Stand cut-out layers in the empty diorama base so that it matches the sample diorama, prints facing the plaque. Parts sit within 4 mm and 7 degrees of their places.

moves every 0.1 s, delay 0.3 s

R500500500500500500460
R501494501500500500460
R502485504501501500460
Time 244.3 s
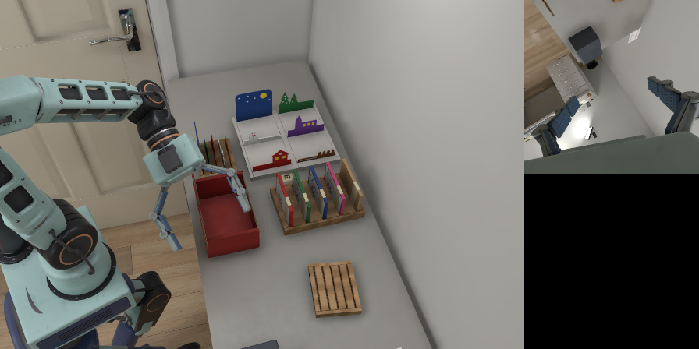C552 R479707378549546426587466536138e393630374

R507480513504503499460
R515481525507505498460
R520489532510507497460
R521499535513509496460
R520506534514509495460
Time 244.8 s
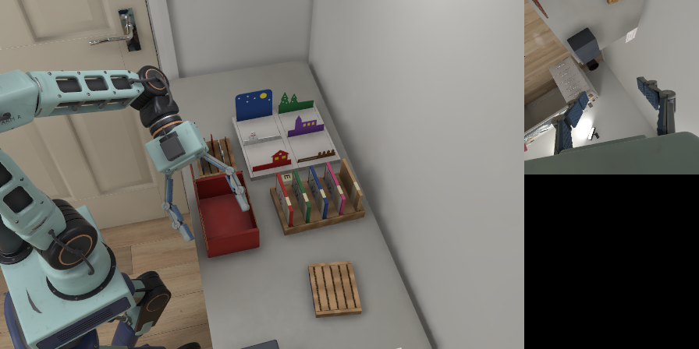C552 R482700384546550427588463530092e395630376

R520511534514509495463
R519513533514510495500
R519515533515510495500
R519517532515509495500
R518518531515509495500
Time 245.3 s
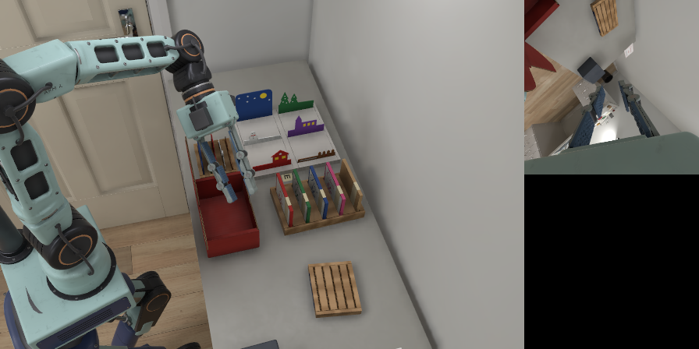C552 R493703403538565434588452502026e408630390

R518518531515509495500
R518519531515509495500
R518520531515509495500
R518520531515509495500
R518520530515510495500
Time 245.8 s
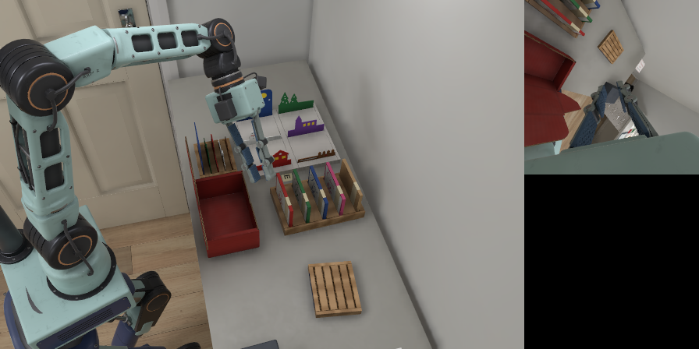C552 R502712419533578446582448475026e416631398

R517521530516510495500
R517521530516509495500
R517521529515509495500
R518521529515509495500
R518521530515510495500
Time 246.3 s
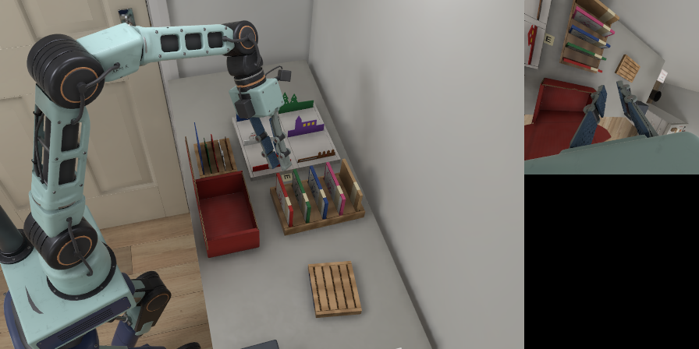C552 R512724438531588466569454444026e427636407

R517521530515510495500
R517522530515509495500
R517522530516509495500
R517521530516509495500
R517521530515509495500
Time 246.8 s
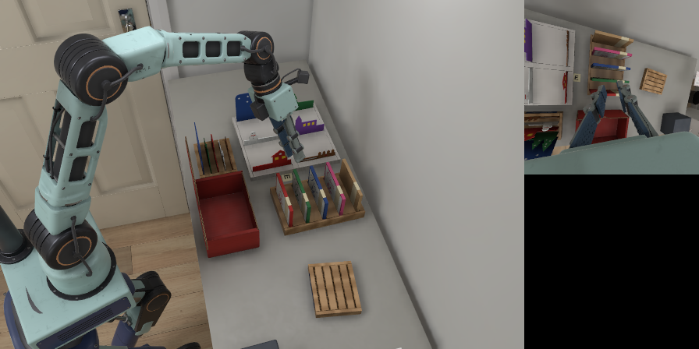C552 R520735453534593482554466423026e433639412

R517521529515509495500
R518522531515509495500
R519522532515509495500
R518522531512507496500
R516520527508505497500
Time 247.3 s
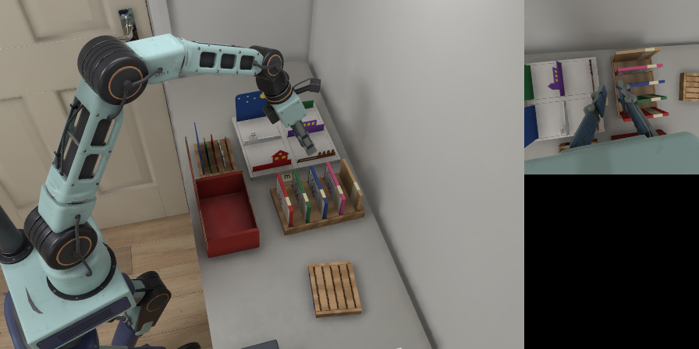C552 R531748471540591504534489407026e441646419

R511517519
R505515511502500499500
R502509505
hold
hold
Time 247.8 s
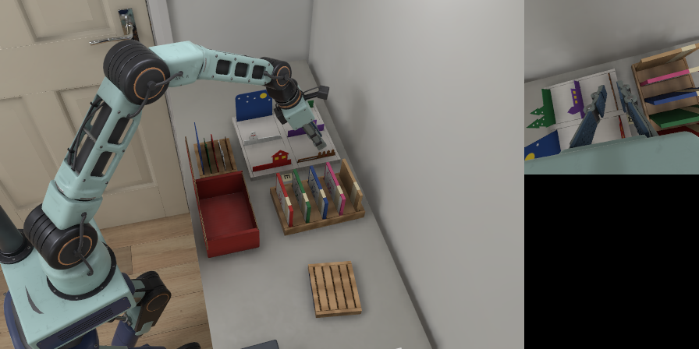C552 R538759484544589512526500403026e447654427

R500502499
R502510500
R504518501499500499500
R504524501
R503524501
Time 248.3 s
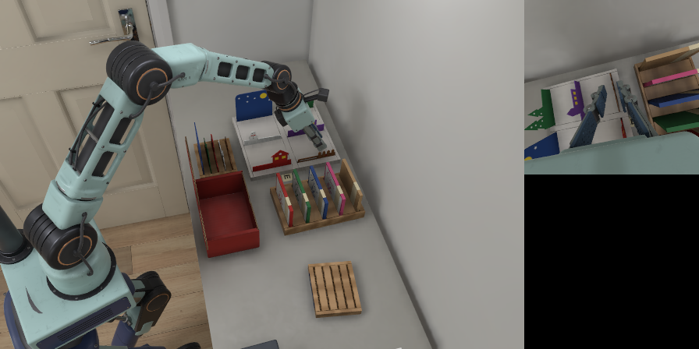C552 R538761484545589512526500404026e448655428

R502519499
R501512500
R500506500
R500502500
hold
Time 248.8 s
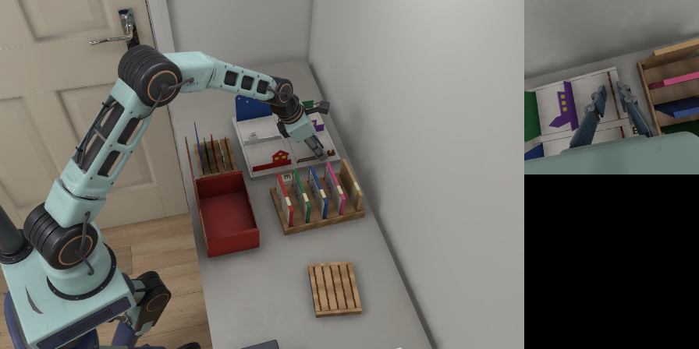C552 R540772484545588512526499404026e450660432

R500500500500501500474
hold
hold
hold
hold
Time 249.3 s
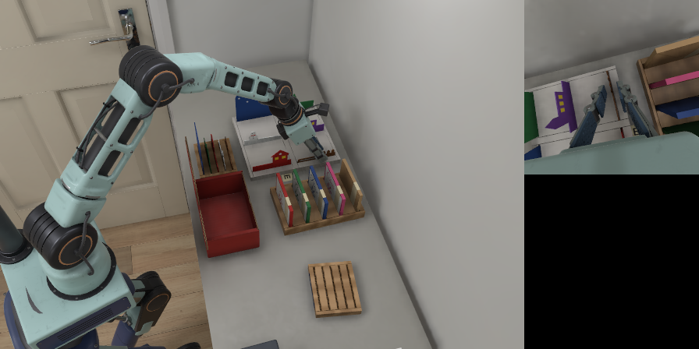C552 R540772484546588511525499403020e450661433

hold
hold
hold
R500489500
R500477499
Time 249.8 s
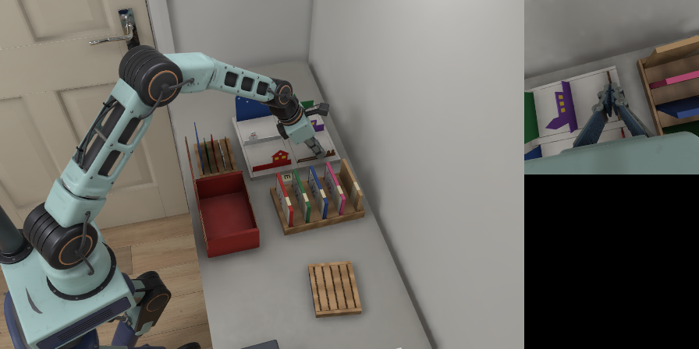C552 R540772484546588511525499403001e450661433

R499462497500503500500
R499455494500507500500
R499454489500512499500
R499458483500517499500
R499464475500519499500
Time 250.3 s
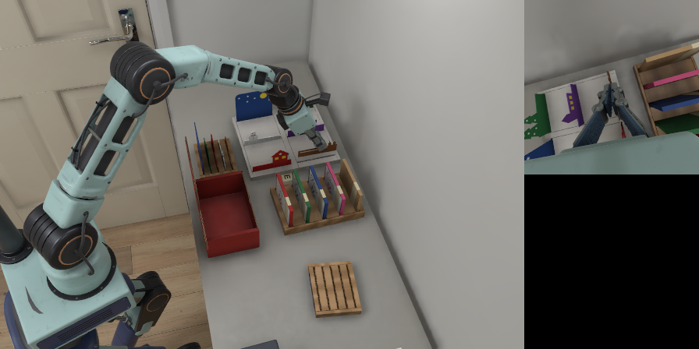C552 R540758483546588509521499402001e446654429

R498471469500519500500
R498477464500520500500
R497483461499520499500
R497490459499520499500
R497495458499519499500
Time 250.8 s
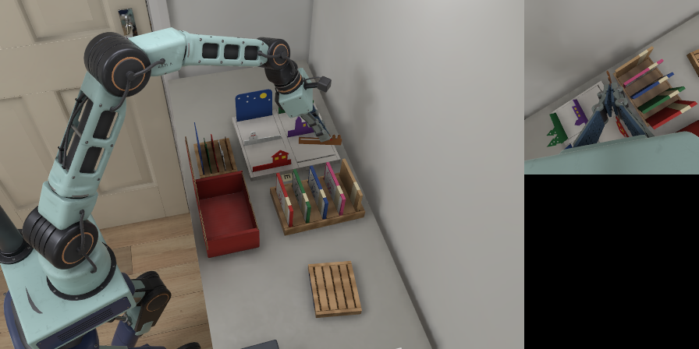C552 R539739468548588494486500401001e437648426

R497499457499519500500
R497502457499519500500
R497505458499520499500
R497507458499520499500
R497510458499519500500
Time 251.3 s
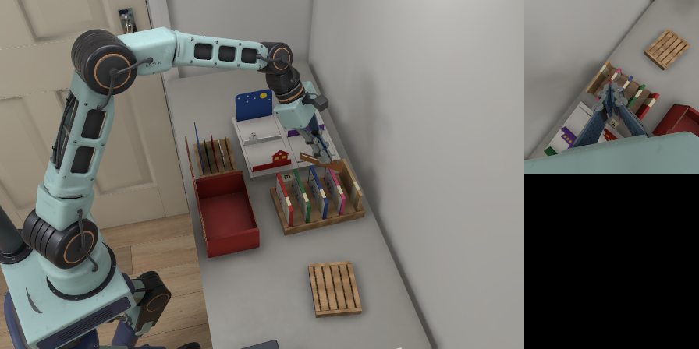C552 R538737445544587476452500412001e434645424

R497511458500519500500
R497512459500519499500
R497513459499519499500
R497515459499520500500
R496516460499519500500
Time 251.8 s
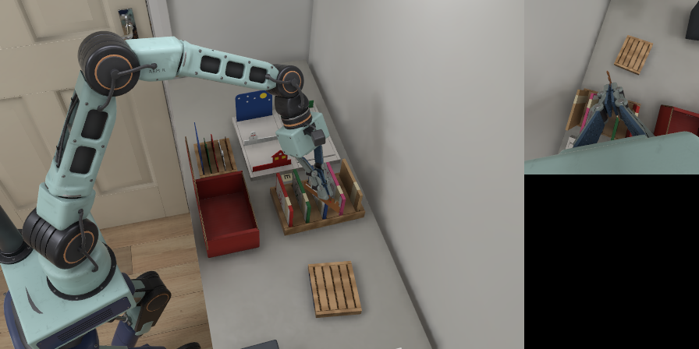C552 R536742422533586461423501436001e437646424

R497517461499519500500
R496518462499519500500
R497520462499519500500
R497522463499518500500
R498524467499513499500
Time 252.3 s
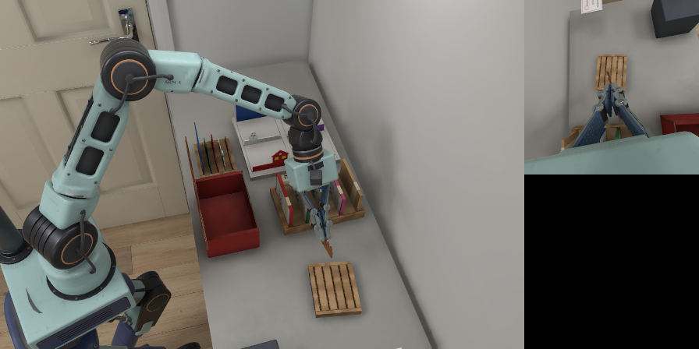C552 R535751400517585450405500468001e445652425

R498524473499509499500
R498521484
R500516494500501500500
R500508499
hold
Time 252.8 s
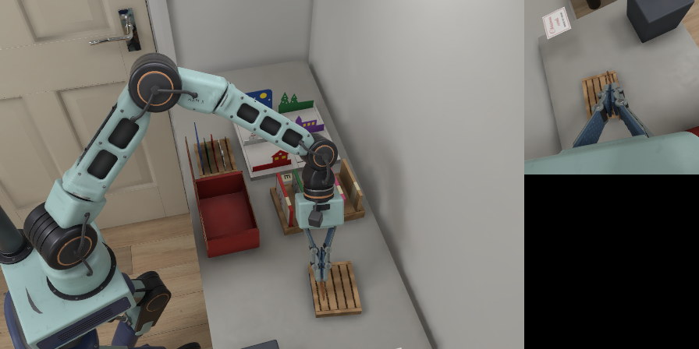C552 R534763384506584447401500490001e455659426

hold
R500500500
R500501500
R499502499
R498503498499501501500
R499505498
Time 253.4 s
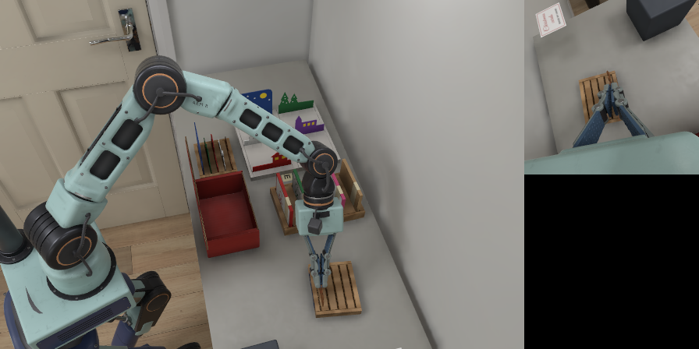C552 R534765384506584447400500490001e455660426

R500506499
R500505500
R500505502
R500504504
R500504503
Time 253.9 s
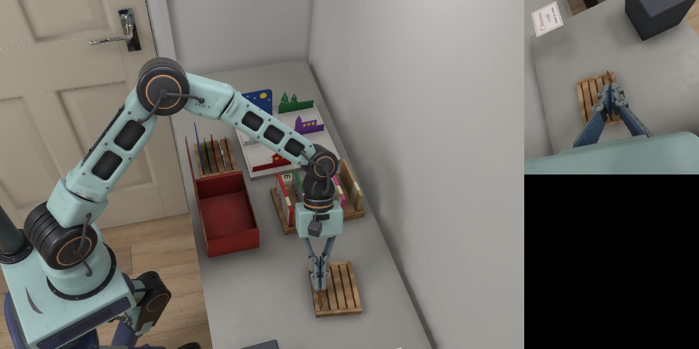C552 R533768383504584446400499491001e457662427

R500504501502500500500
R500505499504500500500
R500505498505500500500
R500506498506500500500
R500504499
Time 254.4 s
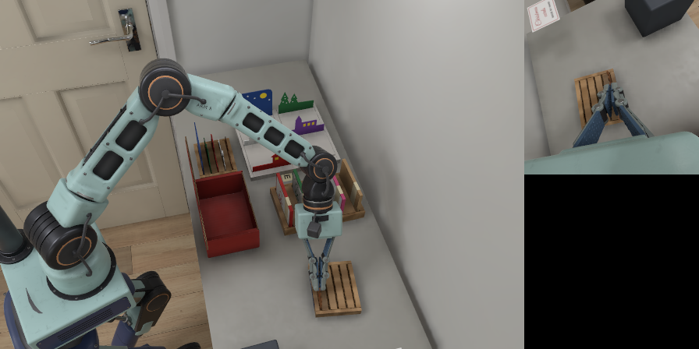C552 R533770384504585447400499491001e457662427

hold
hold
R500501500500500501510
hold
hold
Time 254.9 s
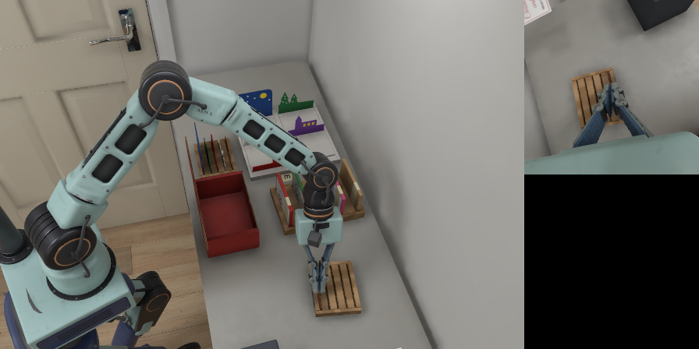C552 R533772383504588453400500491001e458661423

hold
hold
hold
R500490500
R500479501500499500500
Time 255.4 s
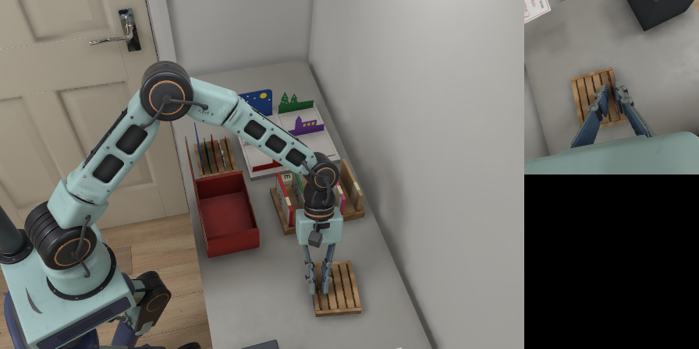C552 R533772383503588453400499491016e459661423

R498469507501497500500
R494465514501495500510
R491468525501490500500e473477495
R488475534500485500500e471478496
R487482538500483500500
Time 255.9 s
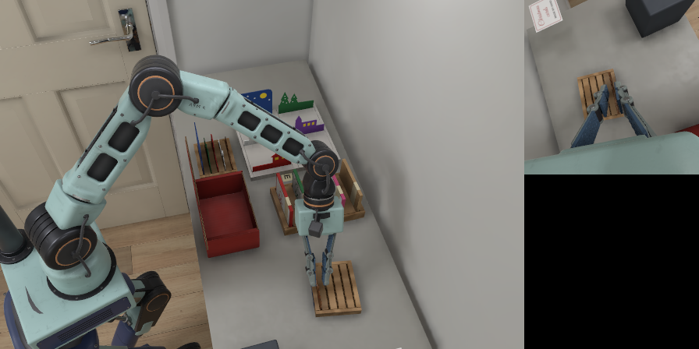C552 R532760387506589454401500487017e452654421

R487488538501482501500
R488492538501482501500
R488493539501482501500
R487495539501482501500
R487496538501482501500
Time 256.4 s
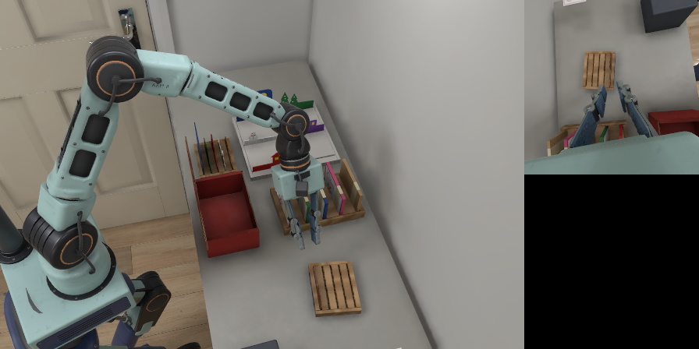C552 R525751406520589459410500456026e437644419

R487497539501482501500
R487498540501482501500
R486500539501482501500
R487500539501482501500
R487500540501482502500
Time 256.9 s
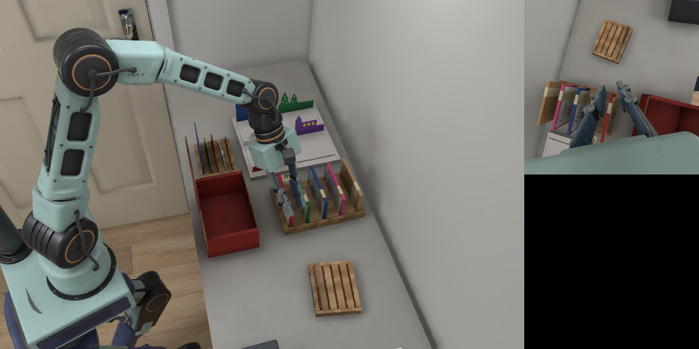C552 R518748428531590469430500428026e428640417

R487501539501482502500
R487501540501482501500
R486502540501482501500
R486503539501482501500
R487503539501482501500
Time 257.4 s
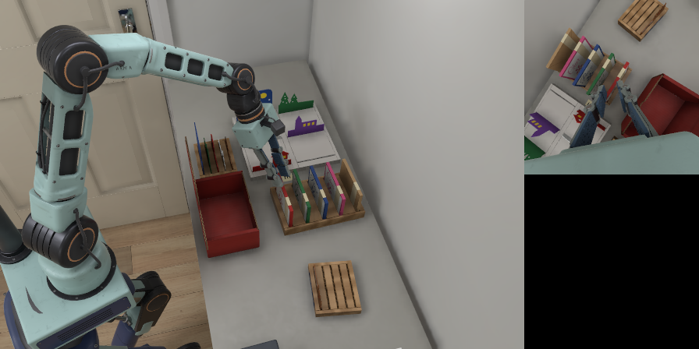C552 R510749449537591482459499409026e424638418

R487503539501481502500
R487504540501481502500
R487505539501482501500
R486506539500482501500
R486507540500482501500
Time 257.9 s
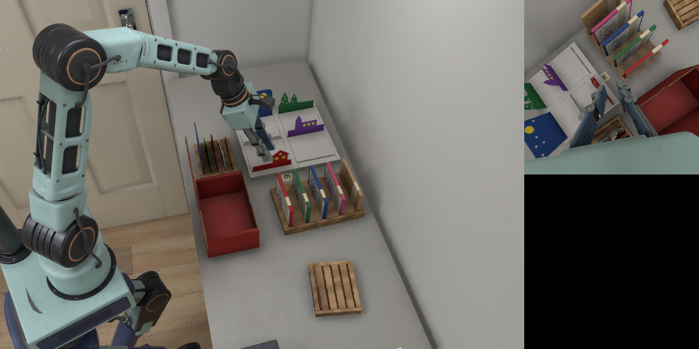C552 R502750471539592497493499400026e423639420

R487508539500484501500
R488509536501488501500
R489511531501492501500
R493512520
R497511510
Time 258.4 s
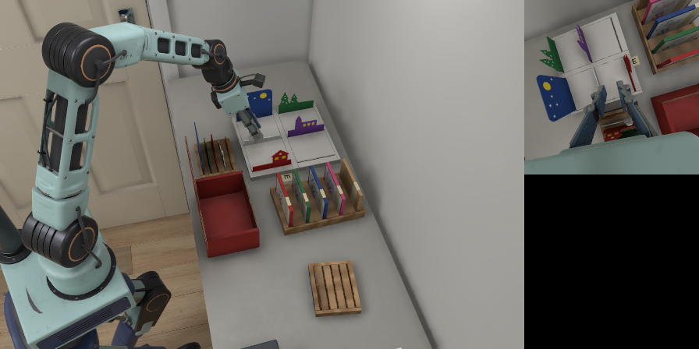C552 R495754490537593507521499402026e424642425

R499506503
hold
hold
hold
R501508500
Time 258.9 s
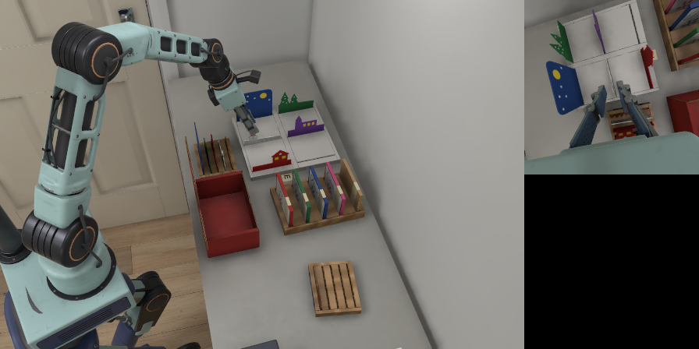C552 R492759498536593509526500403026e426646430

R502516501499499500500
R502521501
R501519500500500500500
R500515500
R500510500
R500505500
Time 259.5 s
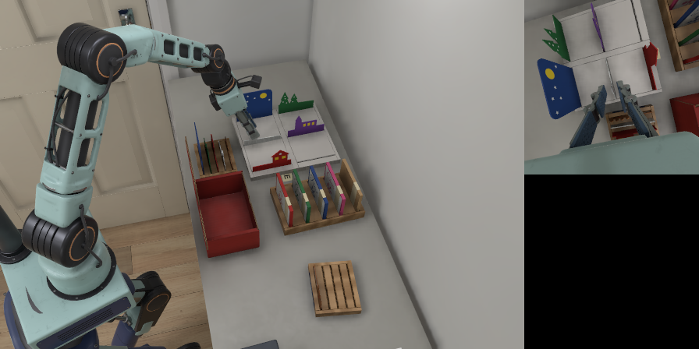C552 R493766498535593508526499404026e427649434

hold
hold
R500500500500500500474
hold
hold
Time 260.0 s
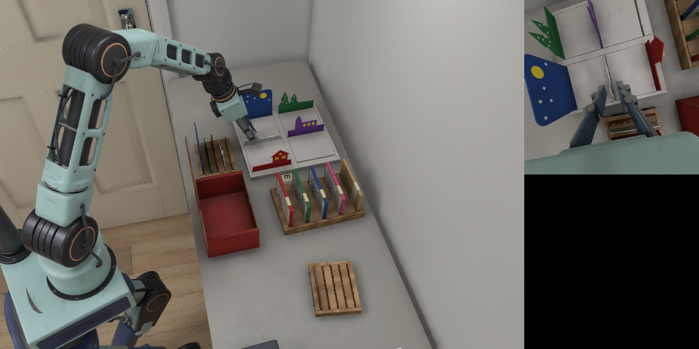C552 R493769498535593509526499403026e428650435

hold
hold
hold
hold
hold
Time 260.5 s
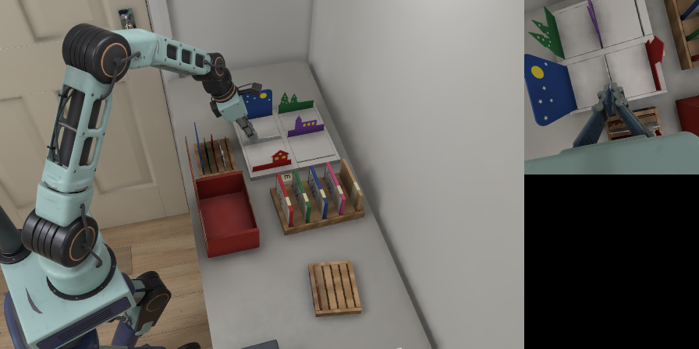C552 R493769498535593509526499403001e428650435

R500490500
R500478499
R501466496500502501500
R503459492500505501500
R507459483500511501500
R511464474499516501500
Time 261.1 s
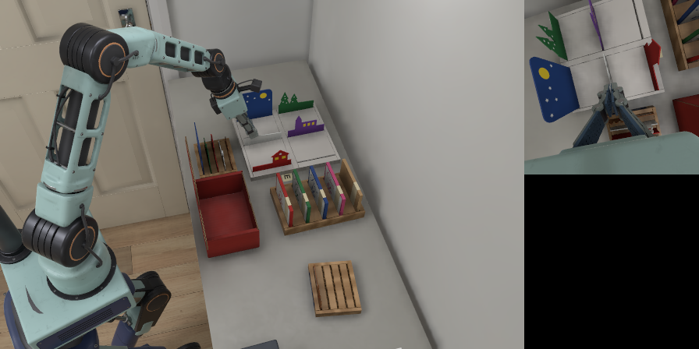C552 R493763497535593509526499403001e426646431

R513471468499518501500
R514478465500518501500
R515483463500518501500
R516487461499519501500
R516490461499519501500
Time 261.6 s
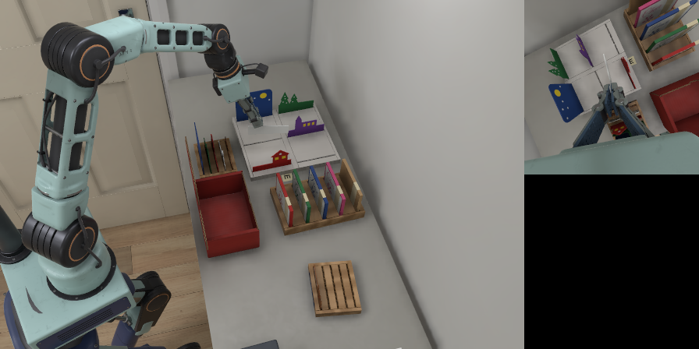C552 R498743485535594500501500400001e423640422

R516493461500518501500
R516495460500518501500
R516496460500518500500
R516498460500519500500
R516500460500519501500
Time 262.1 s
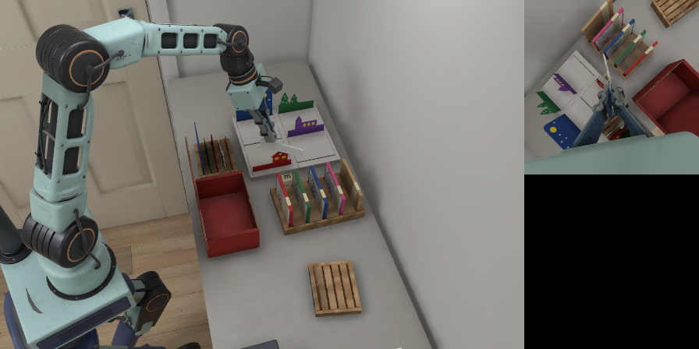C552 R507737464531594489467500406001e425639417

R517502460500518501500
R516503459500518501500
R516503460500518500500
R516504460500518500500
R516507461500518500500
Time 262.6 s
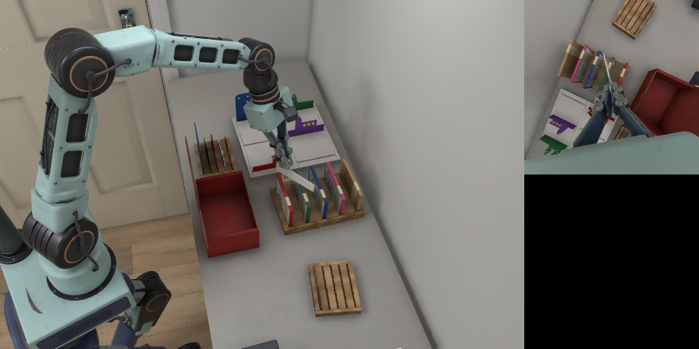C552 R516737444525595480439499421001e428639415

R516508460500519500500
R516509461500518500500
R515511462501518500500
R515513462501518500500
R515515462501518500500
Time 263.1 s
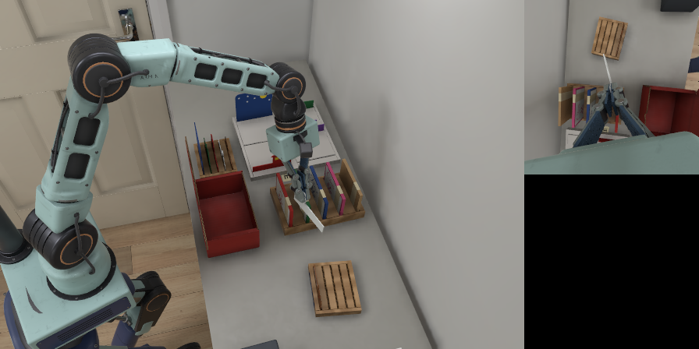C552 R526740420515595473413499450001e438643415

R515520464500517500500
R514524466500516500500
R511526474500512499500
R507527481500507499500
R503522491
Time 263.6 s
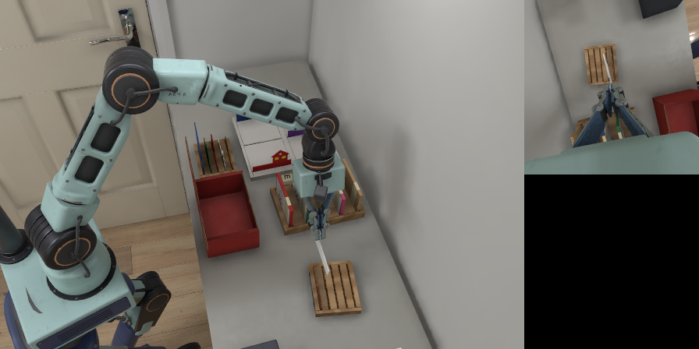C552 R534749400504596471402499481001e452650415

R501516497500501499500
R500508500
hold
hold
hold
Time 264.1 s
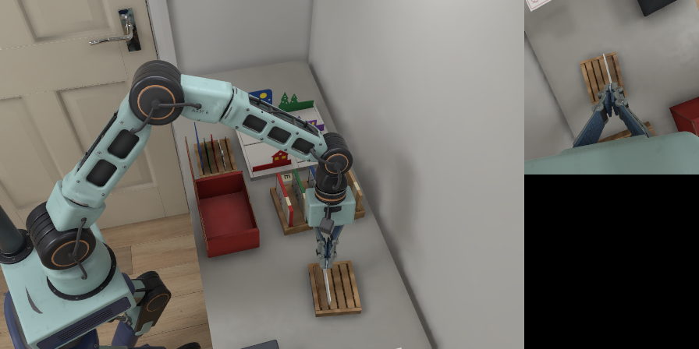C552 R537761393502596471400500491001e457655415

R500502500501500501500
R501505500
R502506500
R501505500
R500505500
R500506499
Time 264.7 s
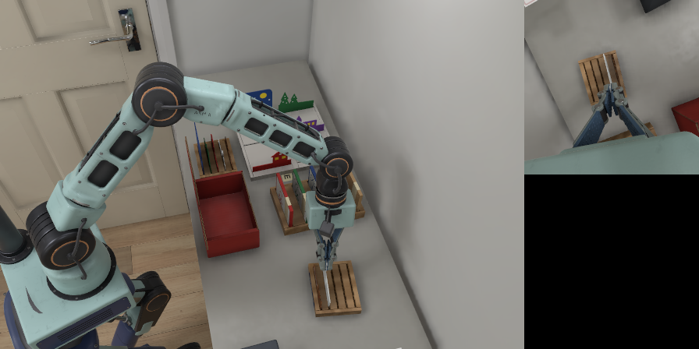C552 R538763393501596472400499491001e458656415

R500505497
R500504496
R500504498499500500500
R500504500497500500500
R500505501496500500500
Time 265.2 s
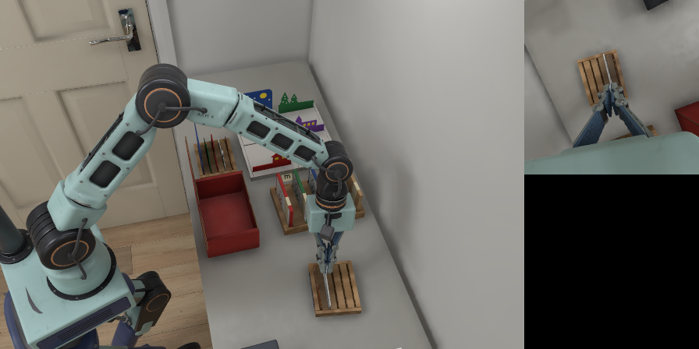C552 R538765392501596472400499491001e459657415

R500505502496500499500
R499506502496500499500
R499505502496500500500
R500503501
hold
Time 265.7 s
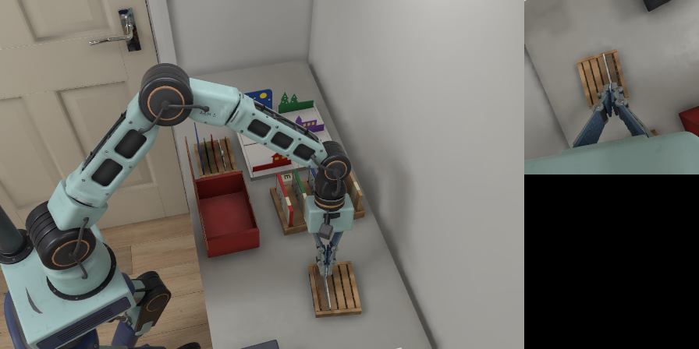C552 R538768392503594466400500491001e459659419

hold
R500500500500500500510
hold
hold
hold
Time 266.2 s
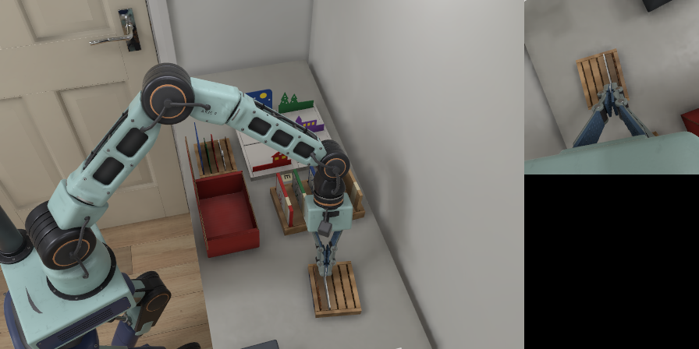C552 R538769393502593463400499491002e460660421

hold
hold
R500490500
R499478501
R498465504500497499500
R497458509500493500510
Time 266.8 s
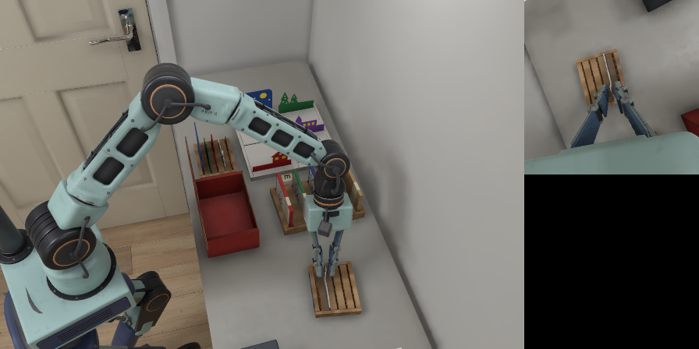C552 R538767393502593463400499491016e459660420

R494463517500488500500
R493473523499483500500
R491482528499481500500
R491487529499481500500
R491491530499481500500
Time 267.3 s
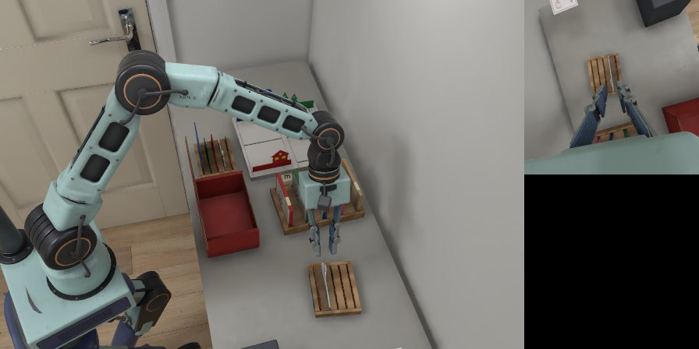C552 R535749400510593464404500474026e448649418

R491493530499481500500
R490495530499481500500
R490496532500481500500
R490497532500481499500
R490499531499481499500
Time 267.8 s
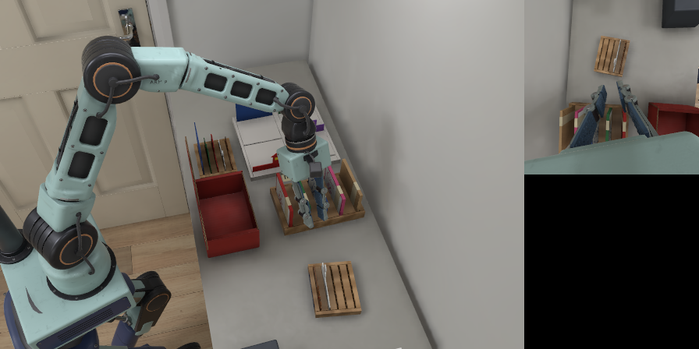C552 R530744416522592469419499441026e437643417

R490499531499481500500
R490500532500481500500
R490501532500481499500
R490502531500481499500
R490503531500482500500
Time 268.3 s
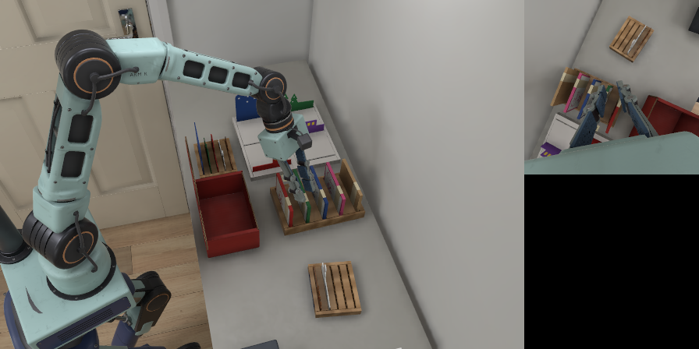C552 R524743433533592478446499416026e429639415

R490503531500481500500
R490504531500481499500
R490504532500481499500
R490505532500481500500
R490505530500481500500
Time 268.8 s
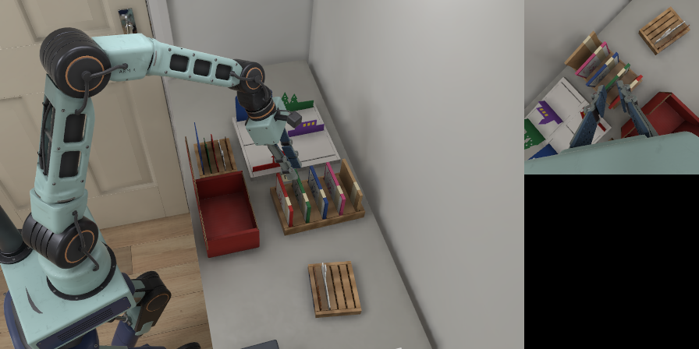C552 R518744450541591491479499402026e426638414

R491506530501481499500
R490507531501482499500
R490510531501485500500
R491513529500489500500
R494514519500494500500
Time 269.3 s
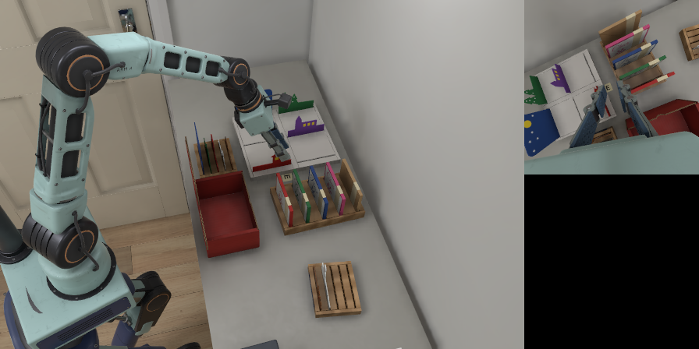C552 R513747466543590504511499401026e425638415

R497512510501497500500
R499507503
hold
R500500500
hold
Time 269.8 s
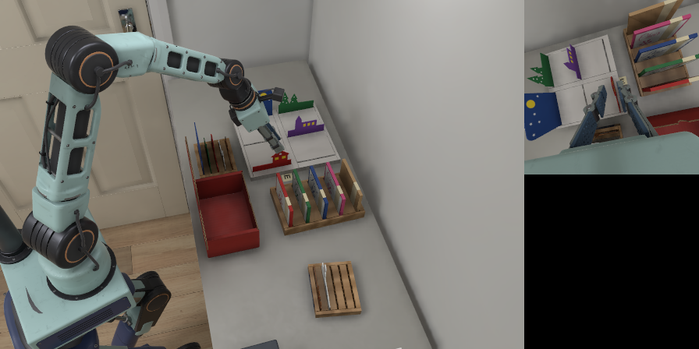C552 R509754476541590511526500403026e427640419

R500502500
R501509499
R502518499499500500500
R501524499
R500524500
R500518500
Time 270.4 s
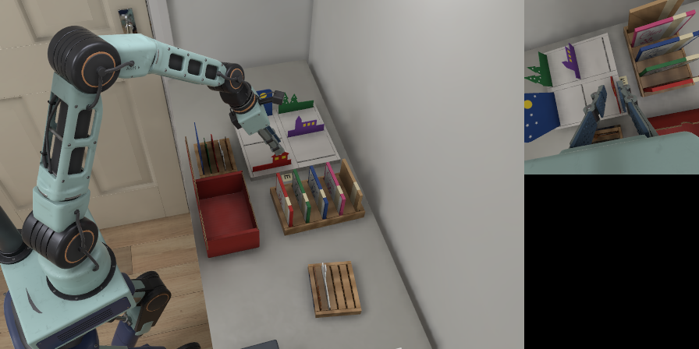C552 R510758476541590510526499403026e429642421

R500512500
R500506500
hold
hold
R500499500500500500474
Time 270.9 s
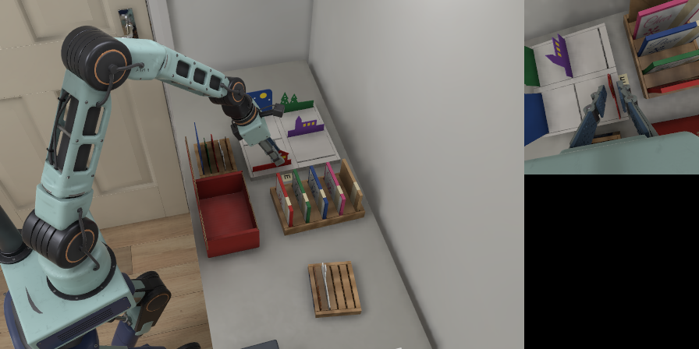C552 R510767476541590510526499403026e431645426

hold
R500500500
hold
hold
hold
hold
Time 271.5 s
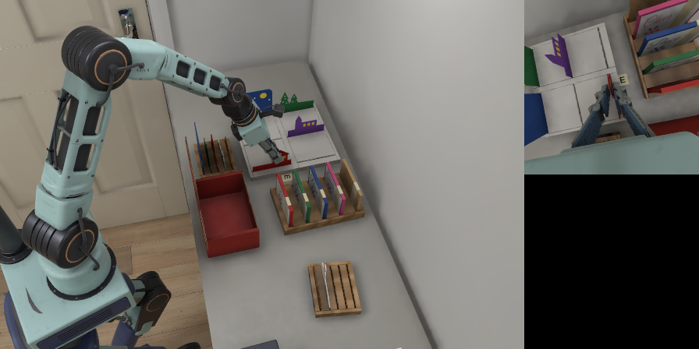C552 R510766476541590510526499403002e431645426

hold
R500489500
R500477499500501500500
R501463495500504500500
R503456490500508499500
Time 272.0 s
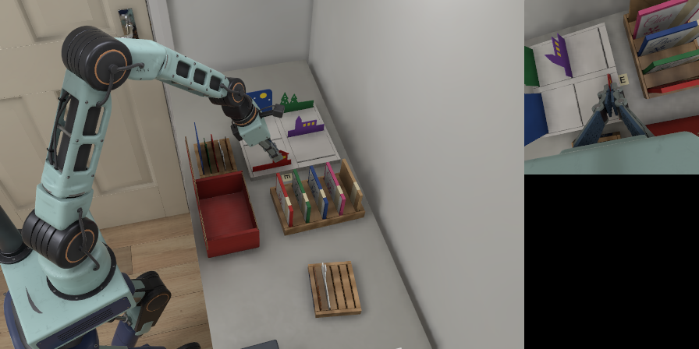C552 R510766476541591510526499403001e430644425

R505459483500513499500
R508466477500517500500
R511474472500519500500
R512479467499519499500
R512483465499519499500
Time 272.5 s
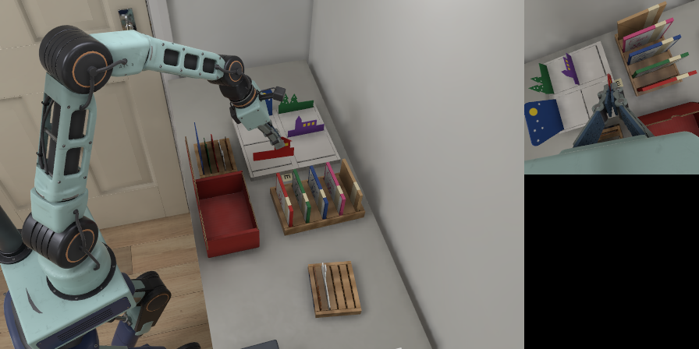C552 R512746470543590505511500401001e424638416

R512487464499519499500
R513491462499519499500
R513494461499520499500
R513496462499520499500
R514498462499519499500
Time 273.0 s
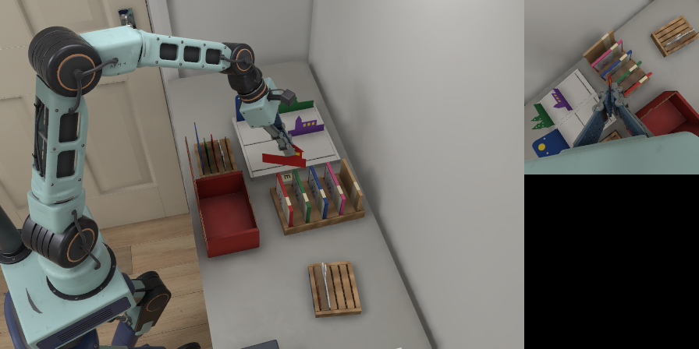C552 R518736452543589488475499403001e423637413

R514500462499519499500
R513501461499519499500
R513503461499519498500
R513505461499519499500
R513506461499519499500
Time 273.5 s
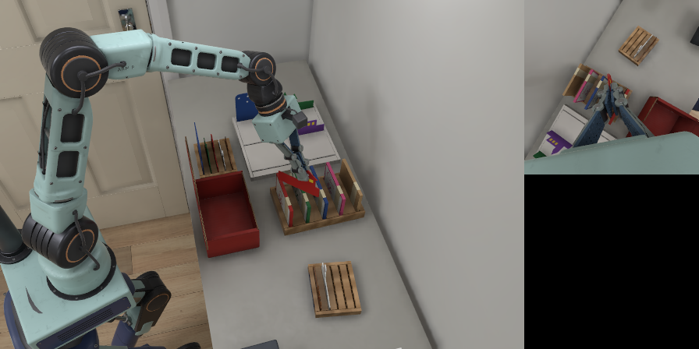C552 R526734431537589472442499419001e427639415

R513507463499519499500
R512509463499519499500
R512512463499519499500
R512513464499519499500
R512515465499519499500
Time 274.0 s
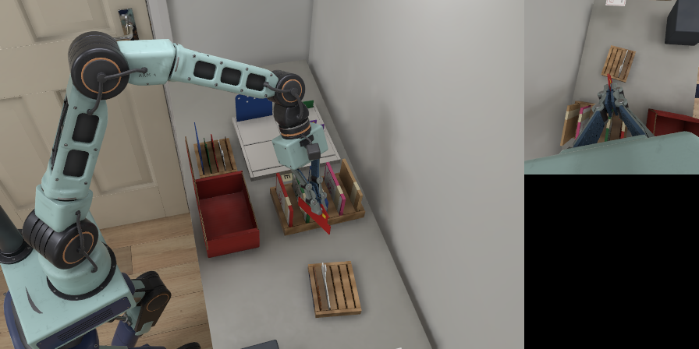C552 R533737410526588459416499445001e437644419

R512519466499519499500
R511523469499517499500
R508527475499513500500
R506529481499509500500
R504525489500505499500
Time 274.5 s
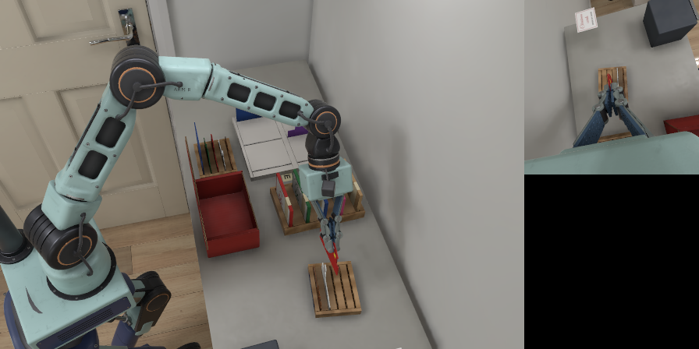C552 R540746391510587451402500479001e453655422

R502517496
R499509499
R500503501500500500500
hold
hold
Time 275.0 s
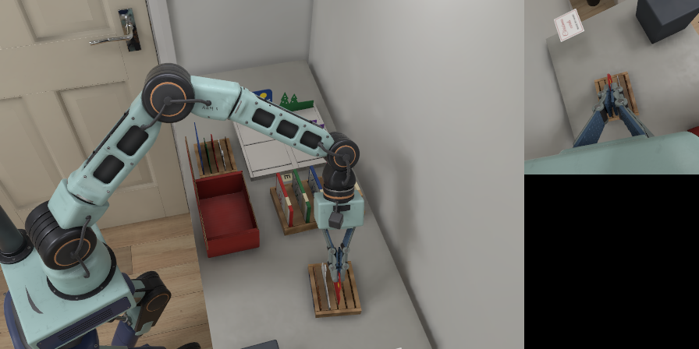C552 R543759383505586450400500491001e460662422

hold
R501502499
R502504499
R501505500500500501500
R500505500
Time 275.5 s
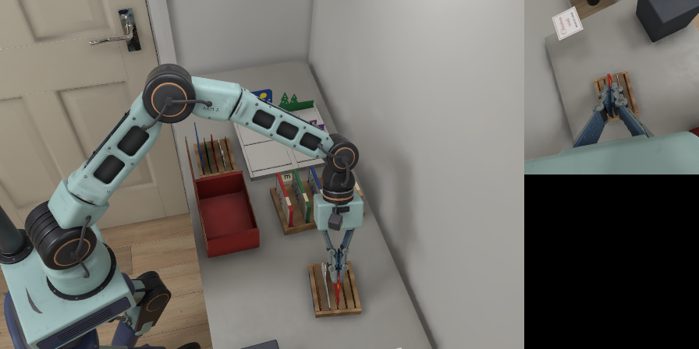C552 R543759383504586450400500491001e460662422

R500506500
R500506501
R500504503
R500503503e500499498
R500504501502500500500
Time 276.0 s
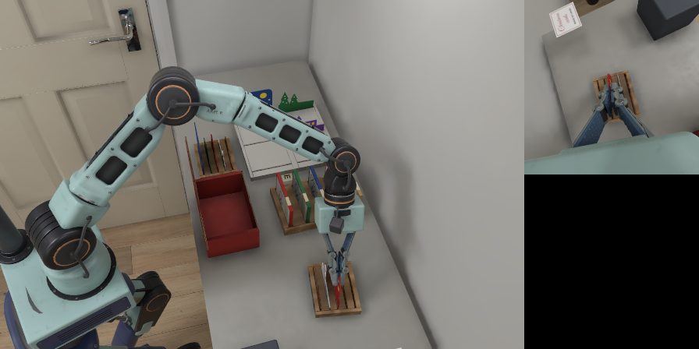C552 R543762383504586450400499491001e462664423

R500505499504500500500
R500505498504500500500
R500505498504500500500
R500504497505500500500
R500503498
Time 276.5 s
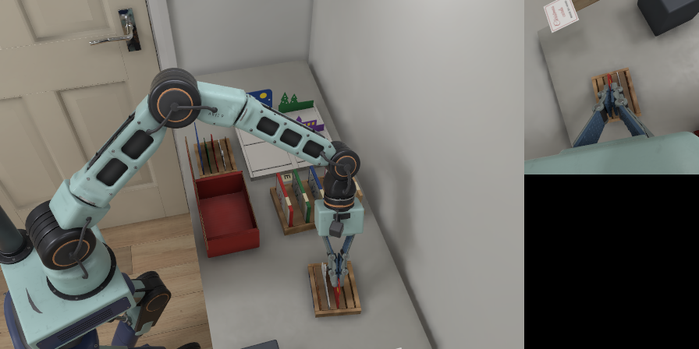C552 R543765384504588453400499491001e462663420

hold
hold
R500500500500500501510
hold
R500500499500500500500
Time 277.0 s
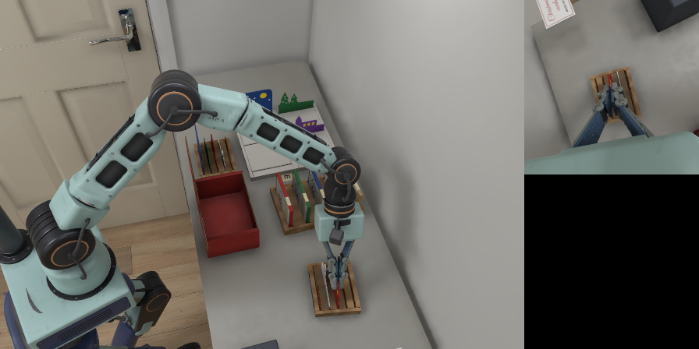C552 R543766383504590457400500491001e463662418

R500500499
hold
hold
R500489500
R500477501
R499466504
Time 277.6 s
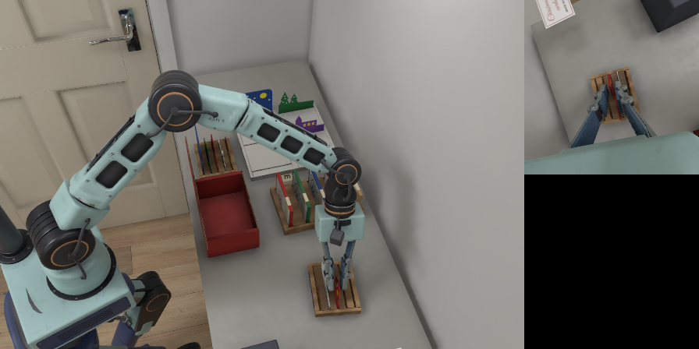C552 R543766383503590457400499491016e463662418

R499461509500498500510
R496463523500494500500
R493470538499490500500
R492478547499485500500
R491485550499482501500
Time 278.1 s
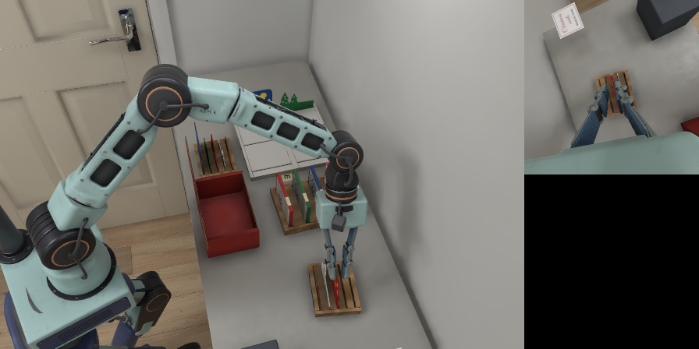C552 R543750386505590457401500488018e456655417

R491489551499481501500
R492492552499481500500
R491495552500481500500
R491496552500481500500
R492497552500481500500
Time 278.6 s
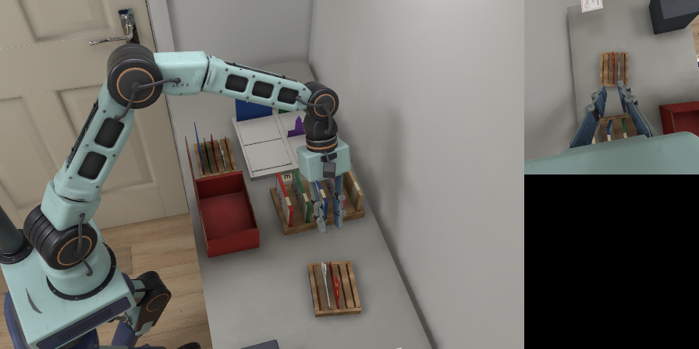C552 R538740412518590459409499459026e443649422

R491499553500481500500
R491500552500481499500
R491500552500480499500
R491501552500481500500
R492502552500481500500
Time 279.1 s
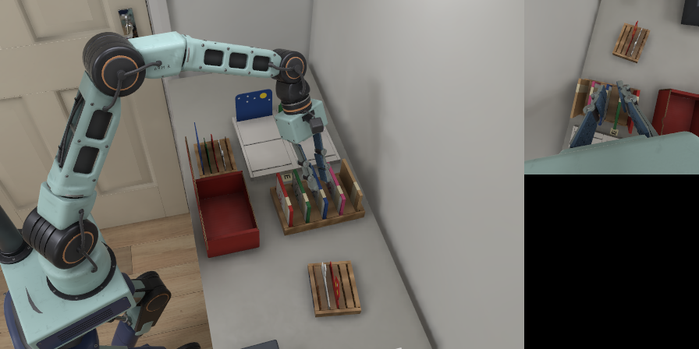C552 R532739441531589468430499429026e436647426

R491503553500480500500
R491502553500481499500
R491503552500481499500
R491505553500480499500
R491504553501480499500
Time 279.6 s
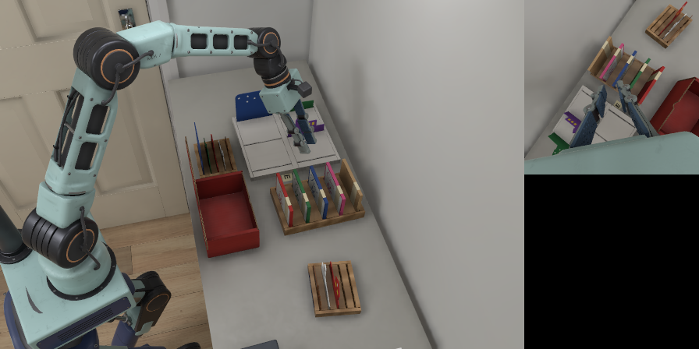C552 R527740469542589481460499408026e433649432

R491505552501481500500
R491506552501481500500
R491507552501481499500
R491507552501482499500
R491509551500483499500
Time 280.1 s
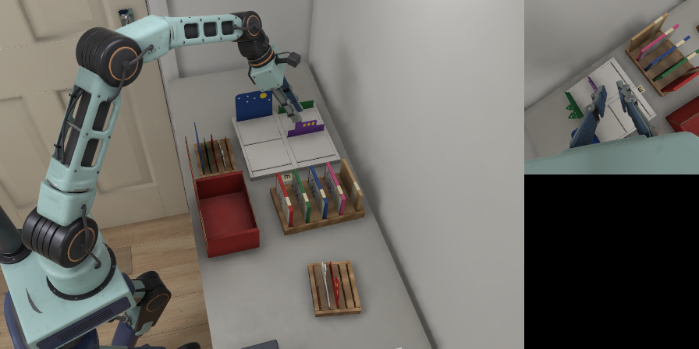C552 R521742498547588497496499400026e433654438

R493510544500488500500
R494511536501493500500
R496511524
R497511512
R499506504
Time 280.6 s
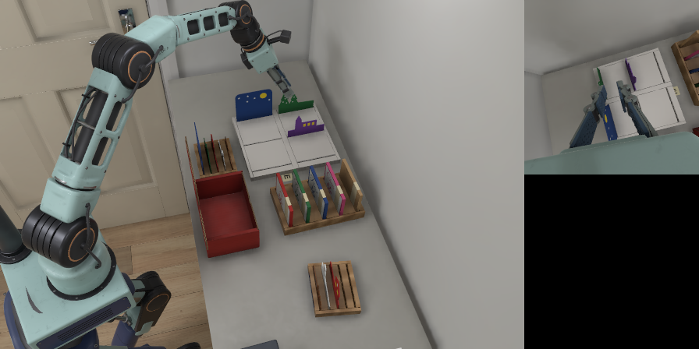C552 R516747525546588510524498403026e437665448

hold
R501500500
hold
hold
R500508499
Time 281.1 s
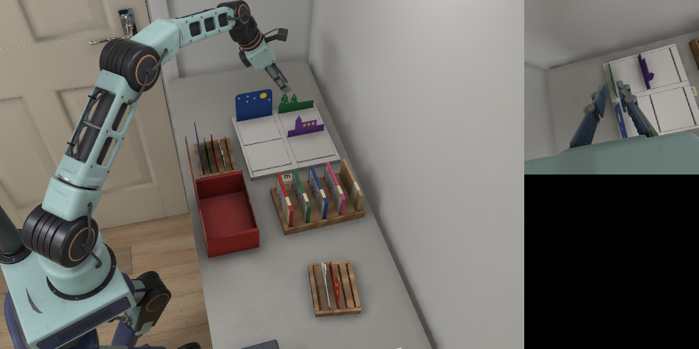C552 R515750530546588511525499403026e437668450

R501516499500499500500
R501523499
R501525499
R500524500
R500521501
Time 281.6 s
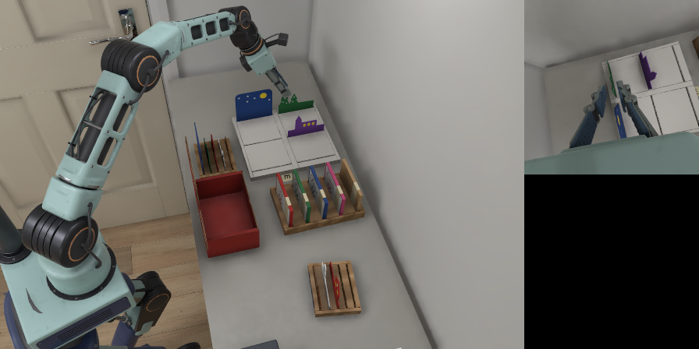C552 R516757529546588512526499403026e437670451

R500514500
R500509500
R500504500
hold
hold
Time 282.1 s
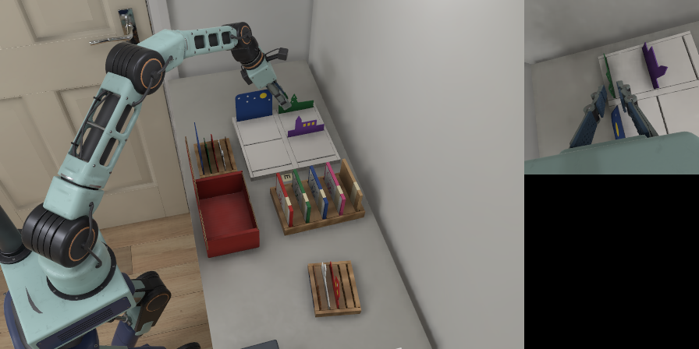C552 R516766529546588512526499404026e438673453

R500500500500500500474
hold
hold
hold
hold
hold
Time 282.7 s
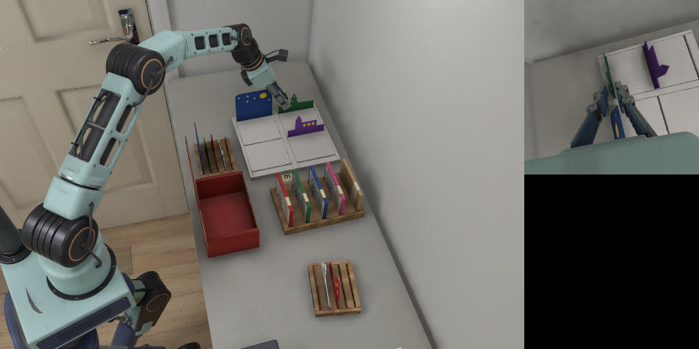C552 R516767529546588512526499404007e438673453

hold
hold
R500490499
R500478498
R500464494500502500500
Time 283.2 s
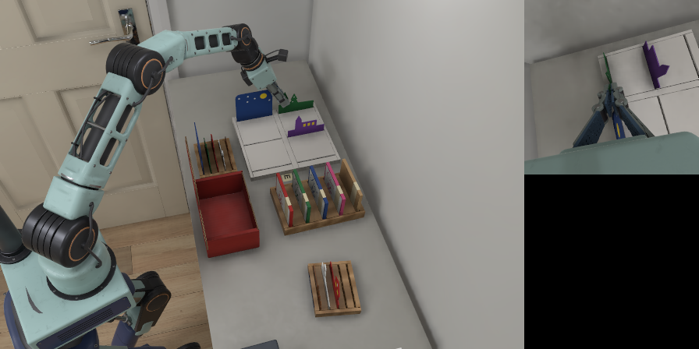C552 R516767530546588512526499403001e438673453

R502458489500505500500
R505458477500510501500
R508464465499514501500
R510471458499517501500
R509478455500518501500
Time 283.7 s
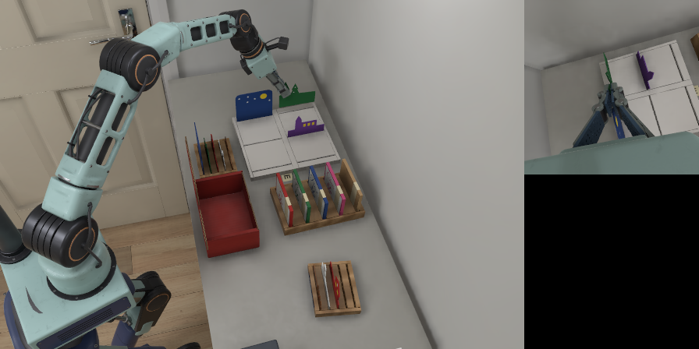C552 R516751526547588510521500402001e436665448

R510484452500519501500
R511488451499519501500
R511491451499519501500
R511493450500519501500
R511494449500519501500
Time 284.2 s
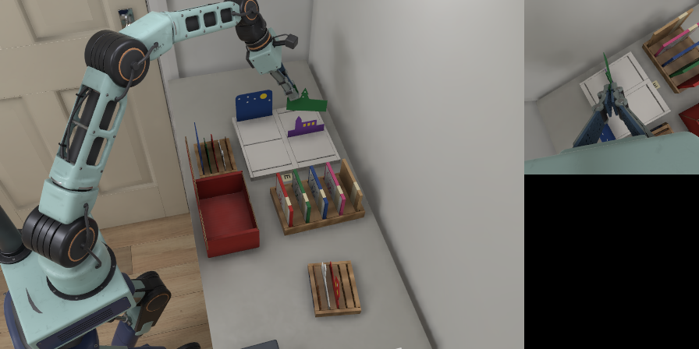C552 R522737502546589495489501401001e434656439

R511496449500519501500
R510499450500519502500
R511500449500519501500
R511501450500519501500
R510503450500519501500e511499489
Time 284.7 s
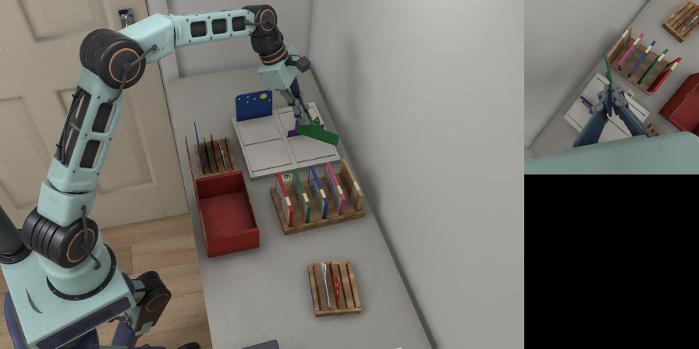C552 R528734474540590480454500411001e435651433

R510504450500519501500
R511505450500519501500
R511506450500519501500
R510508451500519501500
R510509451500518500500
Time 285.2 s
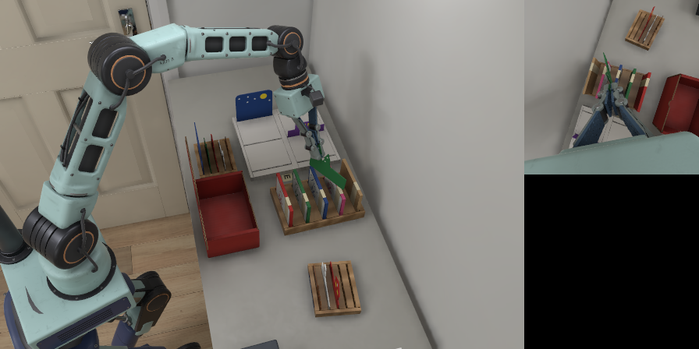C552 R535735446528591468426500433001e441651427

R510511451500518500500
R510513452501519500500
R511516452501519500500
R510519454501517500500
R509523457500515500500
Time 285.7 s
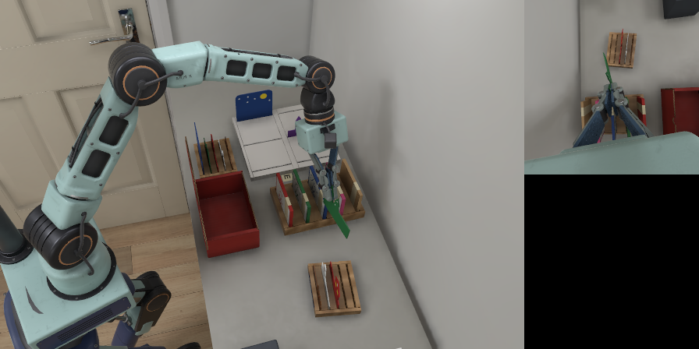C552 R541741420514591461407499463001e450654423

R507526467500510500500
R505527477500506499500
R503522488
R501516496
R500508500500500500500
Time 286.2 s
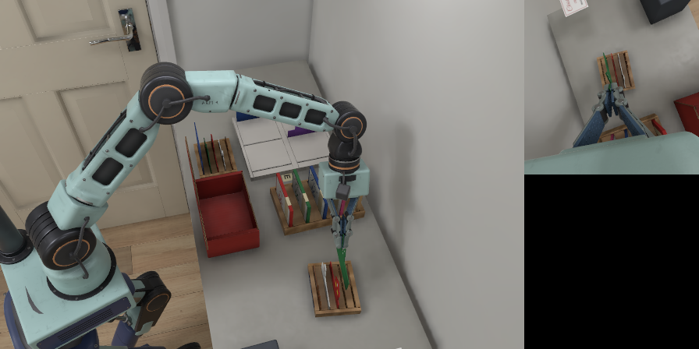C552 R546753398503592460401499490001e461661419

hold
R500500500
hold
hold
R501502500
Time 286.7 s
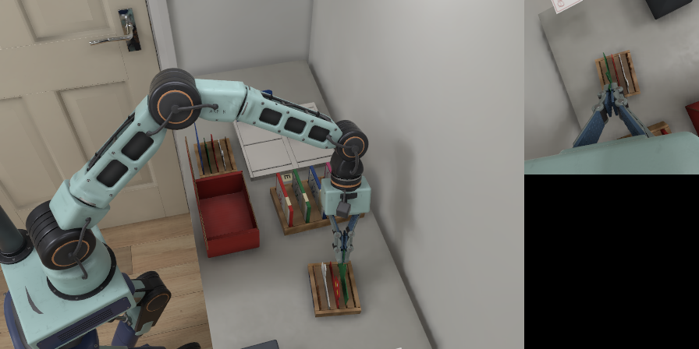C552 R546759396503592460400499491001e462663420

R503504501
R503505501
R501505500
R499505500
R499505499
R500504497
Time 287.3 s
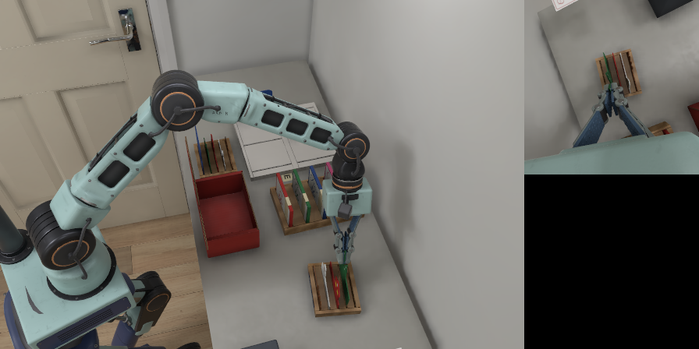C552 R547760396503592460400499491001e463664420

R501504496
R501504498499500500500
R500505501497500499500
R500505502496500499500
R500505502496500500500
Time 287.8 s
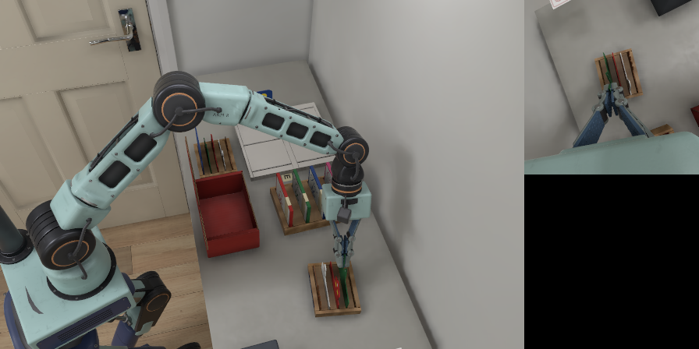C552 R547763395503592460400499491001e464665420

R500505502497500500500
R499505502497500500500
R499504501497500500500
R500502501
hold
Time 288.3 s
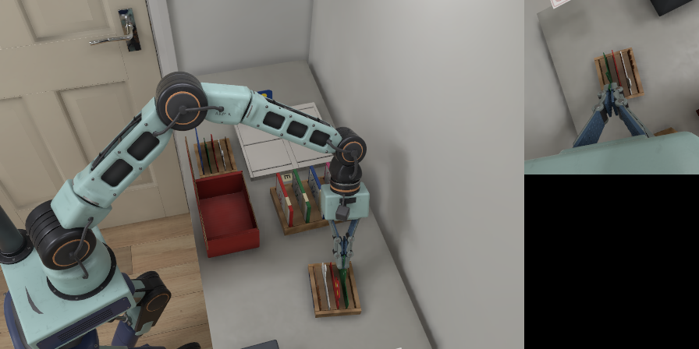C552 R547766396504589454400500491001e464668424

hold
R500501500500500500510
hold
hold
hold
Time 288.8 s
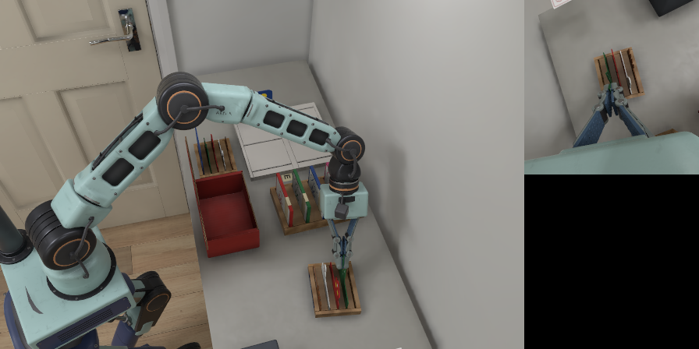C552 R547766396504588452400499491001e464669425

hold
hold
R500490500
R500478500
R500466500
R499459502500499500510
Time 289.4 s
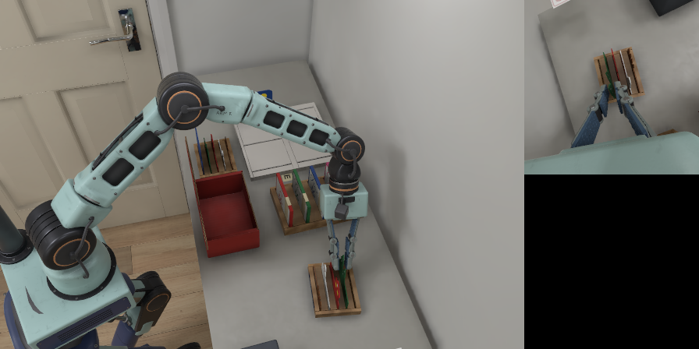C552 R547766396504588452400499491016e464668425

R495458511500497500500
R491463521500494500500
R487471532500489500500
R484478539500485500500
R482484543500483500500
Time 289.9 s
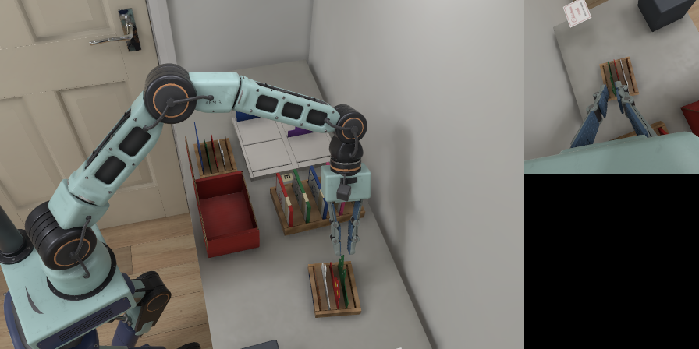C552 R546748398505588453401500489023e459661423

R483490542500482501500
R483493543500482501500
R483494543500482500500
R482495544500482500500
R483497544500482500500
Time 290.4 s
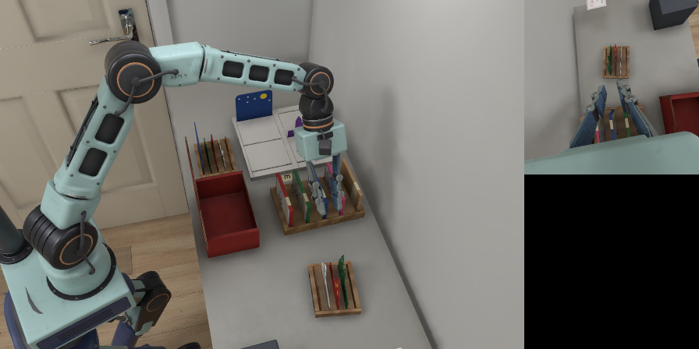C552 R537737421520588457409500458026e441649425

R483498543500482500500
R482499544500482501500
R482499543500482500500
R483500544500482500500
R482500544500482500500
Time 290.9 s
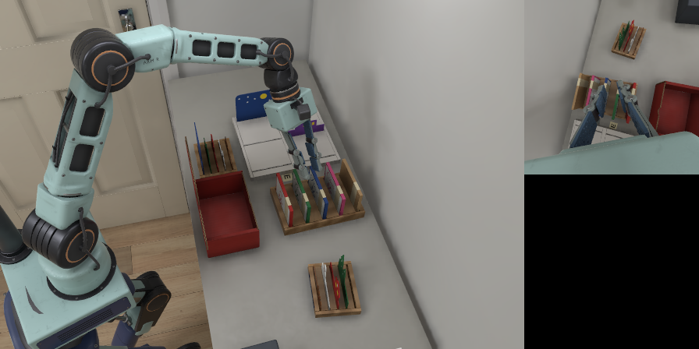C552 R526735445533588466429500430026e430645426

R483501544500482500500
R483502543500482501500
R482503544501482501500
R482504544501481500500
R482503543500481500500
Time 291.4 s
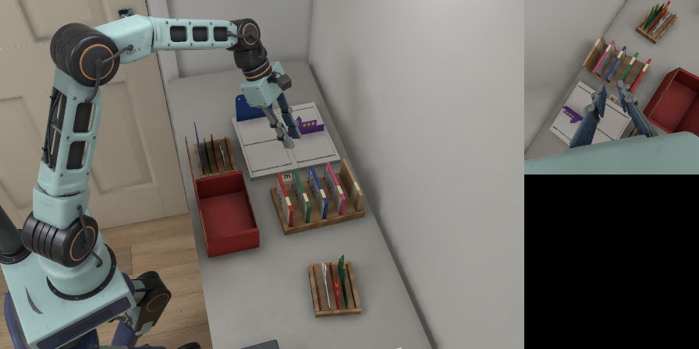C552 R516735469543588479457499410026e425644428

R482504544500481500500
R483505544500482500500
R483505543501482500500
R482505544501482500500
R482507544500483500500
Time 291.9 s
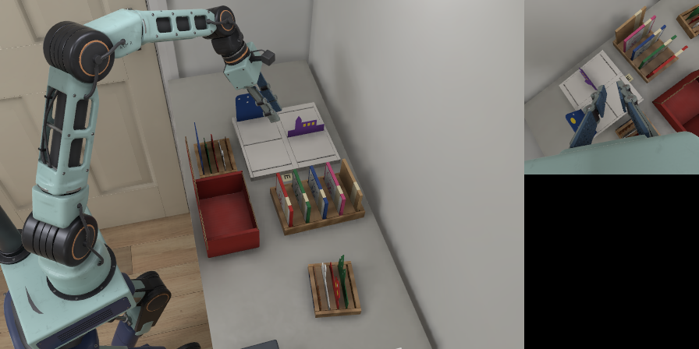C552 R506737492547588494490499400026e422645432

R482508544500484500500
R485510538501489500500
R487510530501494500500
R492511519501497500500
R496511510
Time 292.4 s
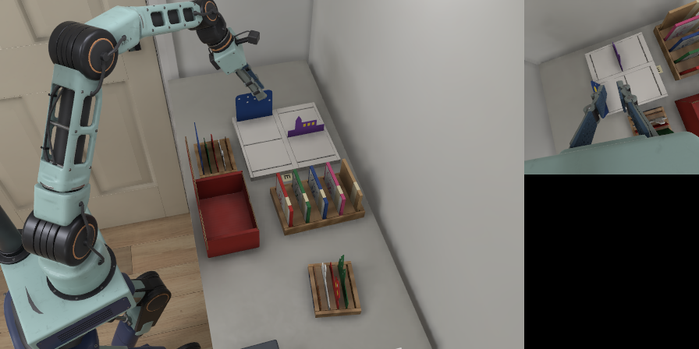C552 R496740516547588509522499402026e422650438

R499507503
hold
hold
hold
R501506500499499501500
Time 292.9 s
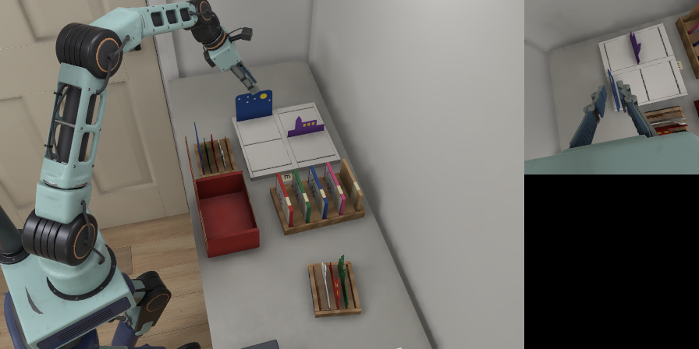C552 R493745524546588512525500403026e422653442

R501512500
R501515500
R500514500
R500512500
R500508500
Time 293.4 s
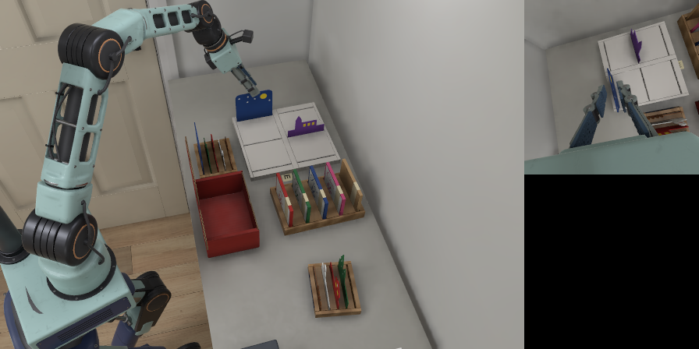C552 R493749524545588511526499403026e423655443

hold
R500501500
R500500500500500500474
hold
hold
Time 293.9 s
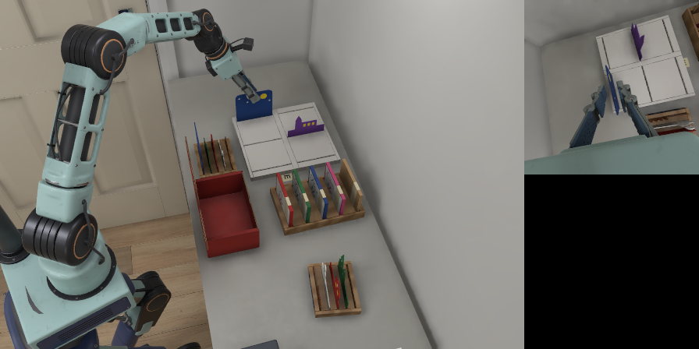C552 R493753523545588511526499403026e423656444

hold
hold
hold
hold
hold
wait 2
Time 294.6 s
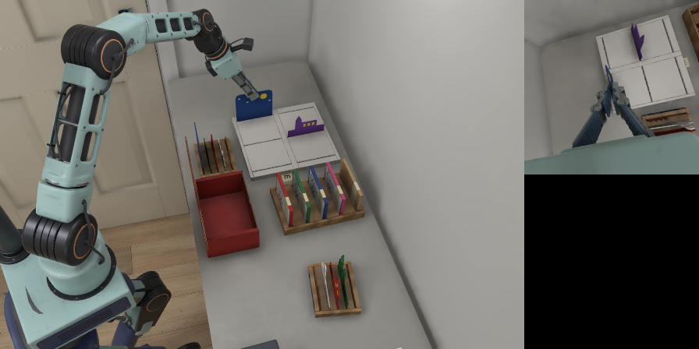C552 R493753523545588511526499403001e423656444

hold
hold
R500490500
R501478499
R504465495500501501500
R509458490500504501500
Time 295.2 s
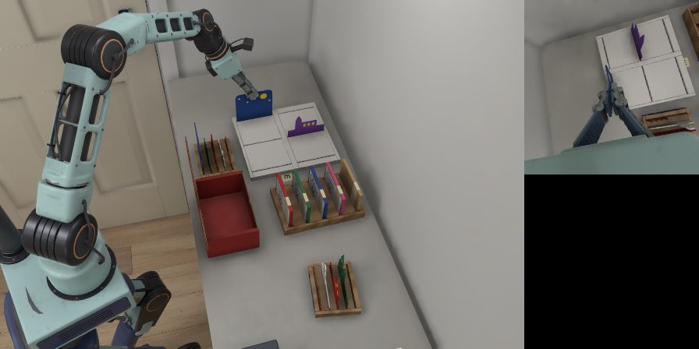C552 R493752524546588511526499403001e423655444

R517458481500508501500
R524464472500512500500
R528471465500515500500
R529475460500517501500
R528481458499518501500
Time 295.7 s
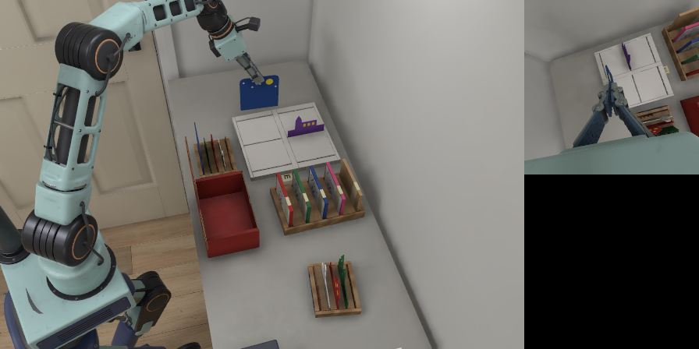C552 R500731516546589507515500401001e424650437

R528484457499518501500
R527487455499518501500
R527489453500518501500
R526491453500518501500
R525493452500518500500
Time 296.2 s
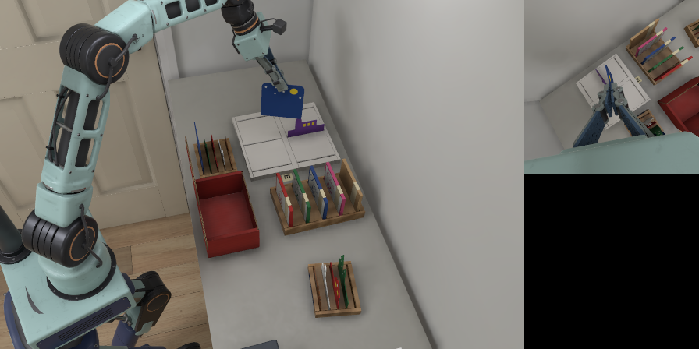C552 R516721493543590491482499402001e429648432

R524495451500518500500
R522496451500517501500
R522497450500518501500
R521499451500518501500
R520501451500517500500
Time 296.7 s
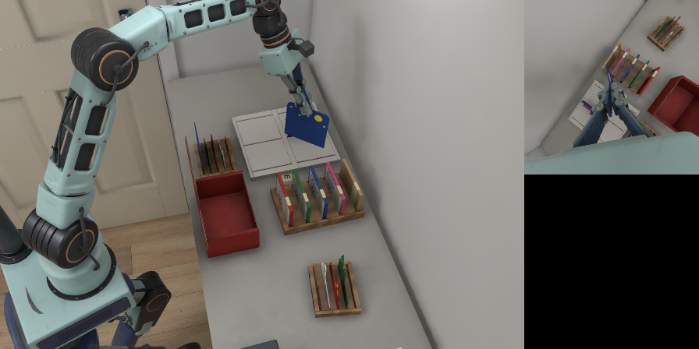C552 R530717466537590478450500413001e435647427

R519502449500517500500
R518503449500518501500
R517505449500518501500
R517507448500518500500
R515508448500517500500
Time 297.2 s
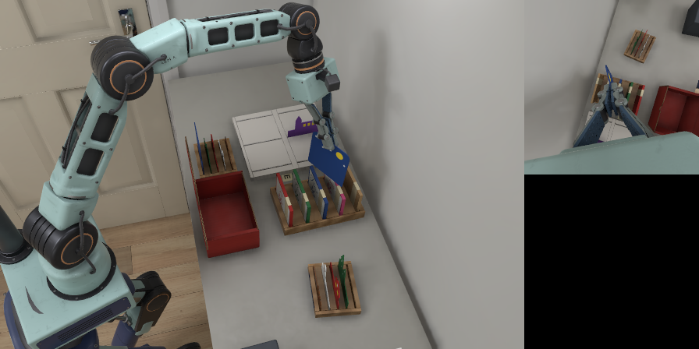C552 R541717439526591468424499435001e443649423

R513511449500517500500
R512514449500518500500
R511517449500518500500
R509521452501517500500
R506527455501515500500
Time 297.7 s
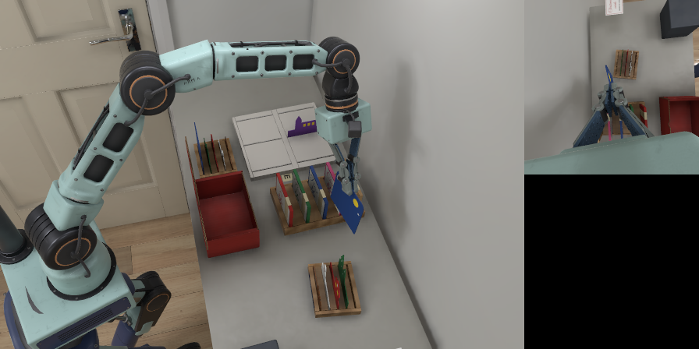C552 R549723410513591462407499464001e454654418

R504531461500513500500
R502533471500509499500
R501532482500505499500
R500524491
R500517498
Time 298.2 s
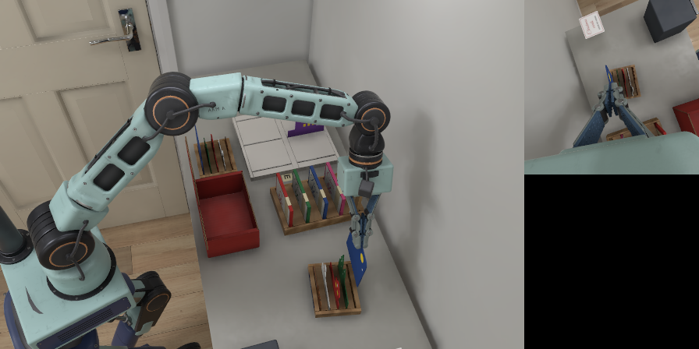C552 R553738388503592461401499490001e464661413

R499509500500500500500
hold
hold
hold
R501501501
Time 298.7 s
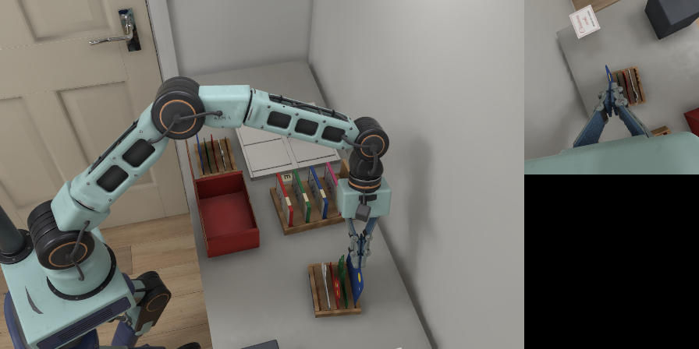C552 R553746386503592461400499491001e465662413

R502503501
R502505501
R501505500501500499500
R500505500
R500504499
R500504497
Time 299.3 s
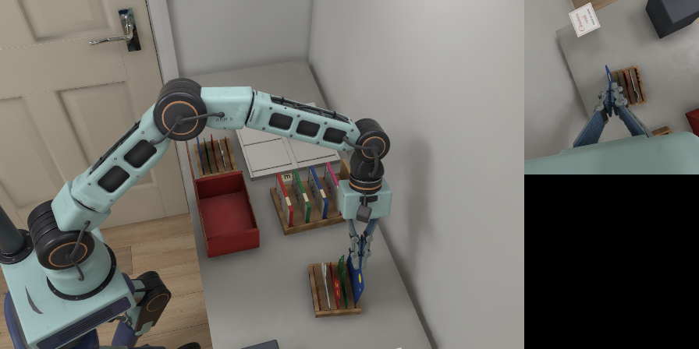C552 R553748386503592461400499491001e466663414

R500504497499500500500
R500504500498500500500
R500504503497500500500
R500504503496500500500
R500503503496500500500
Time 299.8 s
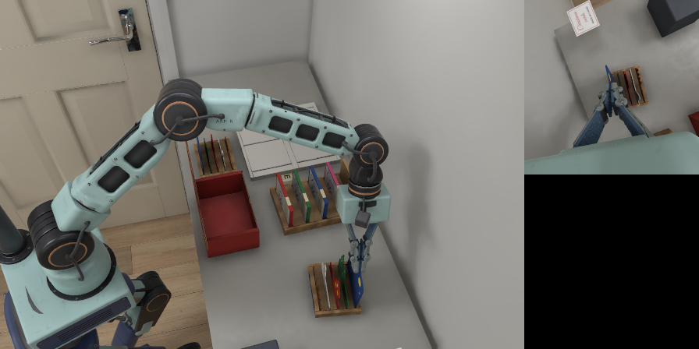C552 R553750385503592460400500491001e466664414

R500503504496500500500
R500504504496500499500
hold
hold
hold
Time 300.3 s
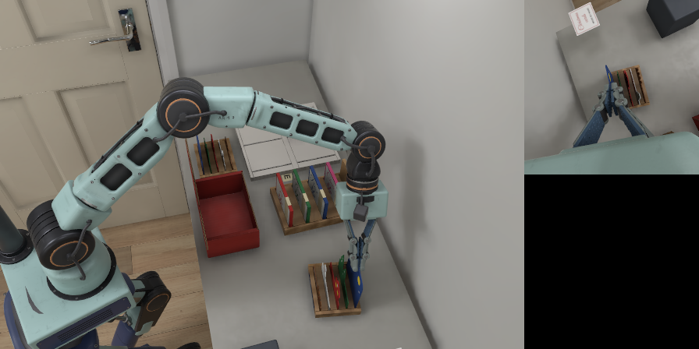C552 R553752387503589454400499491001e466666418

R500500500500500500510
hold
hold
hold
hold
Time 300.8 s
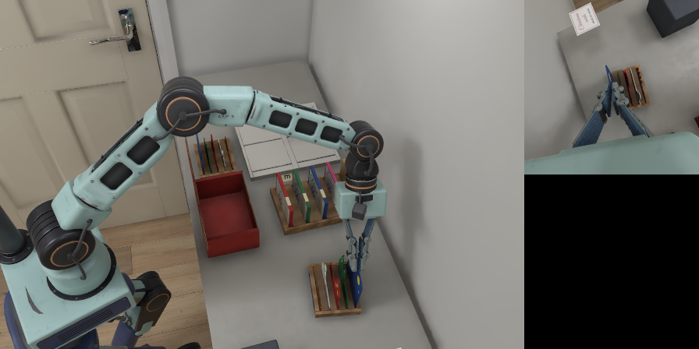C552 R553753387504588453400500491016e466666419

hold
R500490500
R500479500
R500467503
R499461506500500501540
R499463511500500501540
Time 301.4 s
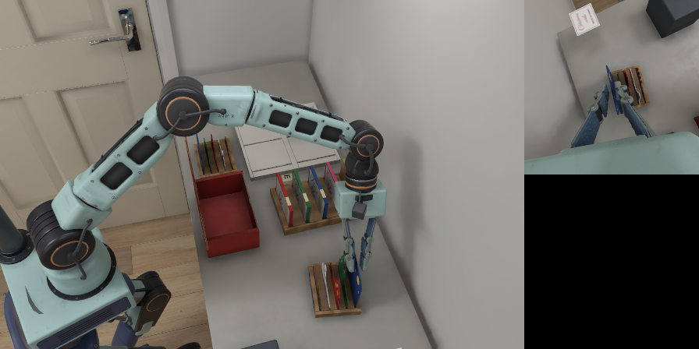C552 R553751387504588453400500491016e466666418

R499470515500500500540
R499480515500500500534
R499488511
R500495505
hold
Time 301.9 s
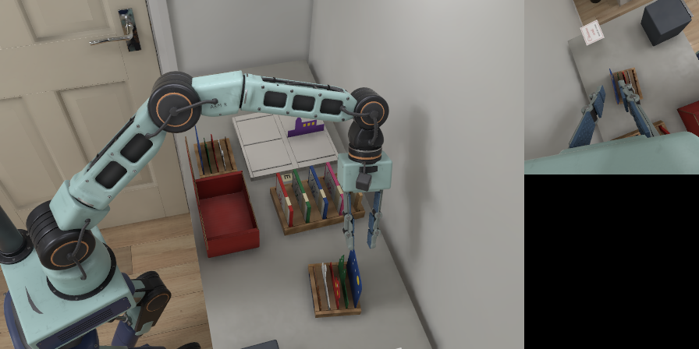C552 R553731393504588454400500491046e463662418

R500500500
hold
hold
hold
hold
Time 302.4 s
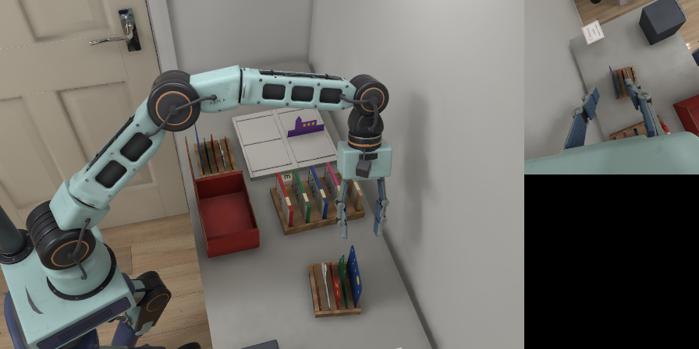C552 R553729395504588453400499491060e463662418

hold
hold
hold
hold
hold
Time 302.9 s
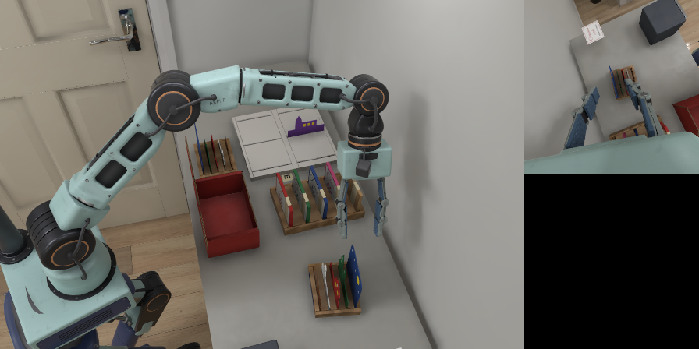C552 R553729395504588453400499491060e463662418

done
